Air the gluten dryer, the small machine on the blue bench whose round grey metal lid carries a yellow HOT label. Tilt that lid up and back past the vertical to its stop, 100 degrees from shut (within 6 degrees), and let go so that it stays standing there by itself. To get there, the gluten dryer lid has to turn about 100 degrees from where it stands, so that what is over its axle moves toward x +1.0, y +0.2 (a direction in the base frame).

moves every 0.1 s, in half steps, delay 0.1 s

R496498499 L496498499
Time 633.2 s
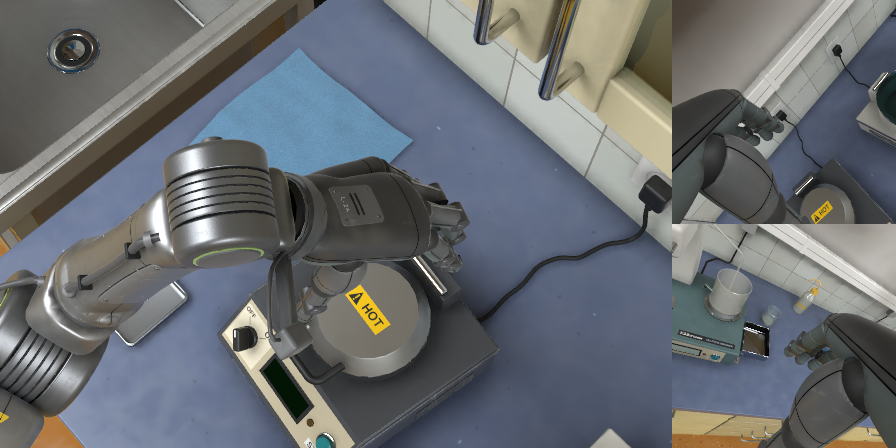C567 R598742106500600500593500537114t518487647i525624648m505625649r485625645l467623622e530748056 L505727336500600500407500463114t518513647i525376648m505376649r485375645l467377622e427738325

L496502499500498497500t500497501i500504501m500504500r500504500l500503501
L494508500500496497500t500493501i500507501m500507500r500507500l500505503
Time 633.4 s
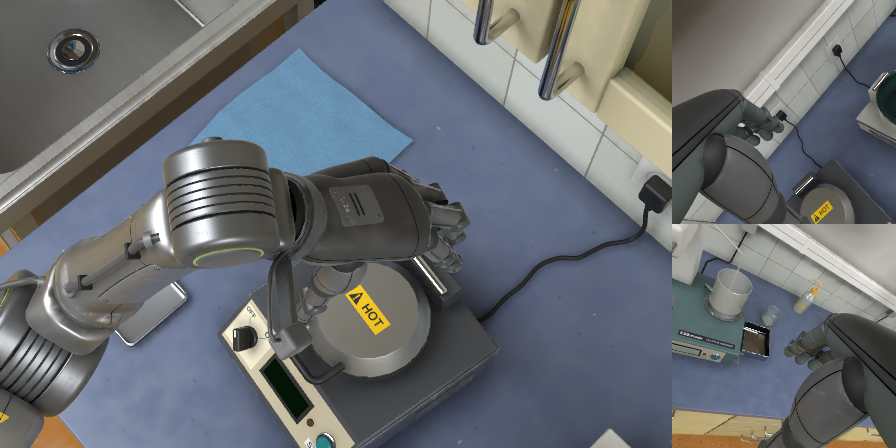C567 R598742106500600500593500537114t518487647i525624648m505625649r485625645l467623622e530748056 L505727336500600500407500463114t518513647i525376648m505376649r485375645l467377622e427738325

L490520505500490492500t500490501i500509500m500510500r500510500l500507504
L488532508499482486500t500489500i500509500m500511500r500510500
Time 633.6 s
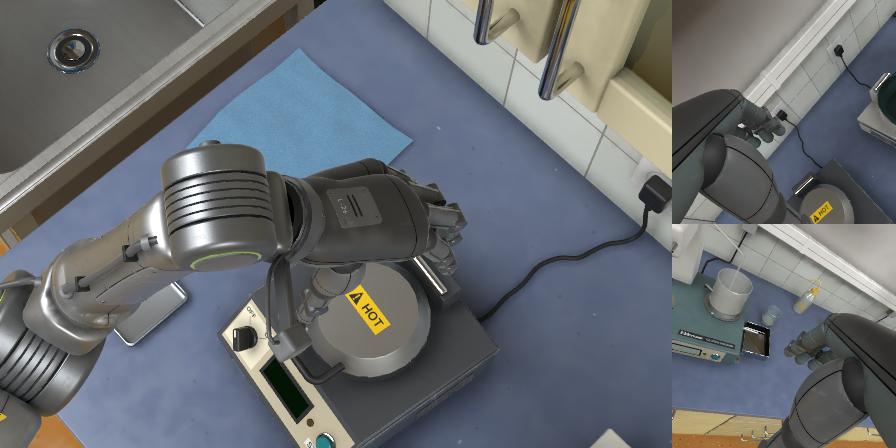C567 R598742106500600500593500538114t518487647i525624648m505625649r485625645l467623622e530748056 L505728336501600500408501461108t518507648i525382650m505381649r485380645l466381624e426739325

L482548508499474477500t500490500i500510500m500511500r500511500l501506503
L478558504497470473500t500490500i500510500m500511500r500511500l500506502
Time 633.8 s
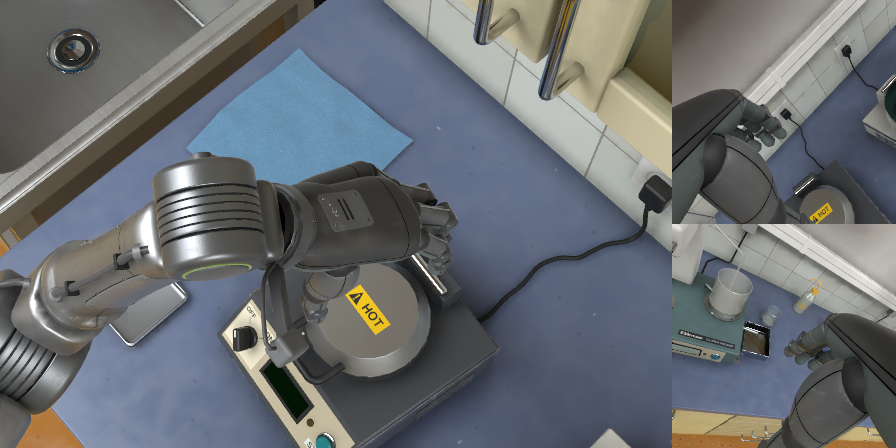C567 R598742106500600500593500538114t518487647i525624648m505625649r485625645l467623622e530748056 L504731337505600500410505456094t518500648i525388649m505388649r485387645l467386627e422741326

L473564503497470470500t500490500i500511500m500510500r500511500l500507503
L473566500496470469500t500489500i500510500m500510500r500510500l500509502
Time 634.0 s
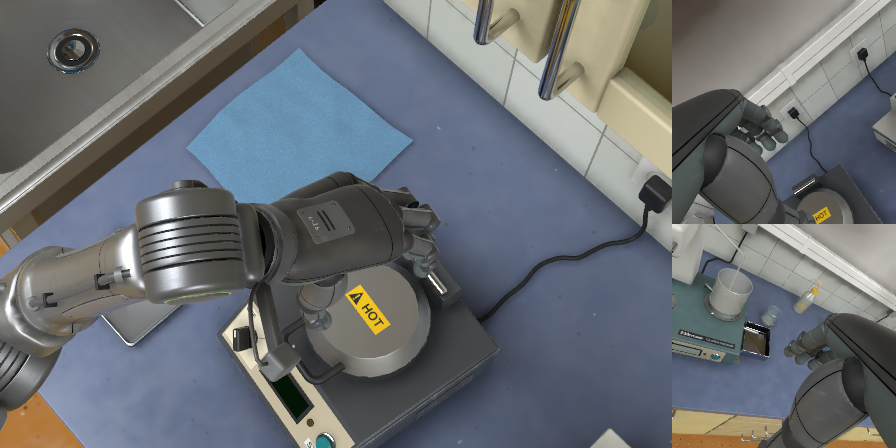C567 R597742106500600500593500538114t518487647i525624648m505625649r485625645l467623622e530748055 L503737337514599500416512448081t518494648i525395649m505395649r485394645l467390628e415745328

R499498499 L473566500496470469500t500490500i500511500m500511500r500510500l500510501
L470564500494470468500t500491500i500511500m500511500r500511500l500510500
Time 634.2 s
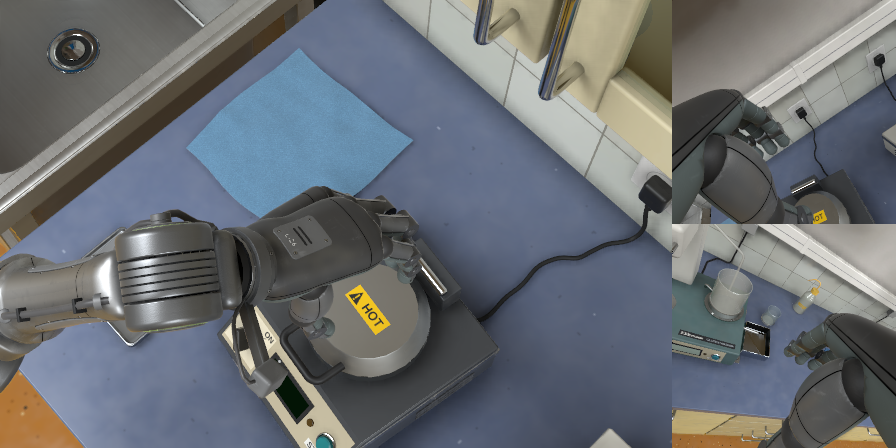C567 R597742106500600500593500537114t518487647i525624648m505625649r485625645l467623622e530748055 L501743338523597501422519440068t518487648i525402649m505401649r485401645l467396630e405749329

L469564501494472468500t500491500i500505500m500505500r500505500l500510500
L466564504493472466500t500498500i500504500m500504500r500505500l500505500
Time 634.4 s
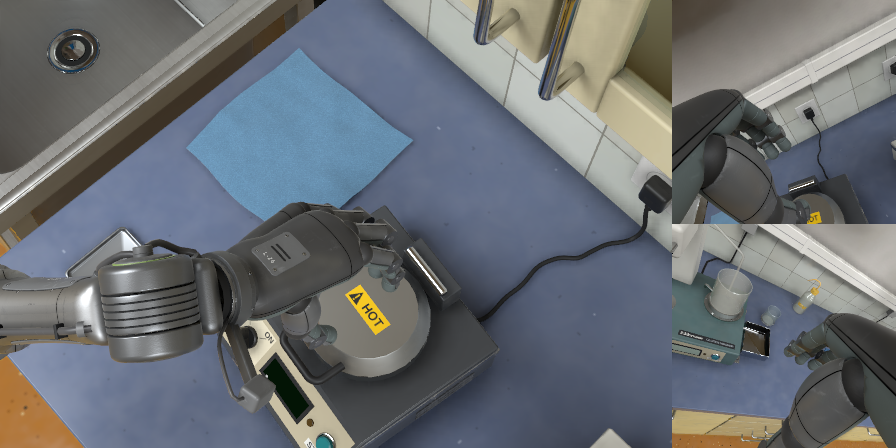C567 R598742106500600500593500537114t518487647i525624648m505625649r485625645l467623622e530748056 L499748338532595502430525433055t518482648i525409649m505409649r485408645l467403630e396753330

L462566506494472465500t500498500l500504500
L459568506494472465500i500503500r500502500
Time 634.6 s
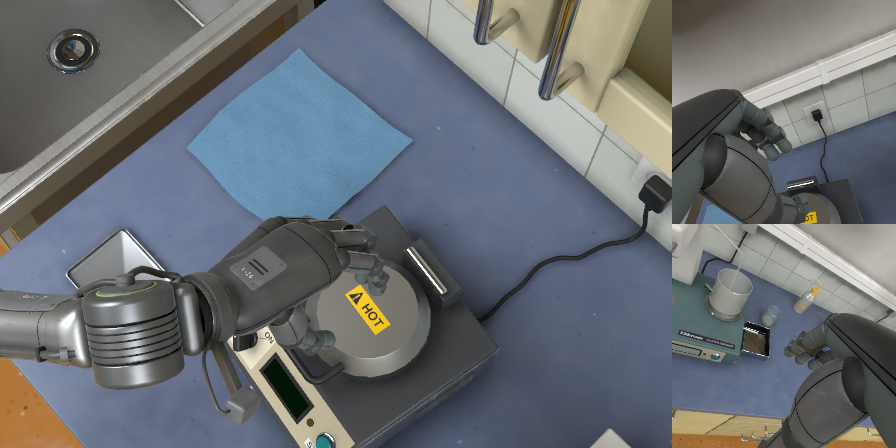C567 R598742106500600500593500537114t518487647i525624648m505625649r485625645l467623622e530748056 L497754338541591504439530427051t518480648i525410649m505410649r485410645l467407630e386755330

L455570508494474465500t500493499i500505500m500502500
L451572507493476464500t500499500i500500499m499500500
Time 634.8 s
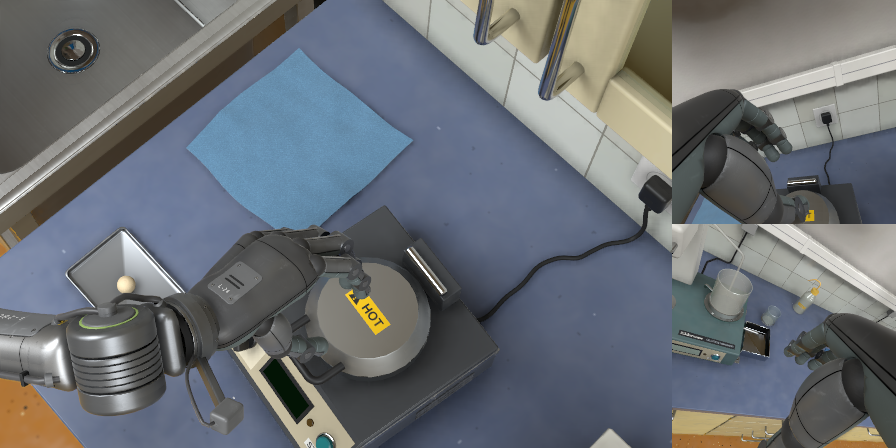C567 R597742107500600500593500537114t518487647i525624648m505625649r485625645l467623622e530748056 L494760339550586506449535422049t518479648i525412649m505411649r485411645l467408630e377757329

L448572507491478462500t500499500i500499500m499500500
L444572506490478464500t500502500m500499500
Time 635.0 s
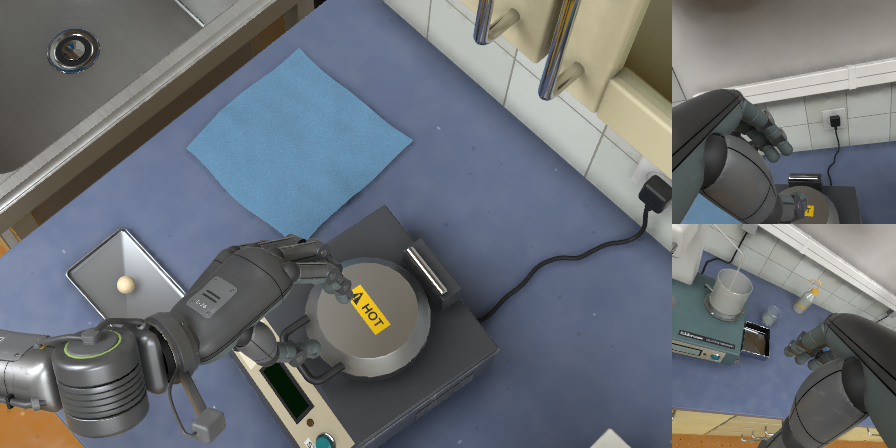C567 R598742107500600500593500537114t518487647i525624648m505625649r485625645l467623622e530748056 L490766340559581508458539418046t518476648i525413649m504412649r485411645l467408630e368760327

L444570506488480462500i500499500
L445568507488480462500
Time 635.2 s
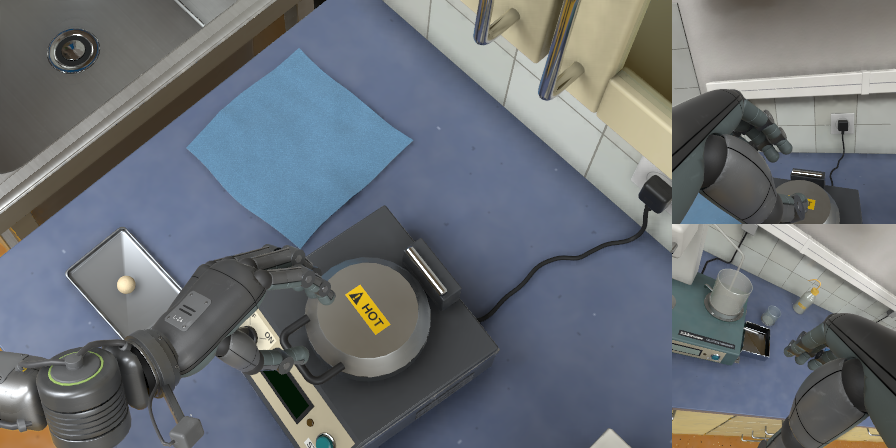C567 R597742107500600500593500537114t518487647i525624648m505625649r485625645l467623622e530748056 L486772341567574510468540414048t518477648i525412649m504411649r485411645l467408630e360763324

L448566510488480462500
L450564514487480461500
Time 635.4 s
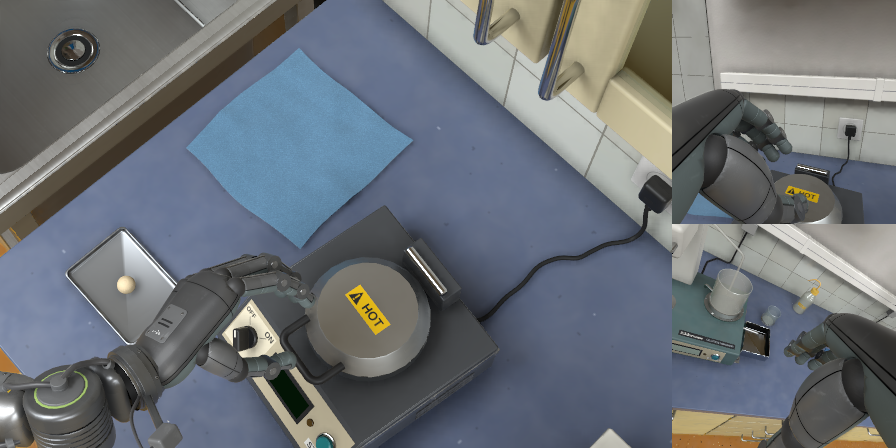C567 R597742106500600500593500537114t518487647i525624648m505625649r485625645l467623622e530748056 L482777341574566511478540411048t518477648i525412649m505411649r485411645l467408630e353767321

L453564516487482461500
L455564516488482462500
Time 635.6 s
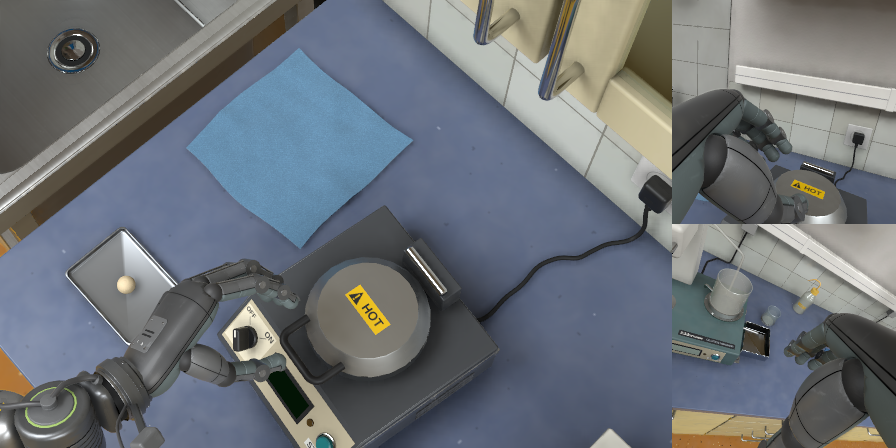C567 R598742106500600500593500537114t518487647i525624648m505625649r485625645l467623622e530748056 L478783343581558514488539409048t518478648i525412649m505411649r485411645l467408630e347773316

L460560515490484467500
L464556510489486471500
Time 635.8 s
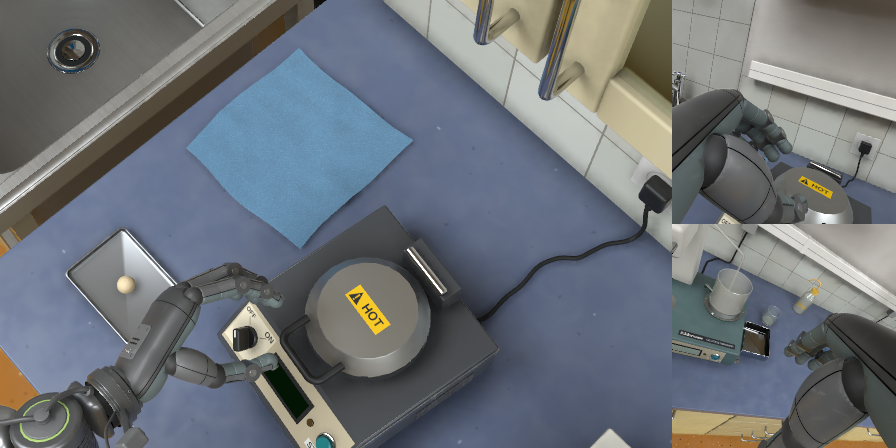C567 R598742107500600500593500537114t518487647i525624648m505625649r485625645l467623622e530748056 L475788345586549516497536407048t518478648i525412649m505411649r485411645l467408630e343779311

L472544507492490476500
L480532504495492485500
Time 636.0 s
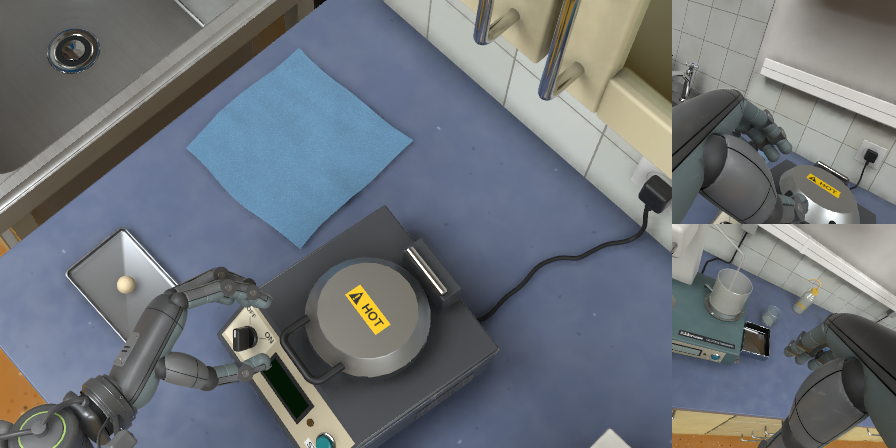C567 R598742107500600500593500537114t518487647i525624648m505625649r485625645l467623622e530748056 L472792346589542518503533406048t518478648i525412649m505411649r485411645l467408630e341786306

L487518502497496492500
L494508500498498496500
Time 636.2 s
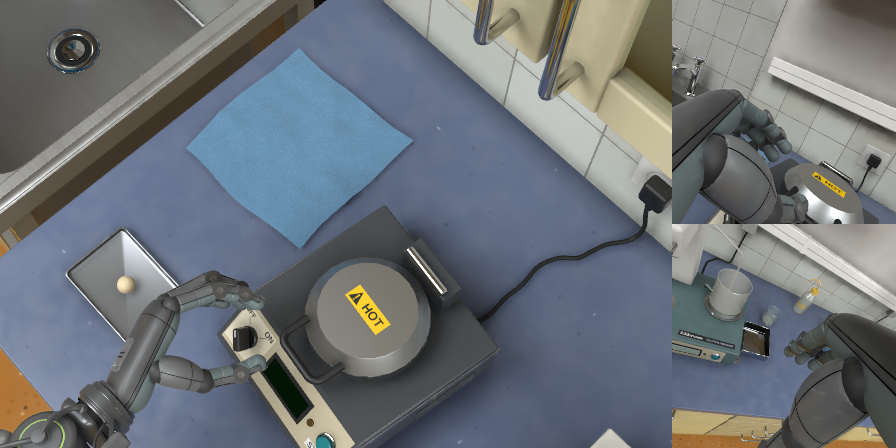C567 R598742107500600500593500537114t518487647i525624648m505625649r485625645l467623622e530748056 L471795346590538519507532405048t518478648i525412649m505411649r485411645l467408630e339790302

hold
L499498499
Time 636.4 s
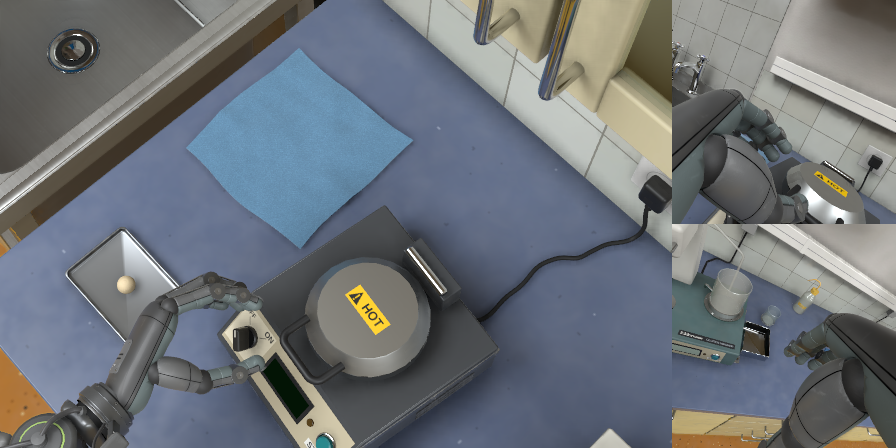C567 R598742106500600500593500537114t518487647i525624648m505625649r485625645l467623622e530748056 L470796346591537519507531405048t518478648i525412649m505411649r485411645l467408630e339791301

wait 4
L496496499
hold
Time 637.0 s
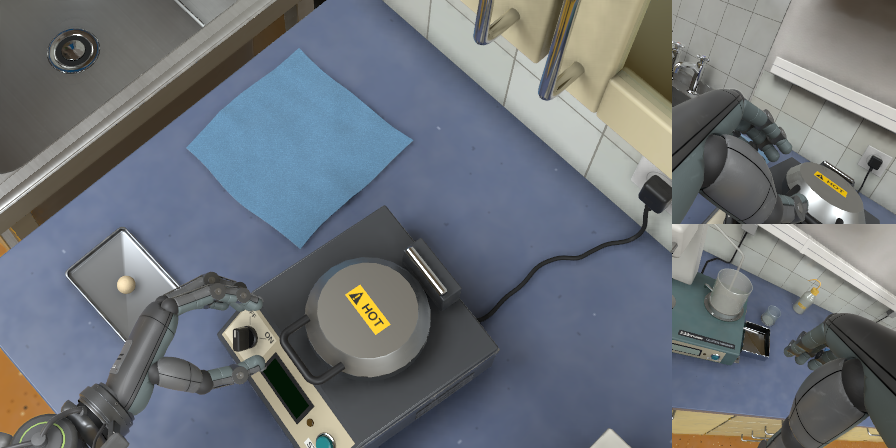C567 R598742107500600500593500537114t518487647i525624648m505625649r485625645l467623622e530748056 L470796346591537519508531405048t518478648i525412649m505411649r485411645l467408630e339791301

L496496499
hold
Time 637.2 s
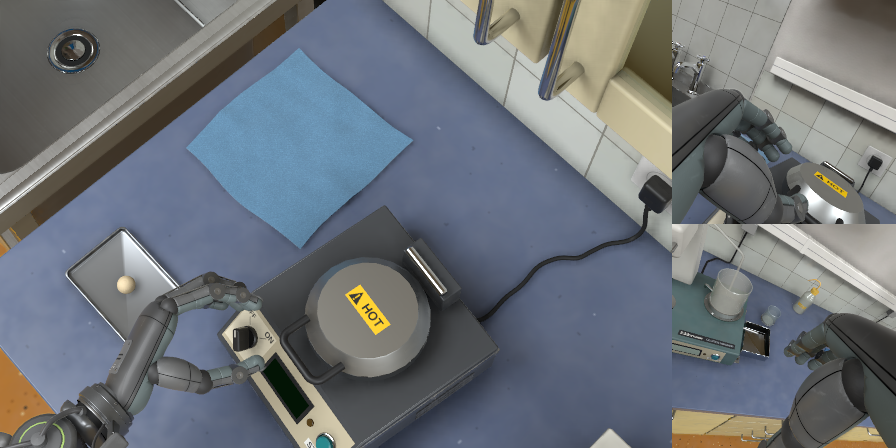C567 R598742107500600500593500537114t518487647i525624648m505625649r485625645l467623622e530748056 L470796346591537519508531405048t518478648i525412649m505411649r485411645l467408630e339791301

hold
L500510500501500501500
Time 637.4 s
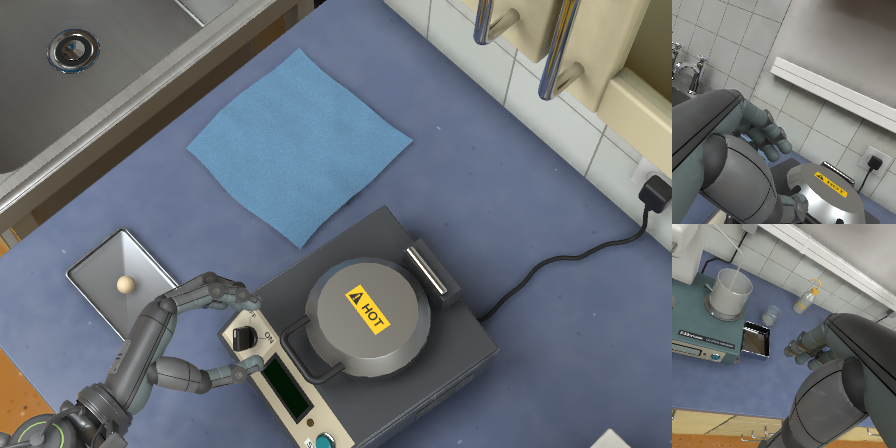C567 R598742106500600500593500537114t518487647i525624648m505625649r485625645l467623622e530748056 L470795346591537519508531405048t518478648i525412649m505411649r485411645l467408630e339791301

L503524500504500504500
L509542502509500505500
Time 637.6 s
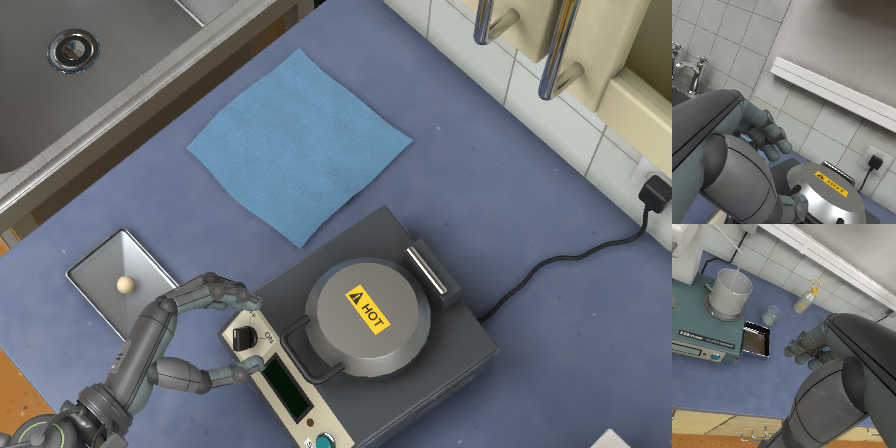C567 R598742106500600500593500537114t518487647i525624648m505625649r485625645l467623622e530748056 L470796346591538520507532405048t518478648i525412649m505411649r485411645l467408630e339791301

L516554506510500507500
L526554513512500508500
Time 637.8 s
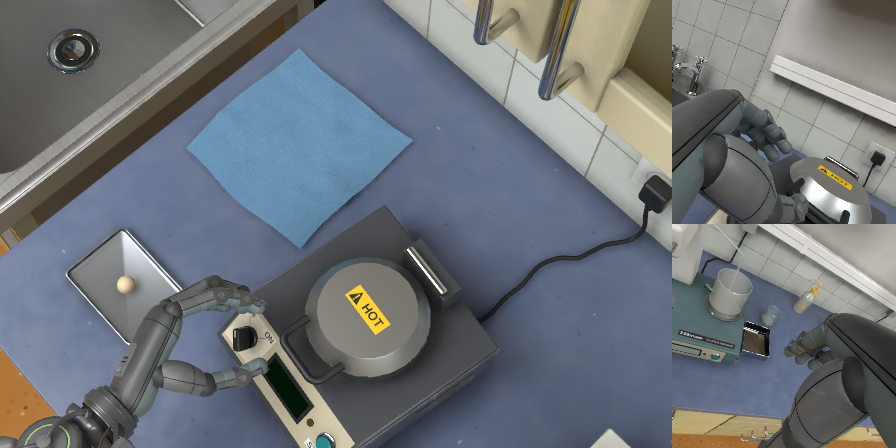C567 R598742106500600500593500537114t518487647i525624648m505625649r485625645l467623622e530748056 L471800347590539521507534406048t518478648i525412649m505411649r485411645l467408630e340794299

L536546520510500507500
L542530525
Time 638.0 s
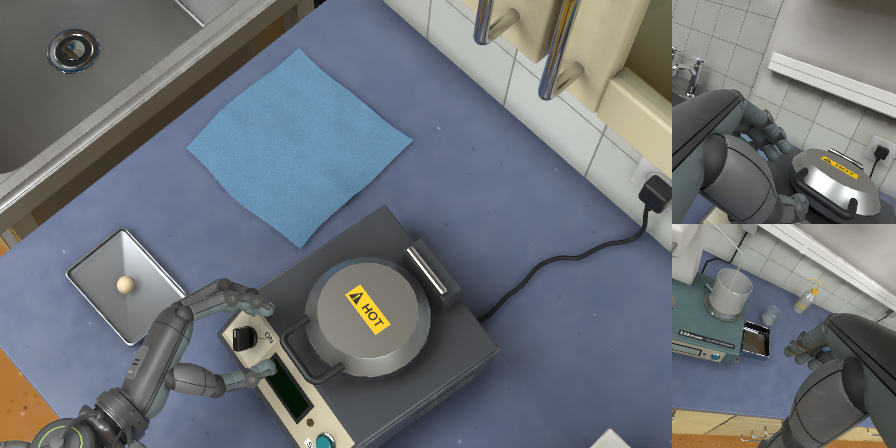C567 R598742106500600500593500537114t518487647i525624648m505625649r485625645l467623622e530748056 L474805348589540522506538408048t518478648i525412649m505411649r485411645l467408630e343800295

L542518528
L534508522
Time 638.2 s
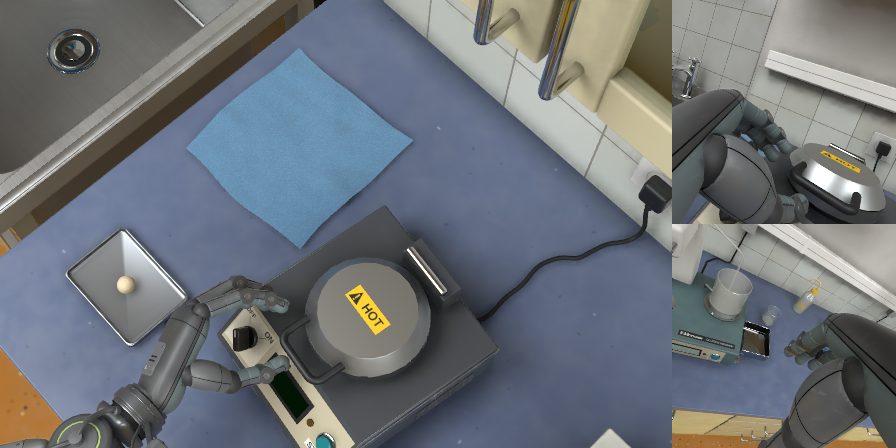C567 R598742106500600500593500537114t518487647i525624648m505625649r485625645l467623622e530748056 L478808350589540522505539408048t518478648i525412649m505411649r485411645l467408630e348804294

L521502516
L509500508
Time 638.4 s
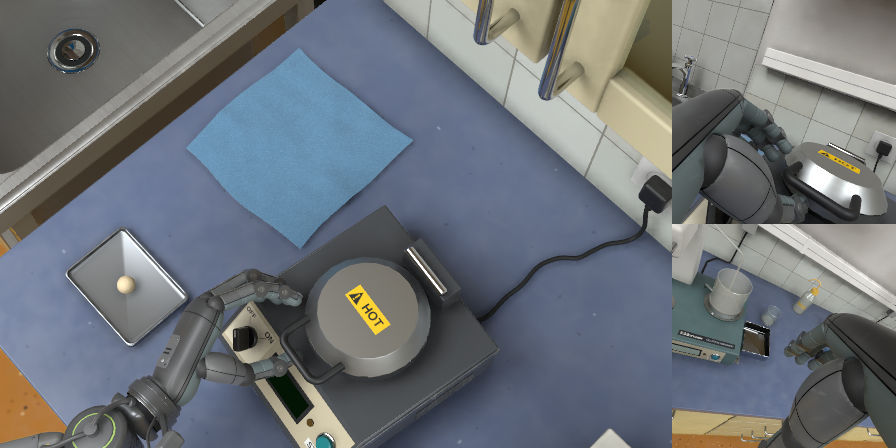C567 R598742107500600500593500537114t518487647i525624648m505625649r485625645l467623622e530748056 L481809353589541522505539408048t518478648i525412649m505411649r485411645l467408630e352805294

hold
hold
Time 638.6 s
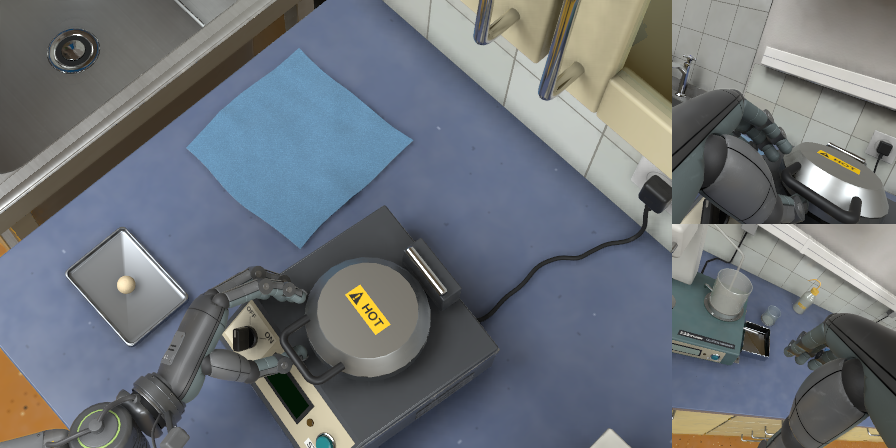C567 R598742107500600500593500537114t518487647i525624648m505625649r485625645l467623622e530748056 L482809353589541523505539408048t518478648i525412649m505411649r485411645l467408630e353806294

hold
L497498500491498495500
L496498502481498488500
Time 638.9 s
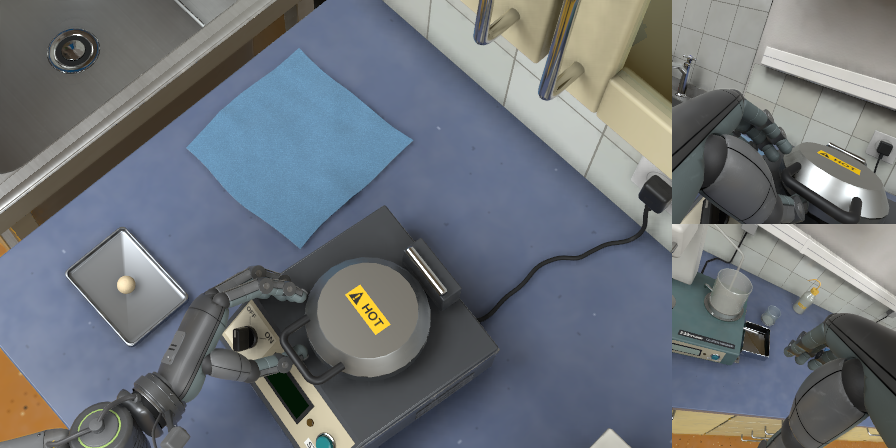C567 R598742106500600500593500537114t518487647i525624648m505625649r485625645l467623622e530748056 L482809353589541523505539408048t518478648i525412649m505411649r485411645l467408630e353806294

L494496503472500480500
L492494503466500475500
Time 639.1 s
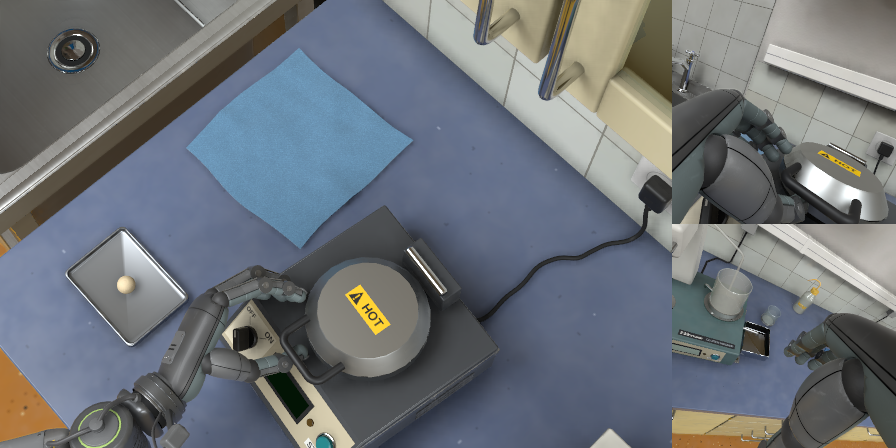C567 R598742106500600500593500537114t518487647i525624648m505625649r485625645l467623622e530748056 L482809354589539521507535407048t518478648i525412649m505411649r485411645l467408630e353805294

L492492503465500473500
L493488502462500473500
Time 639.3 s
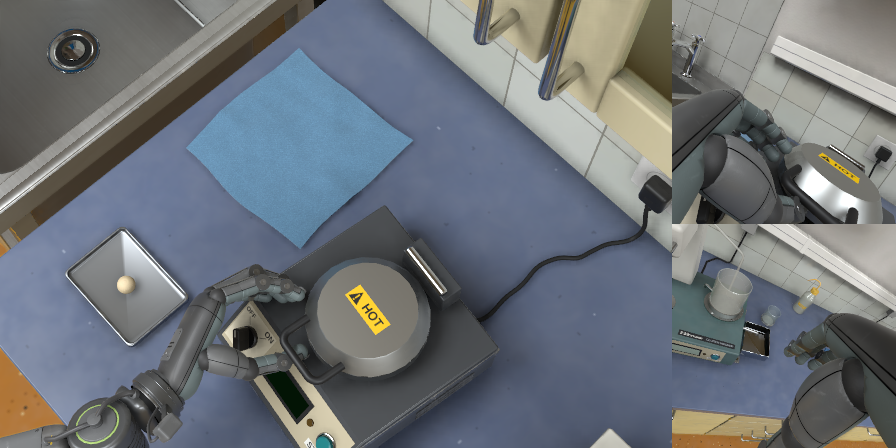C567 R598742106500600500593500537114t518487647i525624648m505625649r485625645l467623622e530748056 L481809354592535518509526404050t517479648i525412649m505411649r485411645l468407630e353804295

L494484500462502473500t504497500
L494480500461502475500t504494500i500501500m500501500
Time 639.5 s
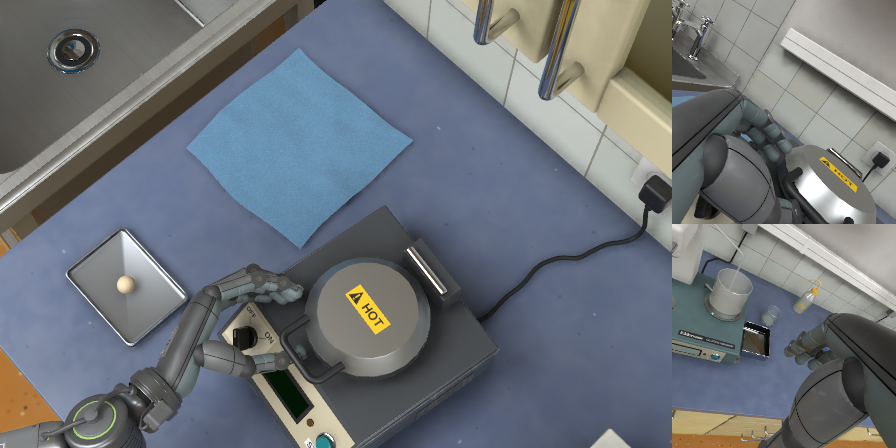C567 R598742107500600500593500537114t518487647i525624648m505625649r485625645l467623622e530748056 L481808354594529515511515402052t514481648i525412649m505411649r485411645l471405629e352803296

L497476500471502484500t504490499i500503500m500502500
L497472500480500495500
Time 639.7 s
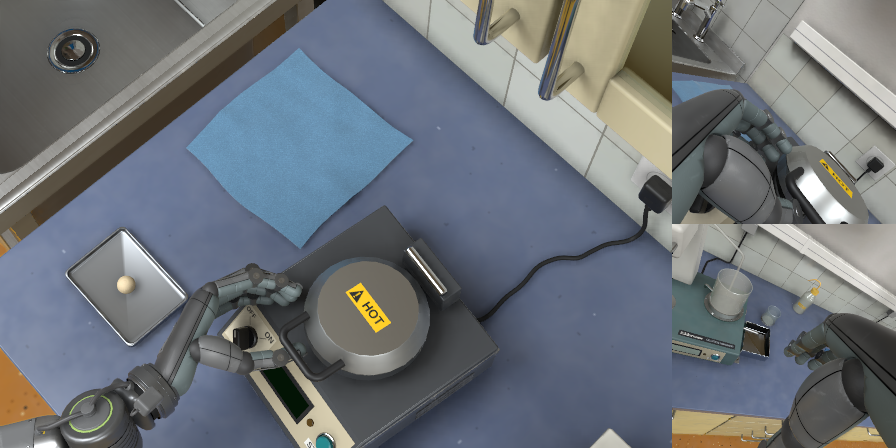C567 R598742107500600500593500537114t518487647i525624648m505625649r485625645l467623622e530748056 L481806354596524512511504401051t515480648i525412649m505411649r485410645l470404629e351801298

L499478501490500502500t503492499
L497484500t503495500
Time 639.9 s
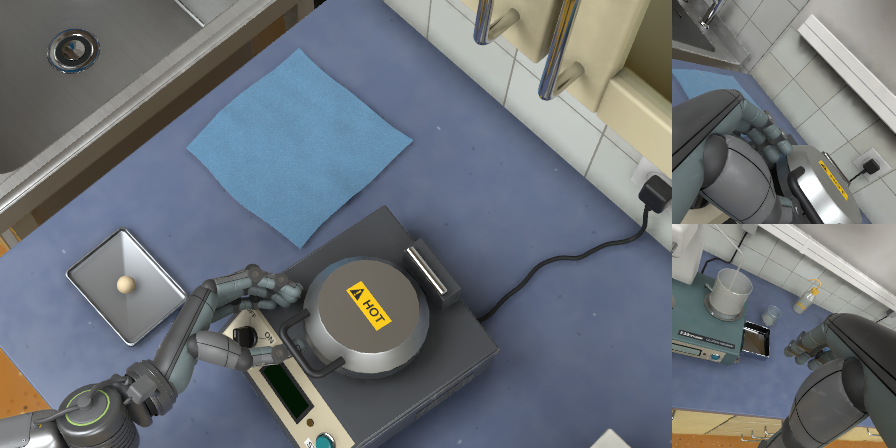C567 R598742106500600500593500537114t518487647i525624648m505625649r485625645l467623622e530748056 L481804354597522510511497401046t515477648i525414649m505412649r485410645l468407630e350799300

Lt503501500i500497500m500499500
Lt504501500
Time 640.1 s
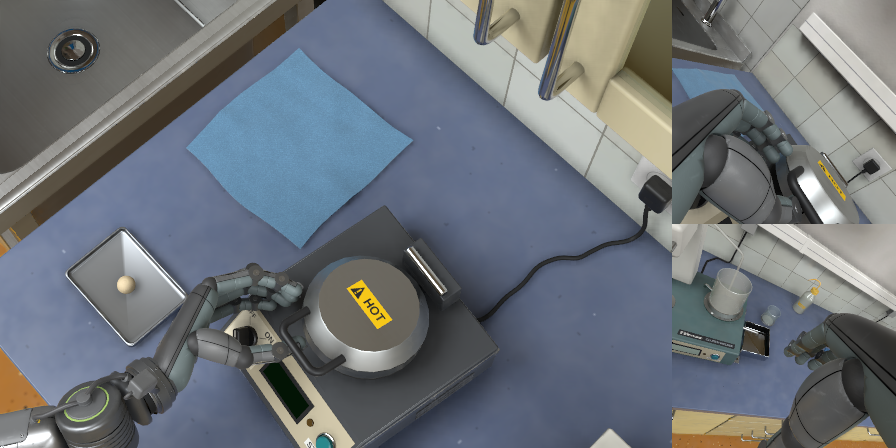C567 R598742106500600500593500537114t518487647i525624648m505625649r485625645l467623622e530748056 L481803354597523510512495401045t515477648i525414649m505413649r485410645l467408630e350797301

Lt505500500
L497494500
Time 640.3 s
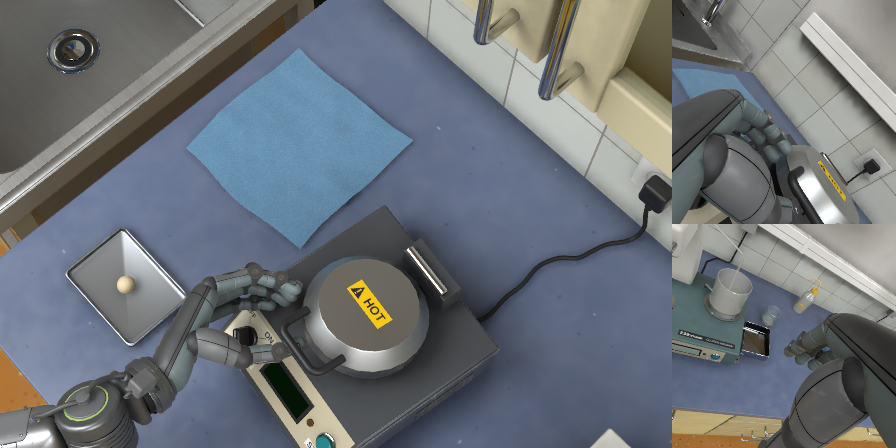C567 R598742106500600500593500537114t518487647i525624648m505625649r485625645l467623622e530748056 L481803354597523510512495401049t515479648i525412649m505412649r485410645l467408630e350797301

L497484500499502504500t505498500
L499468501498502509500
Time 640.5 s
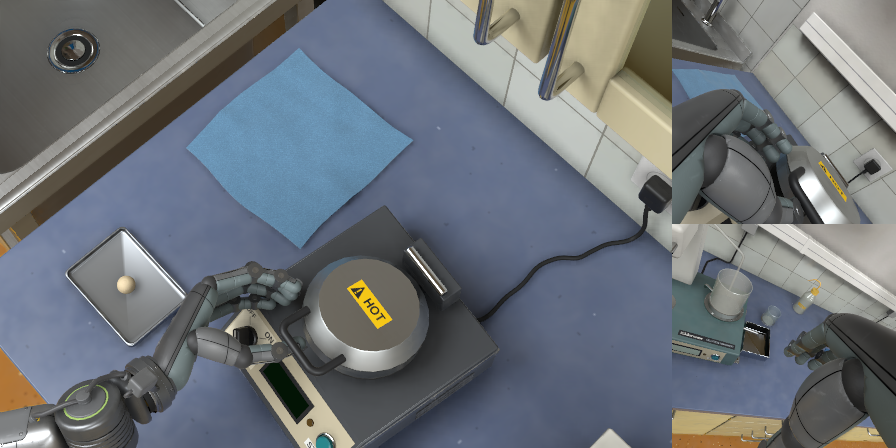C567 R598742107500600500593500538114t518487647i525624648m505625649r485625645l467623622e530748056 L481803354597523510512495401050t516479648i525411649m505412649r485410645l467408630e350797301

L504440504499504516500t505497500
L512416508500506524500
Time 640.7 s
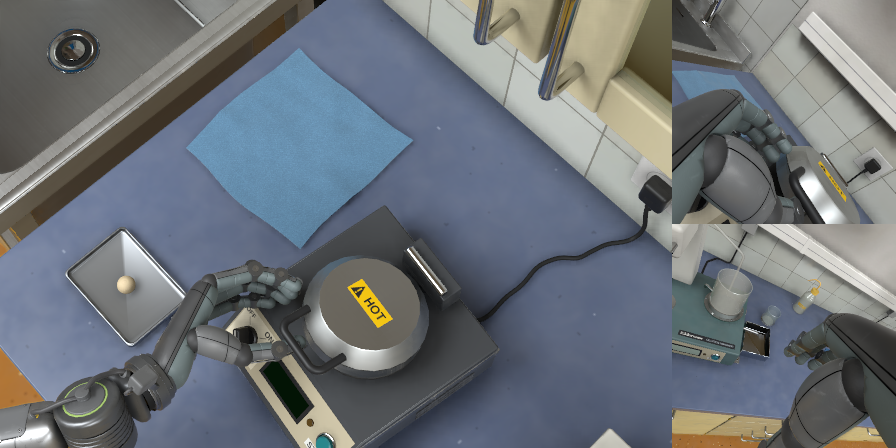C567 R598742107500600500593500537114t518487647i525624648m505625649r485625645l467623622e530748056 L481801354596525510511495401050t517479648i525411649m505412649r485410645l467408630e350795303

L519400515503508530500t505496500
L528396520504510534500
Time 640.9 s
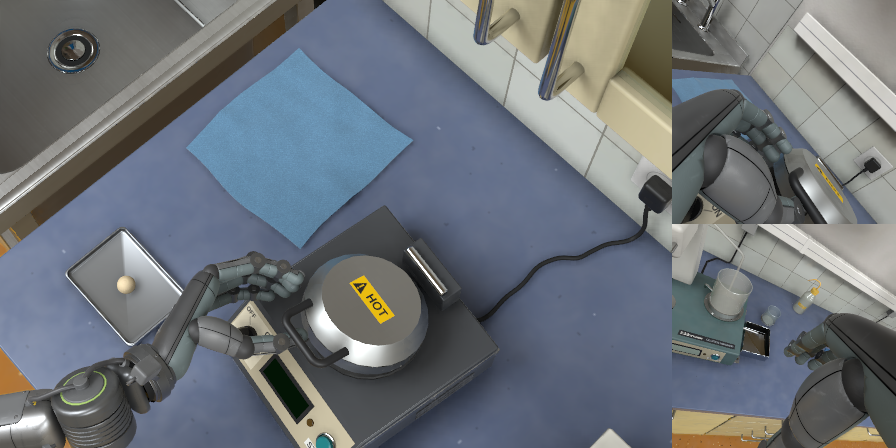C567 R598742107500600500593500537114t518487647i525624648m505625649r485625645l467623622e530748056 L482795355595531509511495401049t517479648i525411649m505412649r485411645l467408630e351789308

L538398527503512532500
L547402532500512533500t504496500
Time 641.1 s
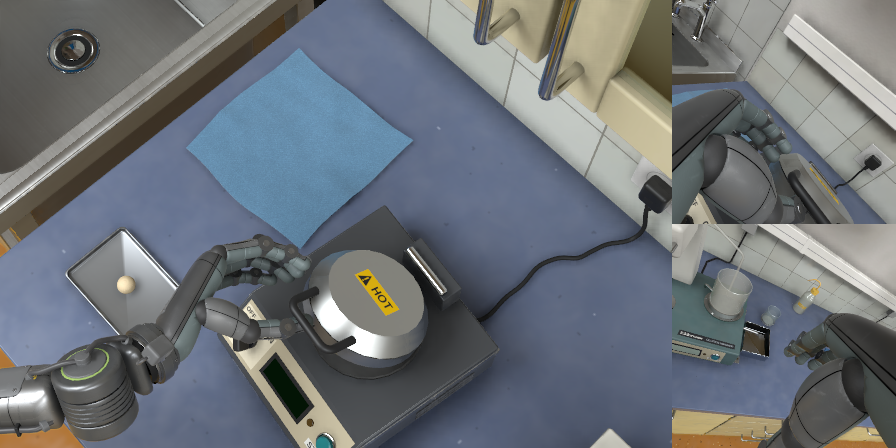C567 R598742107500600500593500537114t518487647i525624648m505625649r485625645l467623622e530748056 L485788357592540507509497400049t518478648i525411649m505412649r485411645l467408630e354779315

L553410540492508533500
L559418545485506532500
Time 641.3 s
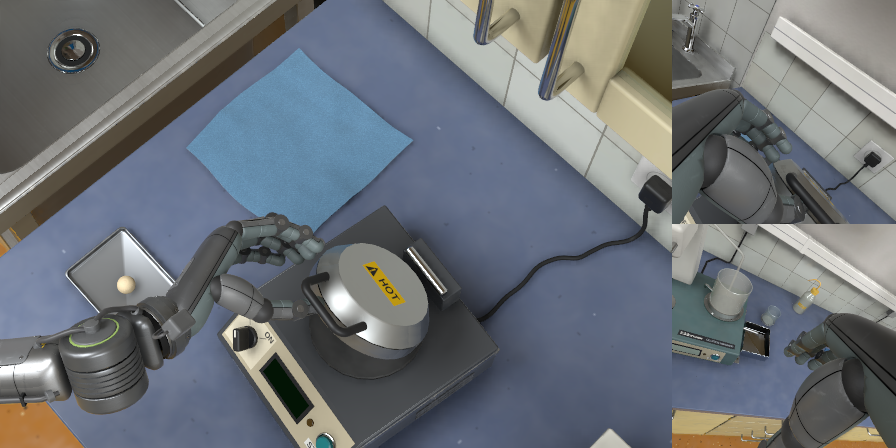C567 R598742107500600500593500537114t518487647i525624648m505625649r485625645l467623622e530748056 L489780359588548504505499400048t518477648i525411649m505412649r485411645l467408630e359772321

L563428547480502531500
L565438548479502529500t504496500
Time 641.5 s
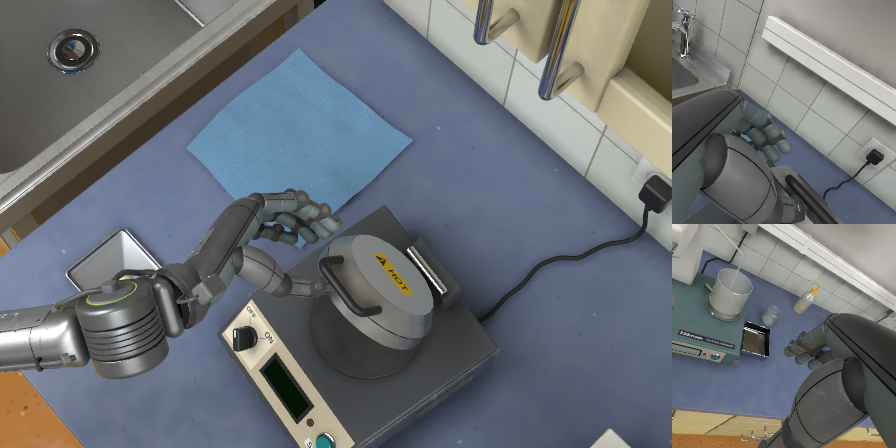C567 R598742107500600500593500537114t518487647i525624648m505625649r485625645l467623622e530748056 L493774363582557501504495400048t518478648i525411649m505412649r485411645l467408630e368767324

L566448549479500529500
L569458552479500529500
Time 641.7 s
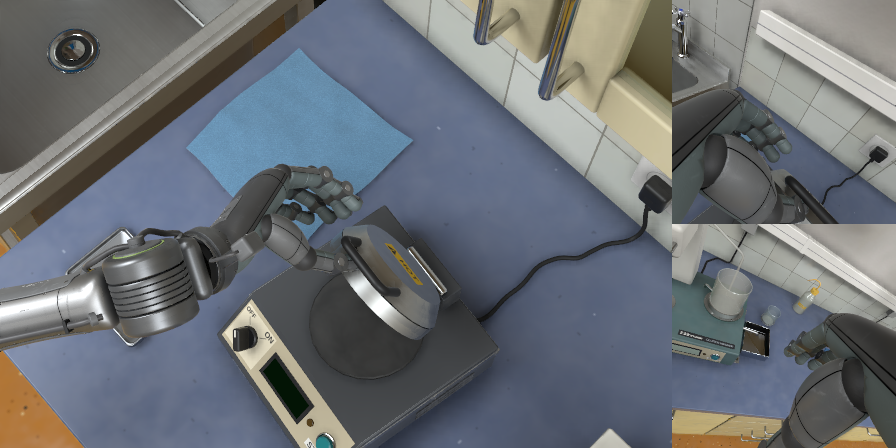C567 R598742107500600500593500537114t518487647i525624648m505625649r485625645l467623622e530748056 L499769367577564497504490401049t518478648i525411649m505412649r485411645l467408630e380765326

L570466550479500529500
L569478549480500528500t504494499
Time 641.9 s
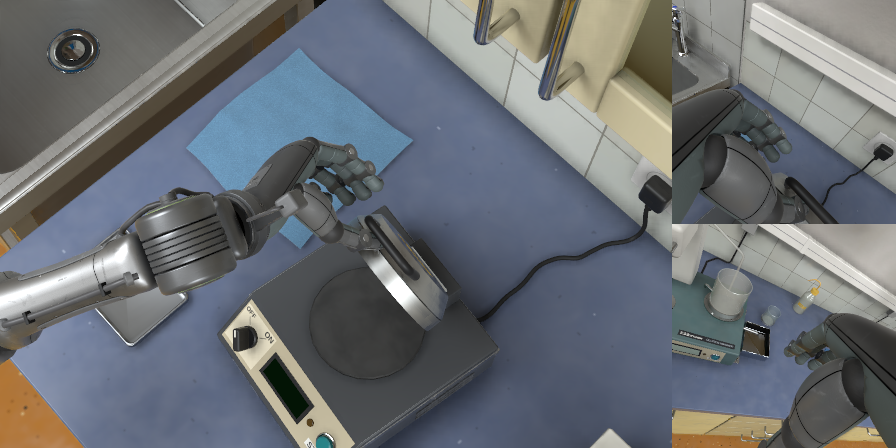C567 R598742107500600500593500537114t518487647i525624648m505625649r485625645l467623622e530748056 L505766371571570492505484401049t518479649i525411649m505412649r485411645l467408630e394764327

L564486545481500526500
L556494540484500521500
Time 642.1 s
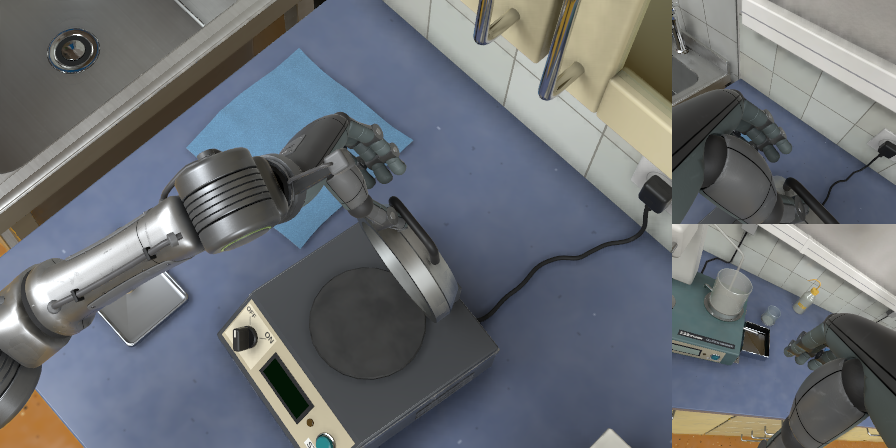C567 R598742107500600500593500537114t518487647i525624648m505625649r485625645l467623622e530748056 L511764376564575487507478403049t518479649i525411649m505412649r485411645l467408630e408761326

L545498533487498518500
L531500523492498512500t503495499
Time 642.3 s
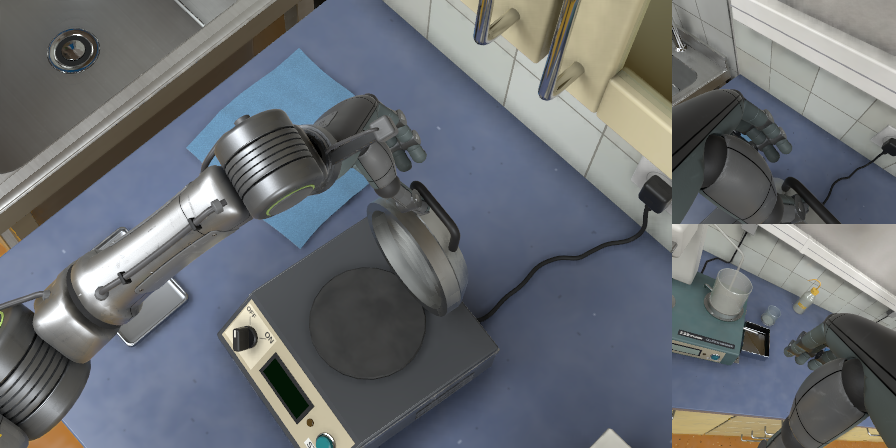C567 R598742107500600500593500537114t518487647i525624648m505625649r485625645l467623622e530748056 L517764379559579483508473404048t518477648i525411649m505412649r485411645l467408630e420756324

L518498513495498509500
L506498508
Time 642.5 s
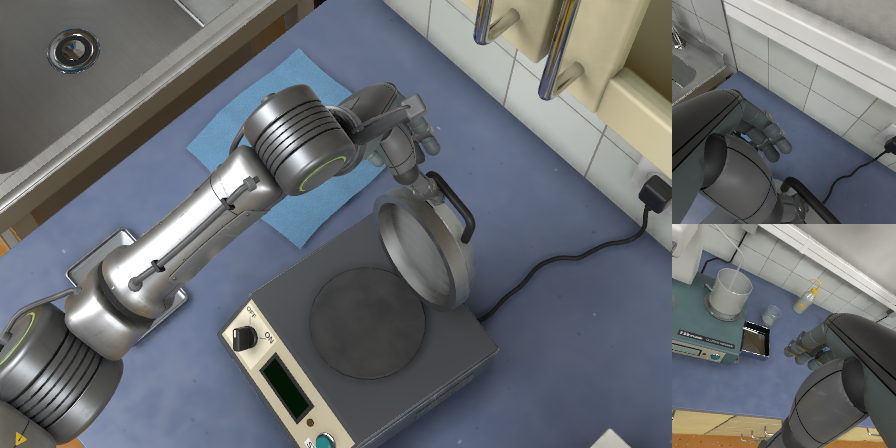C567 R598742106500600500593500537114t518487647i525624648m505625649r485625645l467623622e530748055 L520765382555581480509470405047t519477648i525411649m505412649r485411645l467408630e428752322

hold
Lt503496500
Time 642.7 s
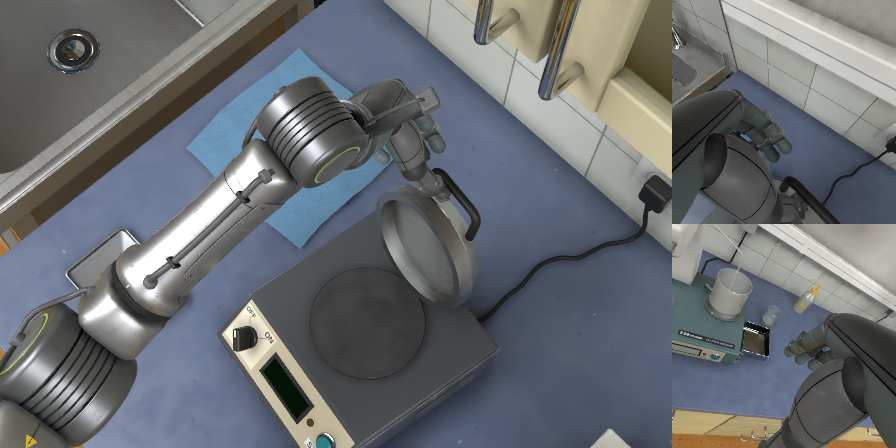C567 R598742106500600500593500537114t518487647i525624648m505625649r485625645l467623622e530748055 L521765382553582479510469405047t518477648i525411649m505412649r485411645l467408630e431750321

hold
hold
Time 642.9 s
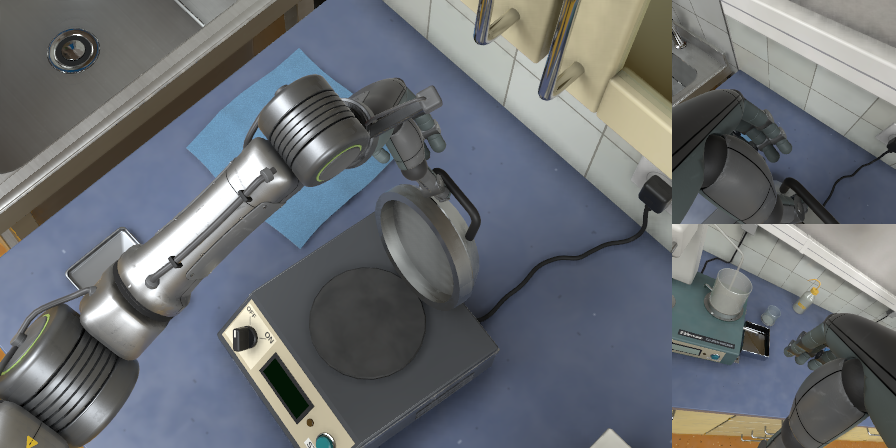C567 R598742106500600500593500537114t518487647i525624648m505625649r485625645l467623622e530748055 L521765383553582479510470405048t518478648i525411649m505412649r485411645l467408630e431750321

L493492496t504497499i500498500m500497500r500498500l500498500
L483484492t504501500i500494500m500494500r500494500l500494500
L465474482501500496500t504506500i500491500m500491500r500491500l501494500
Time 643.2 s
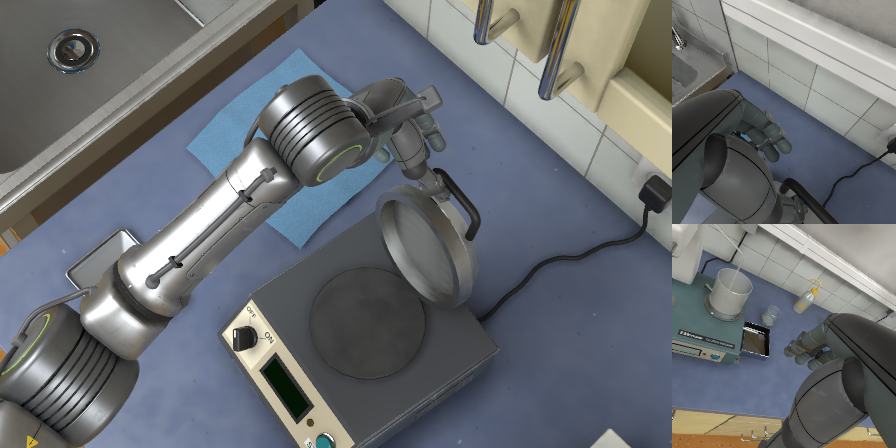C567 R598742106500600500593500537114t518487647i525624648m505625649r485625645l467623622e530748056 L521765382553582479510470405049t518478648i525411649m505411649r485410645l467408630e431750321

L446464470504500493500t503512500i500490500m500490500r500490500l500490500
L429468457508500488500t501516500i500489500m500489500r500490500l501492500
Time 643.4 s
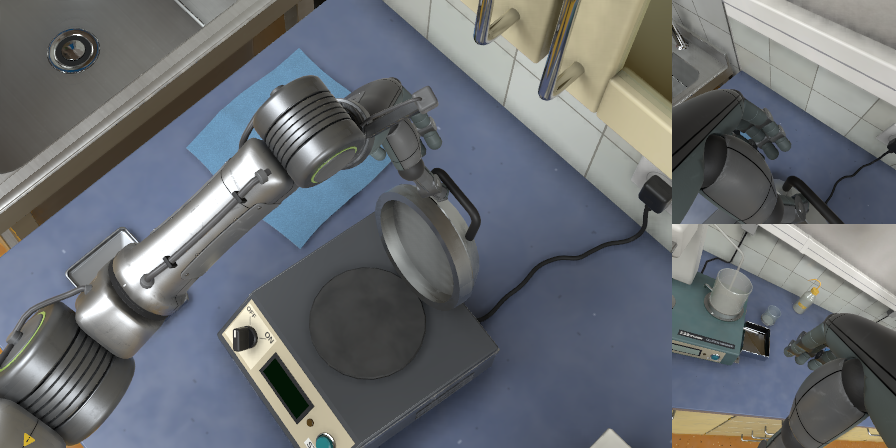C567 R598742107500600500593500537114t518487647i525624648m505625649r485625645l467623622e530748056 L519763382554582480510470405055t520479648i525406649m505406649r485405645l467403630e429751322

L418474447509500484500t497514500i500489500m500489500r500489500l500493499
L411482441510500483500t497511500i500490500m500490500r500490500l500494499
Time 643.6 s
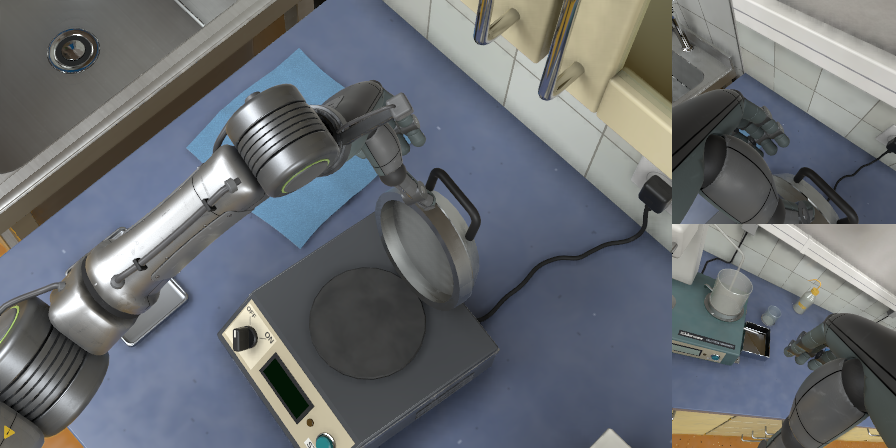C567 R598742107500600500593500538114t518487647i525624648m505625649r485625645l467623622e530748056 L514760379556581482510472404072t521489648i525399649m505399649r485398645l467396630e421753325

L409486436512502481500l500495499
L412490436510502483500l500496499
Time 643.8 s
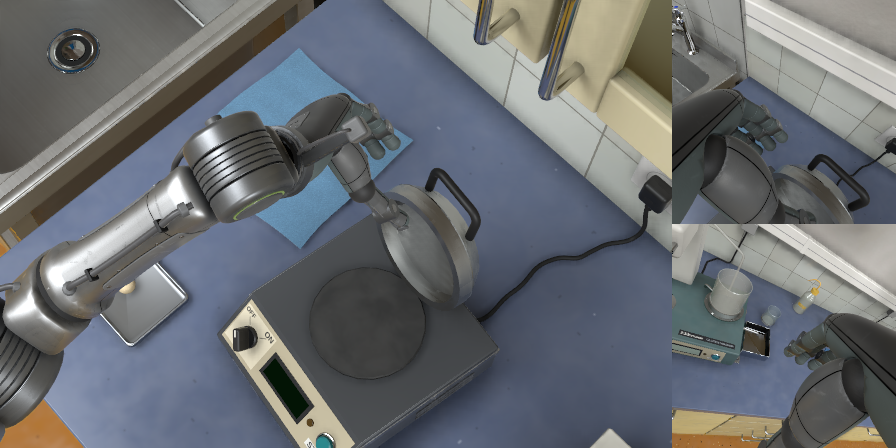C567 R597742106500600500593500537114t518487647i525624648m505625649r485625645l467623622e530748055 L507758374561578486509475404087t519497648i525392649m505392649r485391645l468393629e408755327

L422490440509502484500l500497499
L438492452505502488500
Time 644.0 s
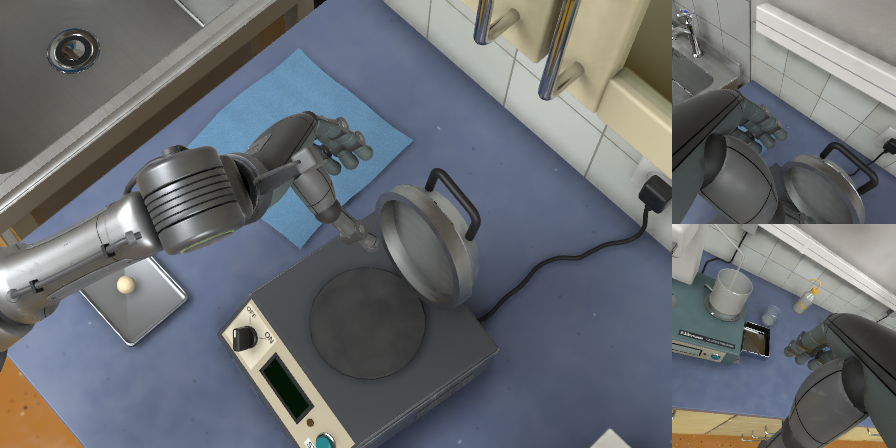C567 R597742107500600500593500537114t518487647i525624648m505625649r485625645l467623622e530748056 L500757369565575489508479403092t518499648i525389649m505389649r485389645l468390628e394755329

L457494464502502491500
L476498478501502496500
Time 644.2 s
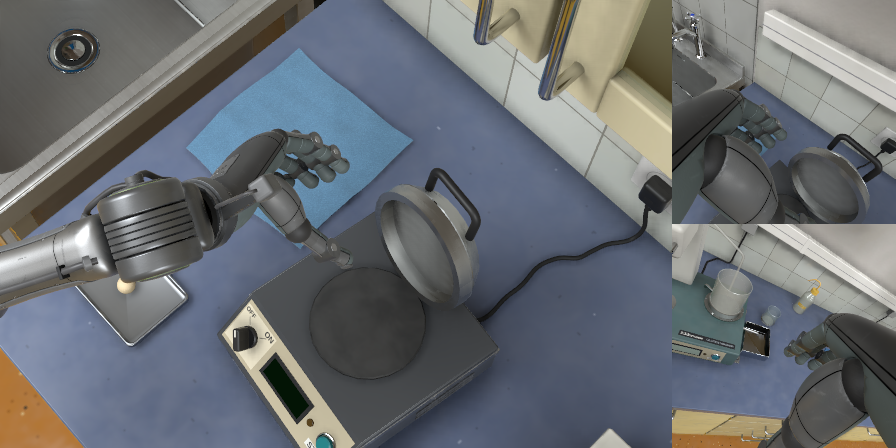C567 R597742106500600500593500537114t518487647i525624648m505625649r485625645l467623622e530748056 L494756365568573491507481402093t518500648i525389649m505389649r485389645l468388628e383752330

L490500488
L494500495500502500500
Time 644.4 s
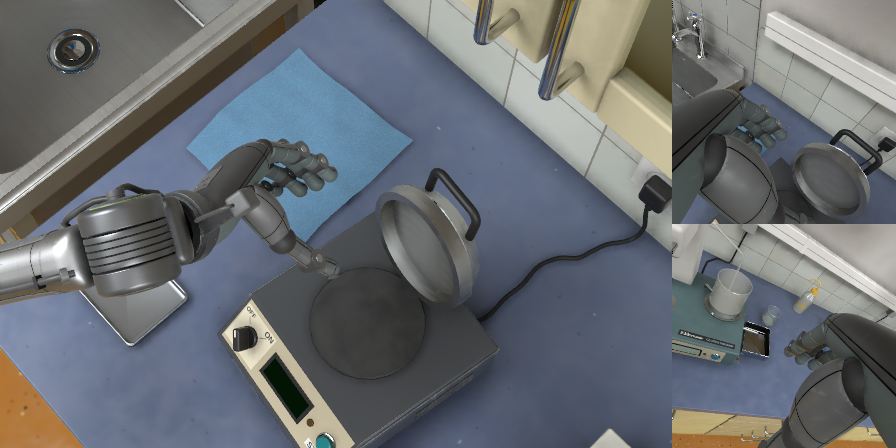C567 R597742106500600500593500537114t518487647i525624648m505625649r485625645l467623622e530748056 L491756363569572491506482402093t518500648i525389649m505389649r485389645l467387627e378750331

hold
hold
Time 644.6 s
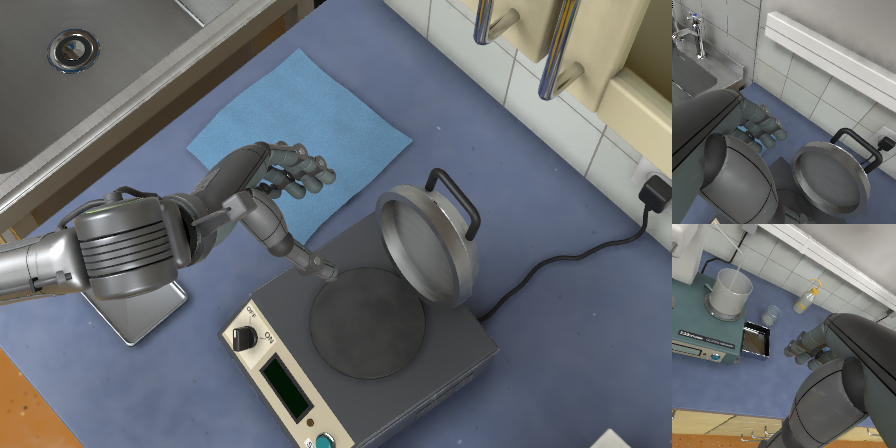C567 R598742107500600500593500537114t518487647i525624648m505625649r485625645l467623622e530748056 L491756363569572491506482402093t518500648i525389649m505389649r485389645l467387627e378750331

hold
hold
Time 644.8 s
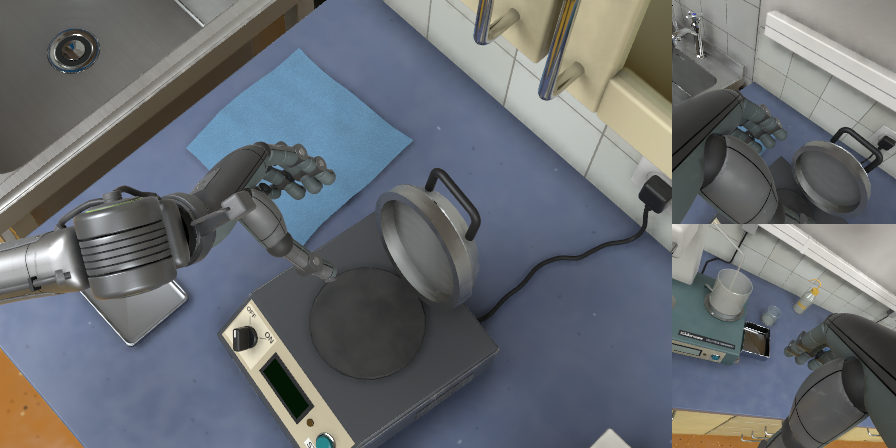C567 R598742107500600500593500538114t518487647i525624648m505625649r485625645l467623622e530748056 L491756363569572491506482402093t518500648i525389649m505389649r485389645l467387627e377749331

hold
hold
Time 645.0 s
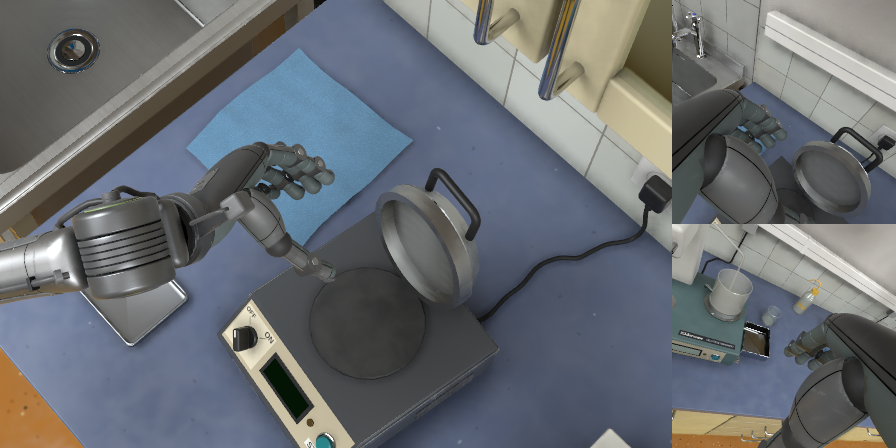C567 R597742107500600500593500538114t518487647i525624648m505625649r485625645l467623622e530748056 L491756363569572491505482402093t518500648i525389649m505389649r485389645l467387627e377749331

hold
hold
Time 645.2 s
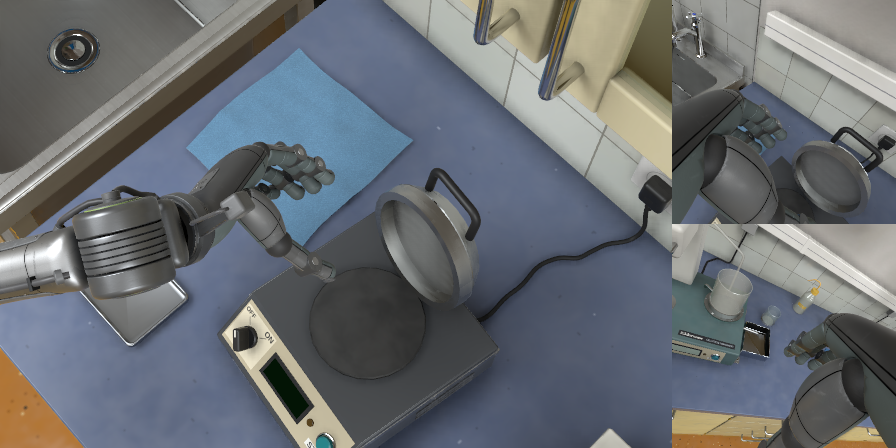C567 R598742107500600500593500538114t518487647i525624648m505625649r485625645l467623622e530748056 L491756363569572491505482402093t518500648i525389649m505389649r485389645l467387627e377749331

hold
hold
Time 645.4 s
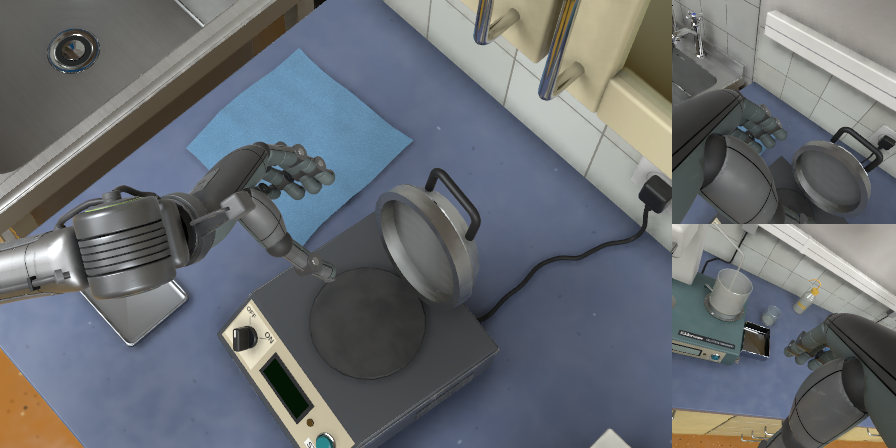C567 R598742107500600500593500538114t518487647i525624648m505625649r485625645l467623622e530748056 L491756363569572491505482402093t518500648i525389649m505389649r485389645l467387627e377749331

hold
hold
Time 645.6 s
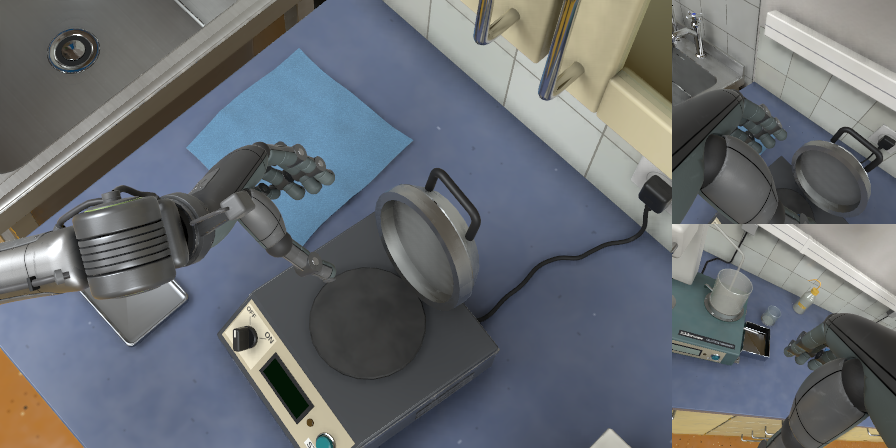C567 R598742107500600500593500538114t518487647i525624648m505625649r485625645l467623622e530748056 L491756363569572491505482402093t518500648i525389649m505389649r485389645l467387627e377749331

done
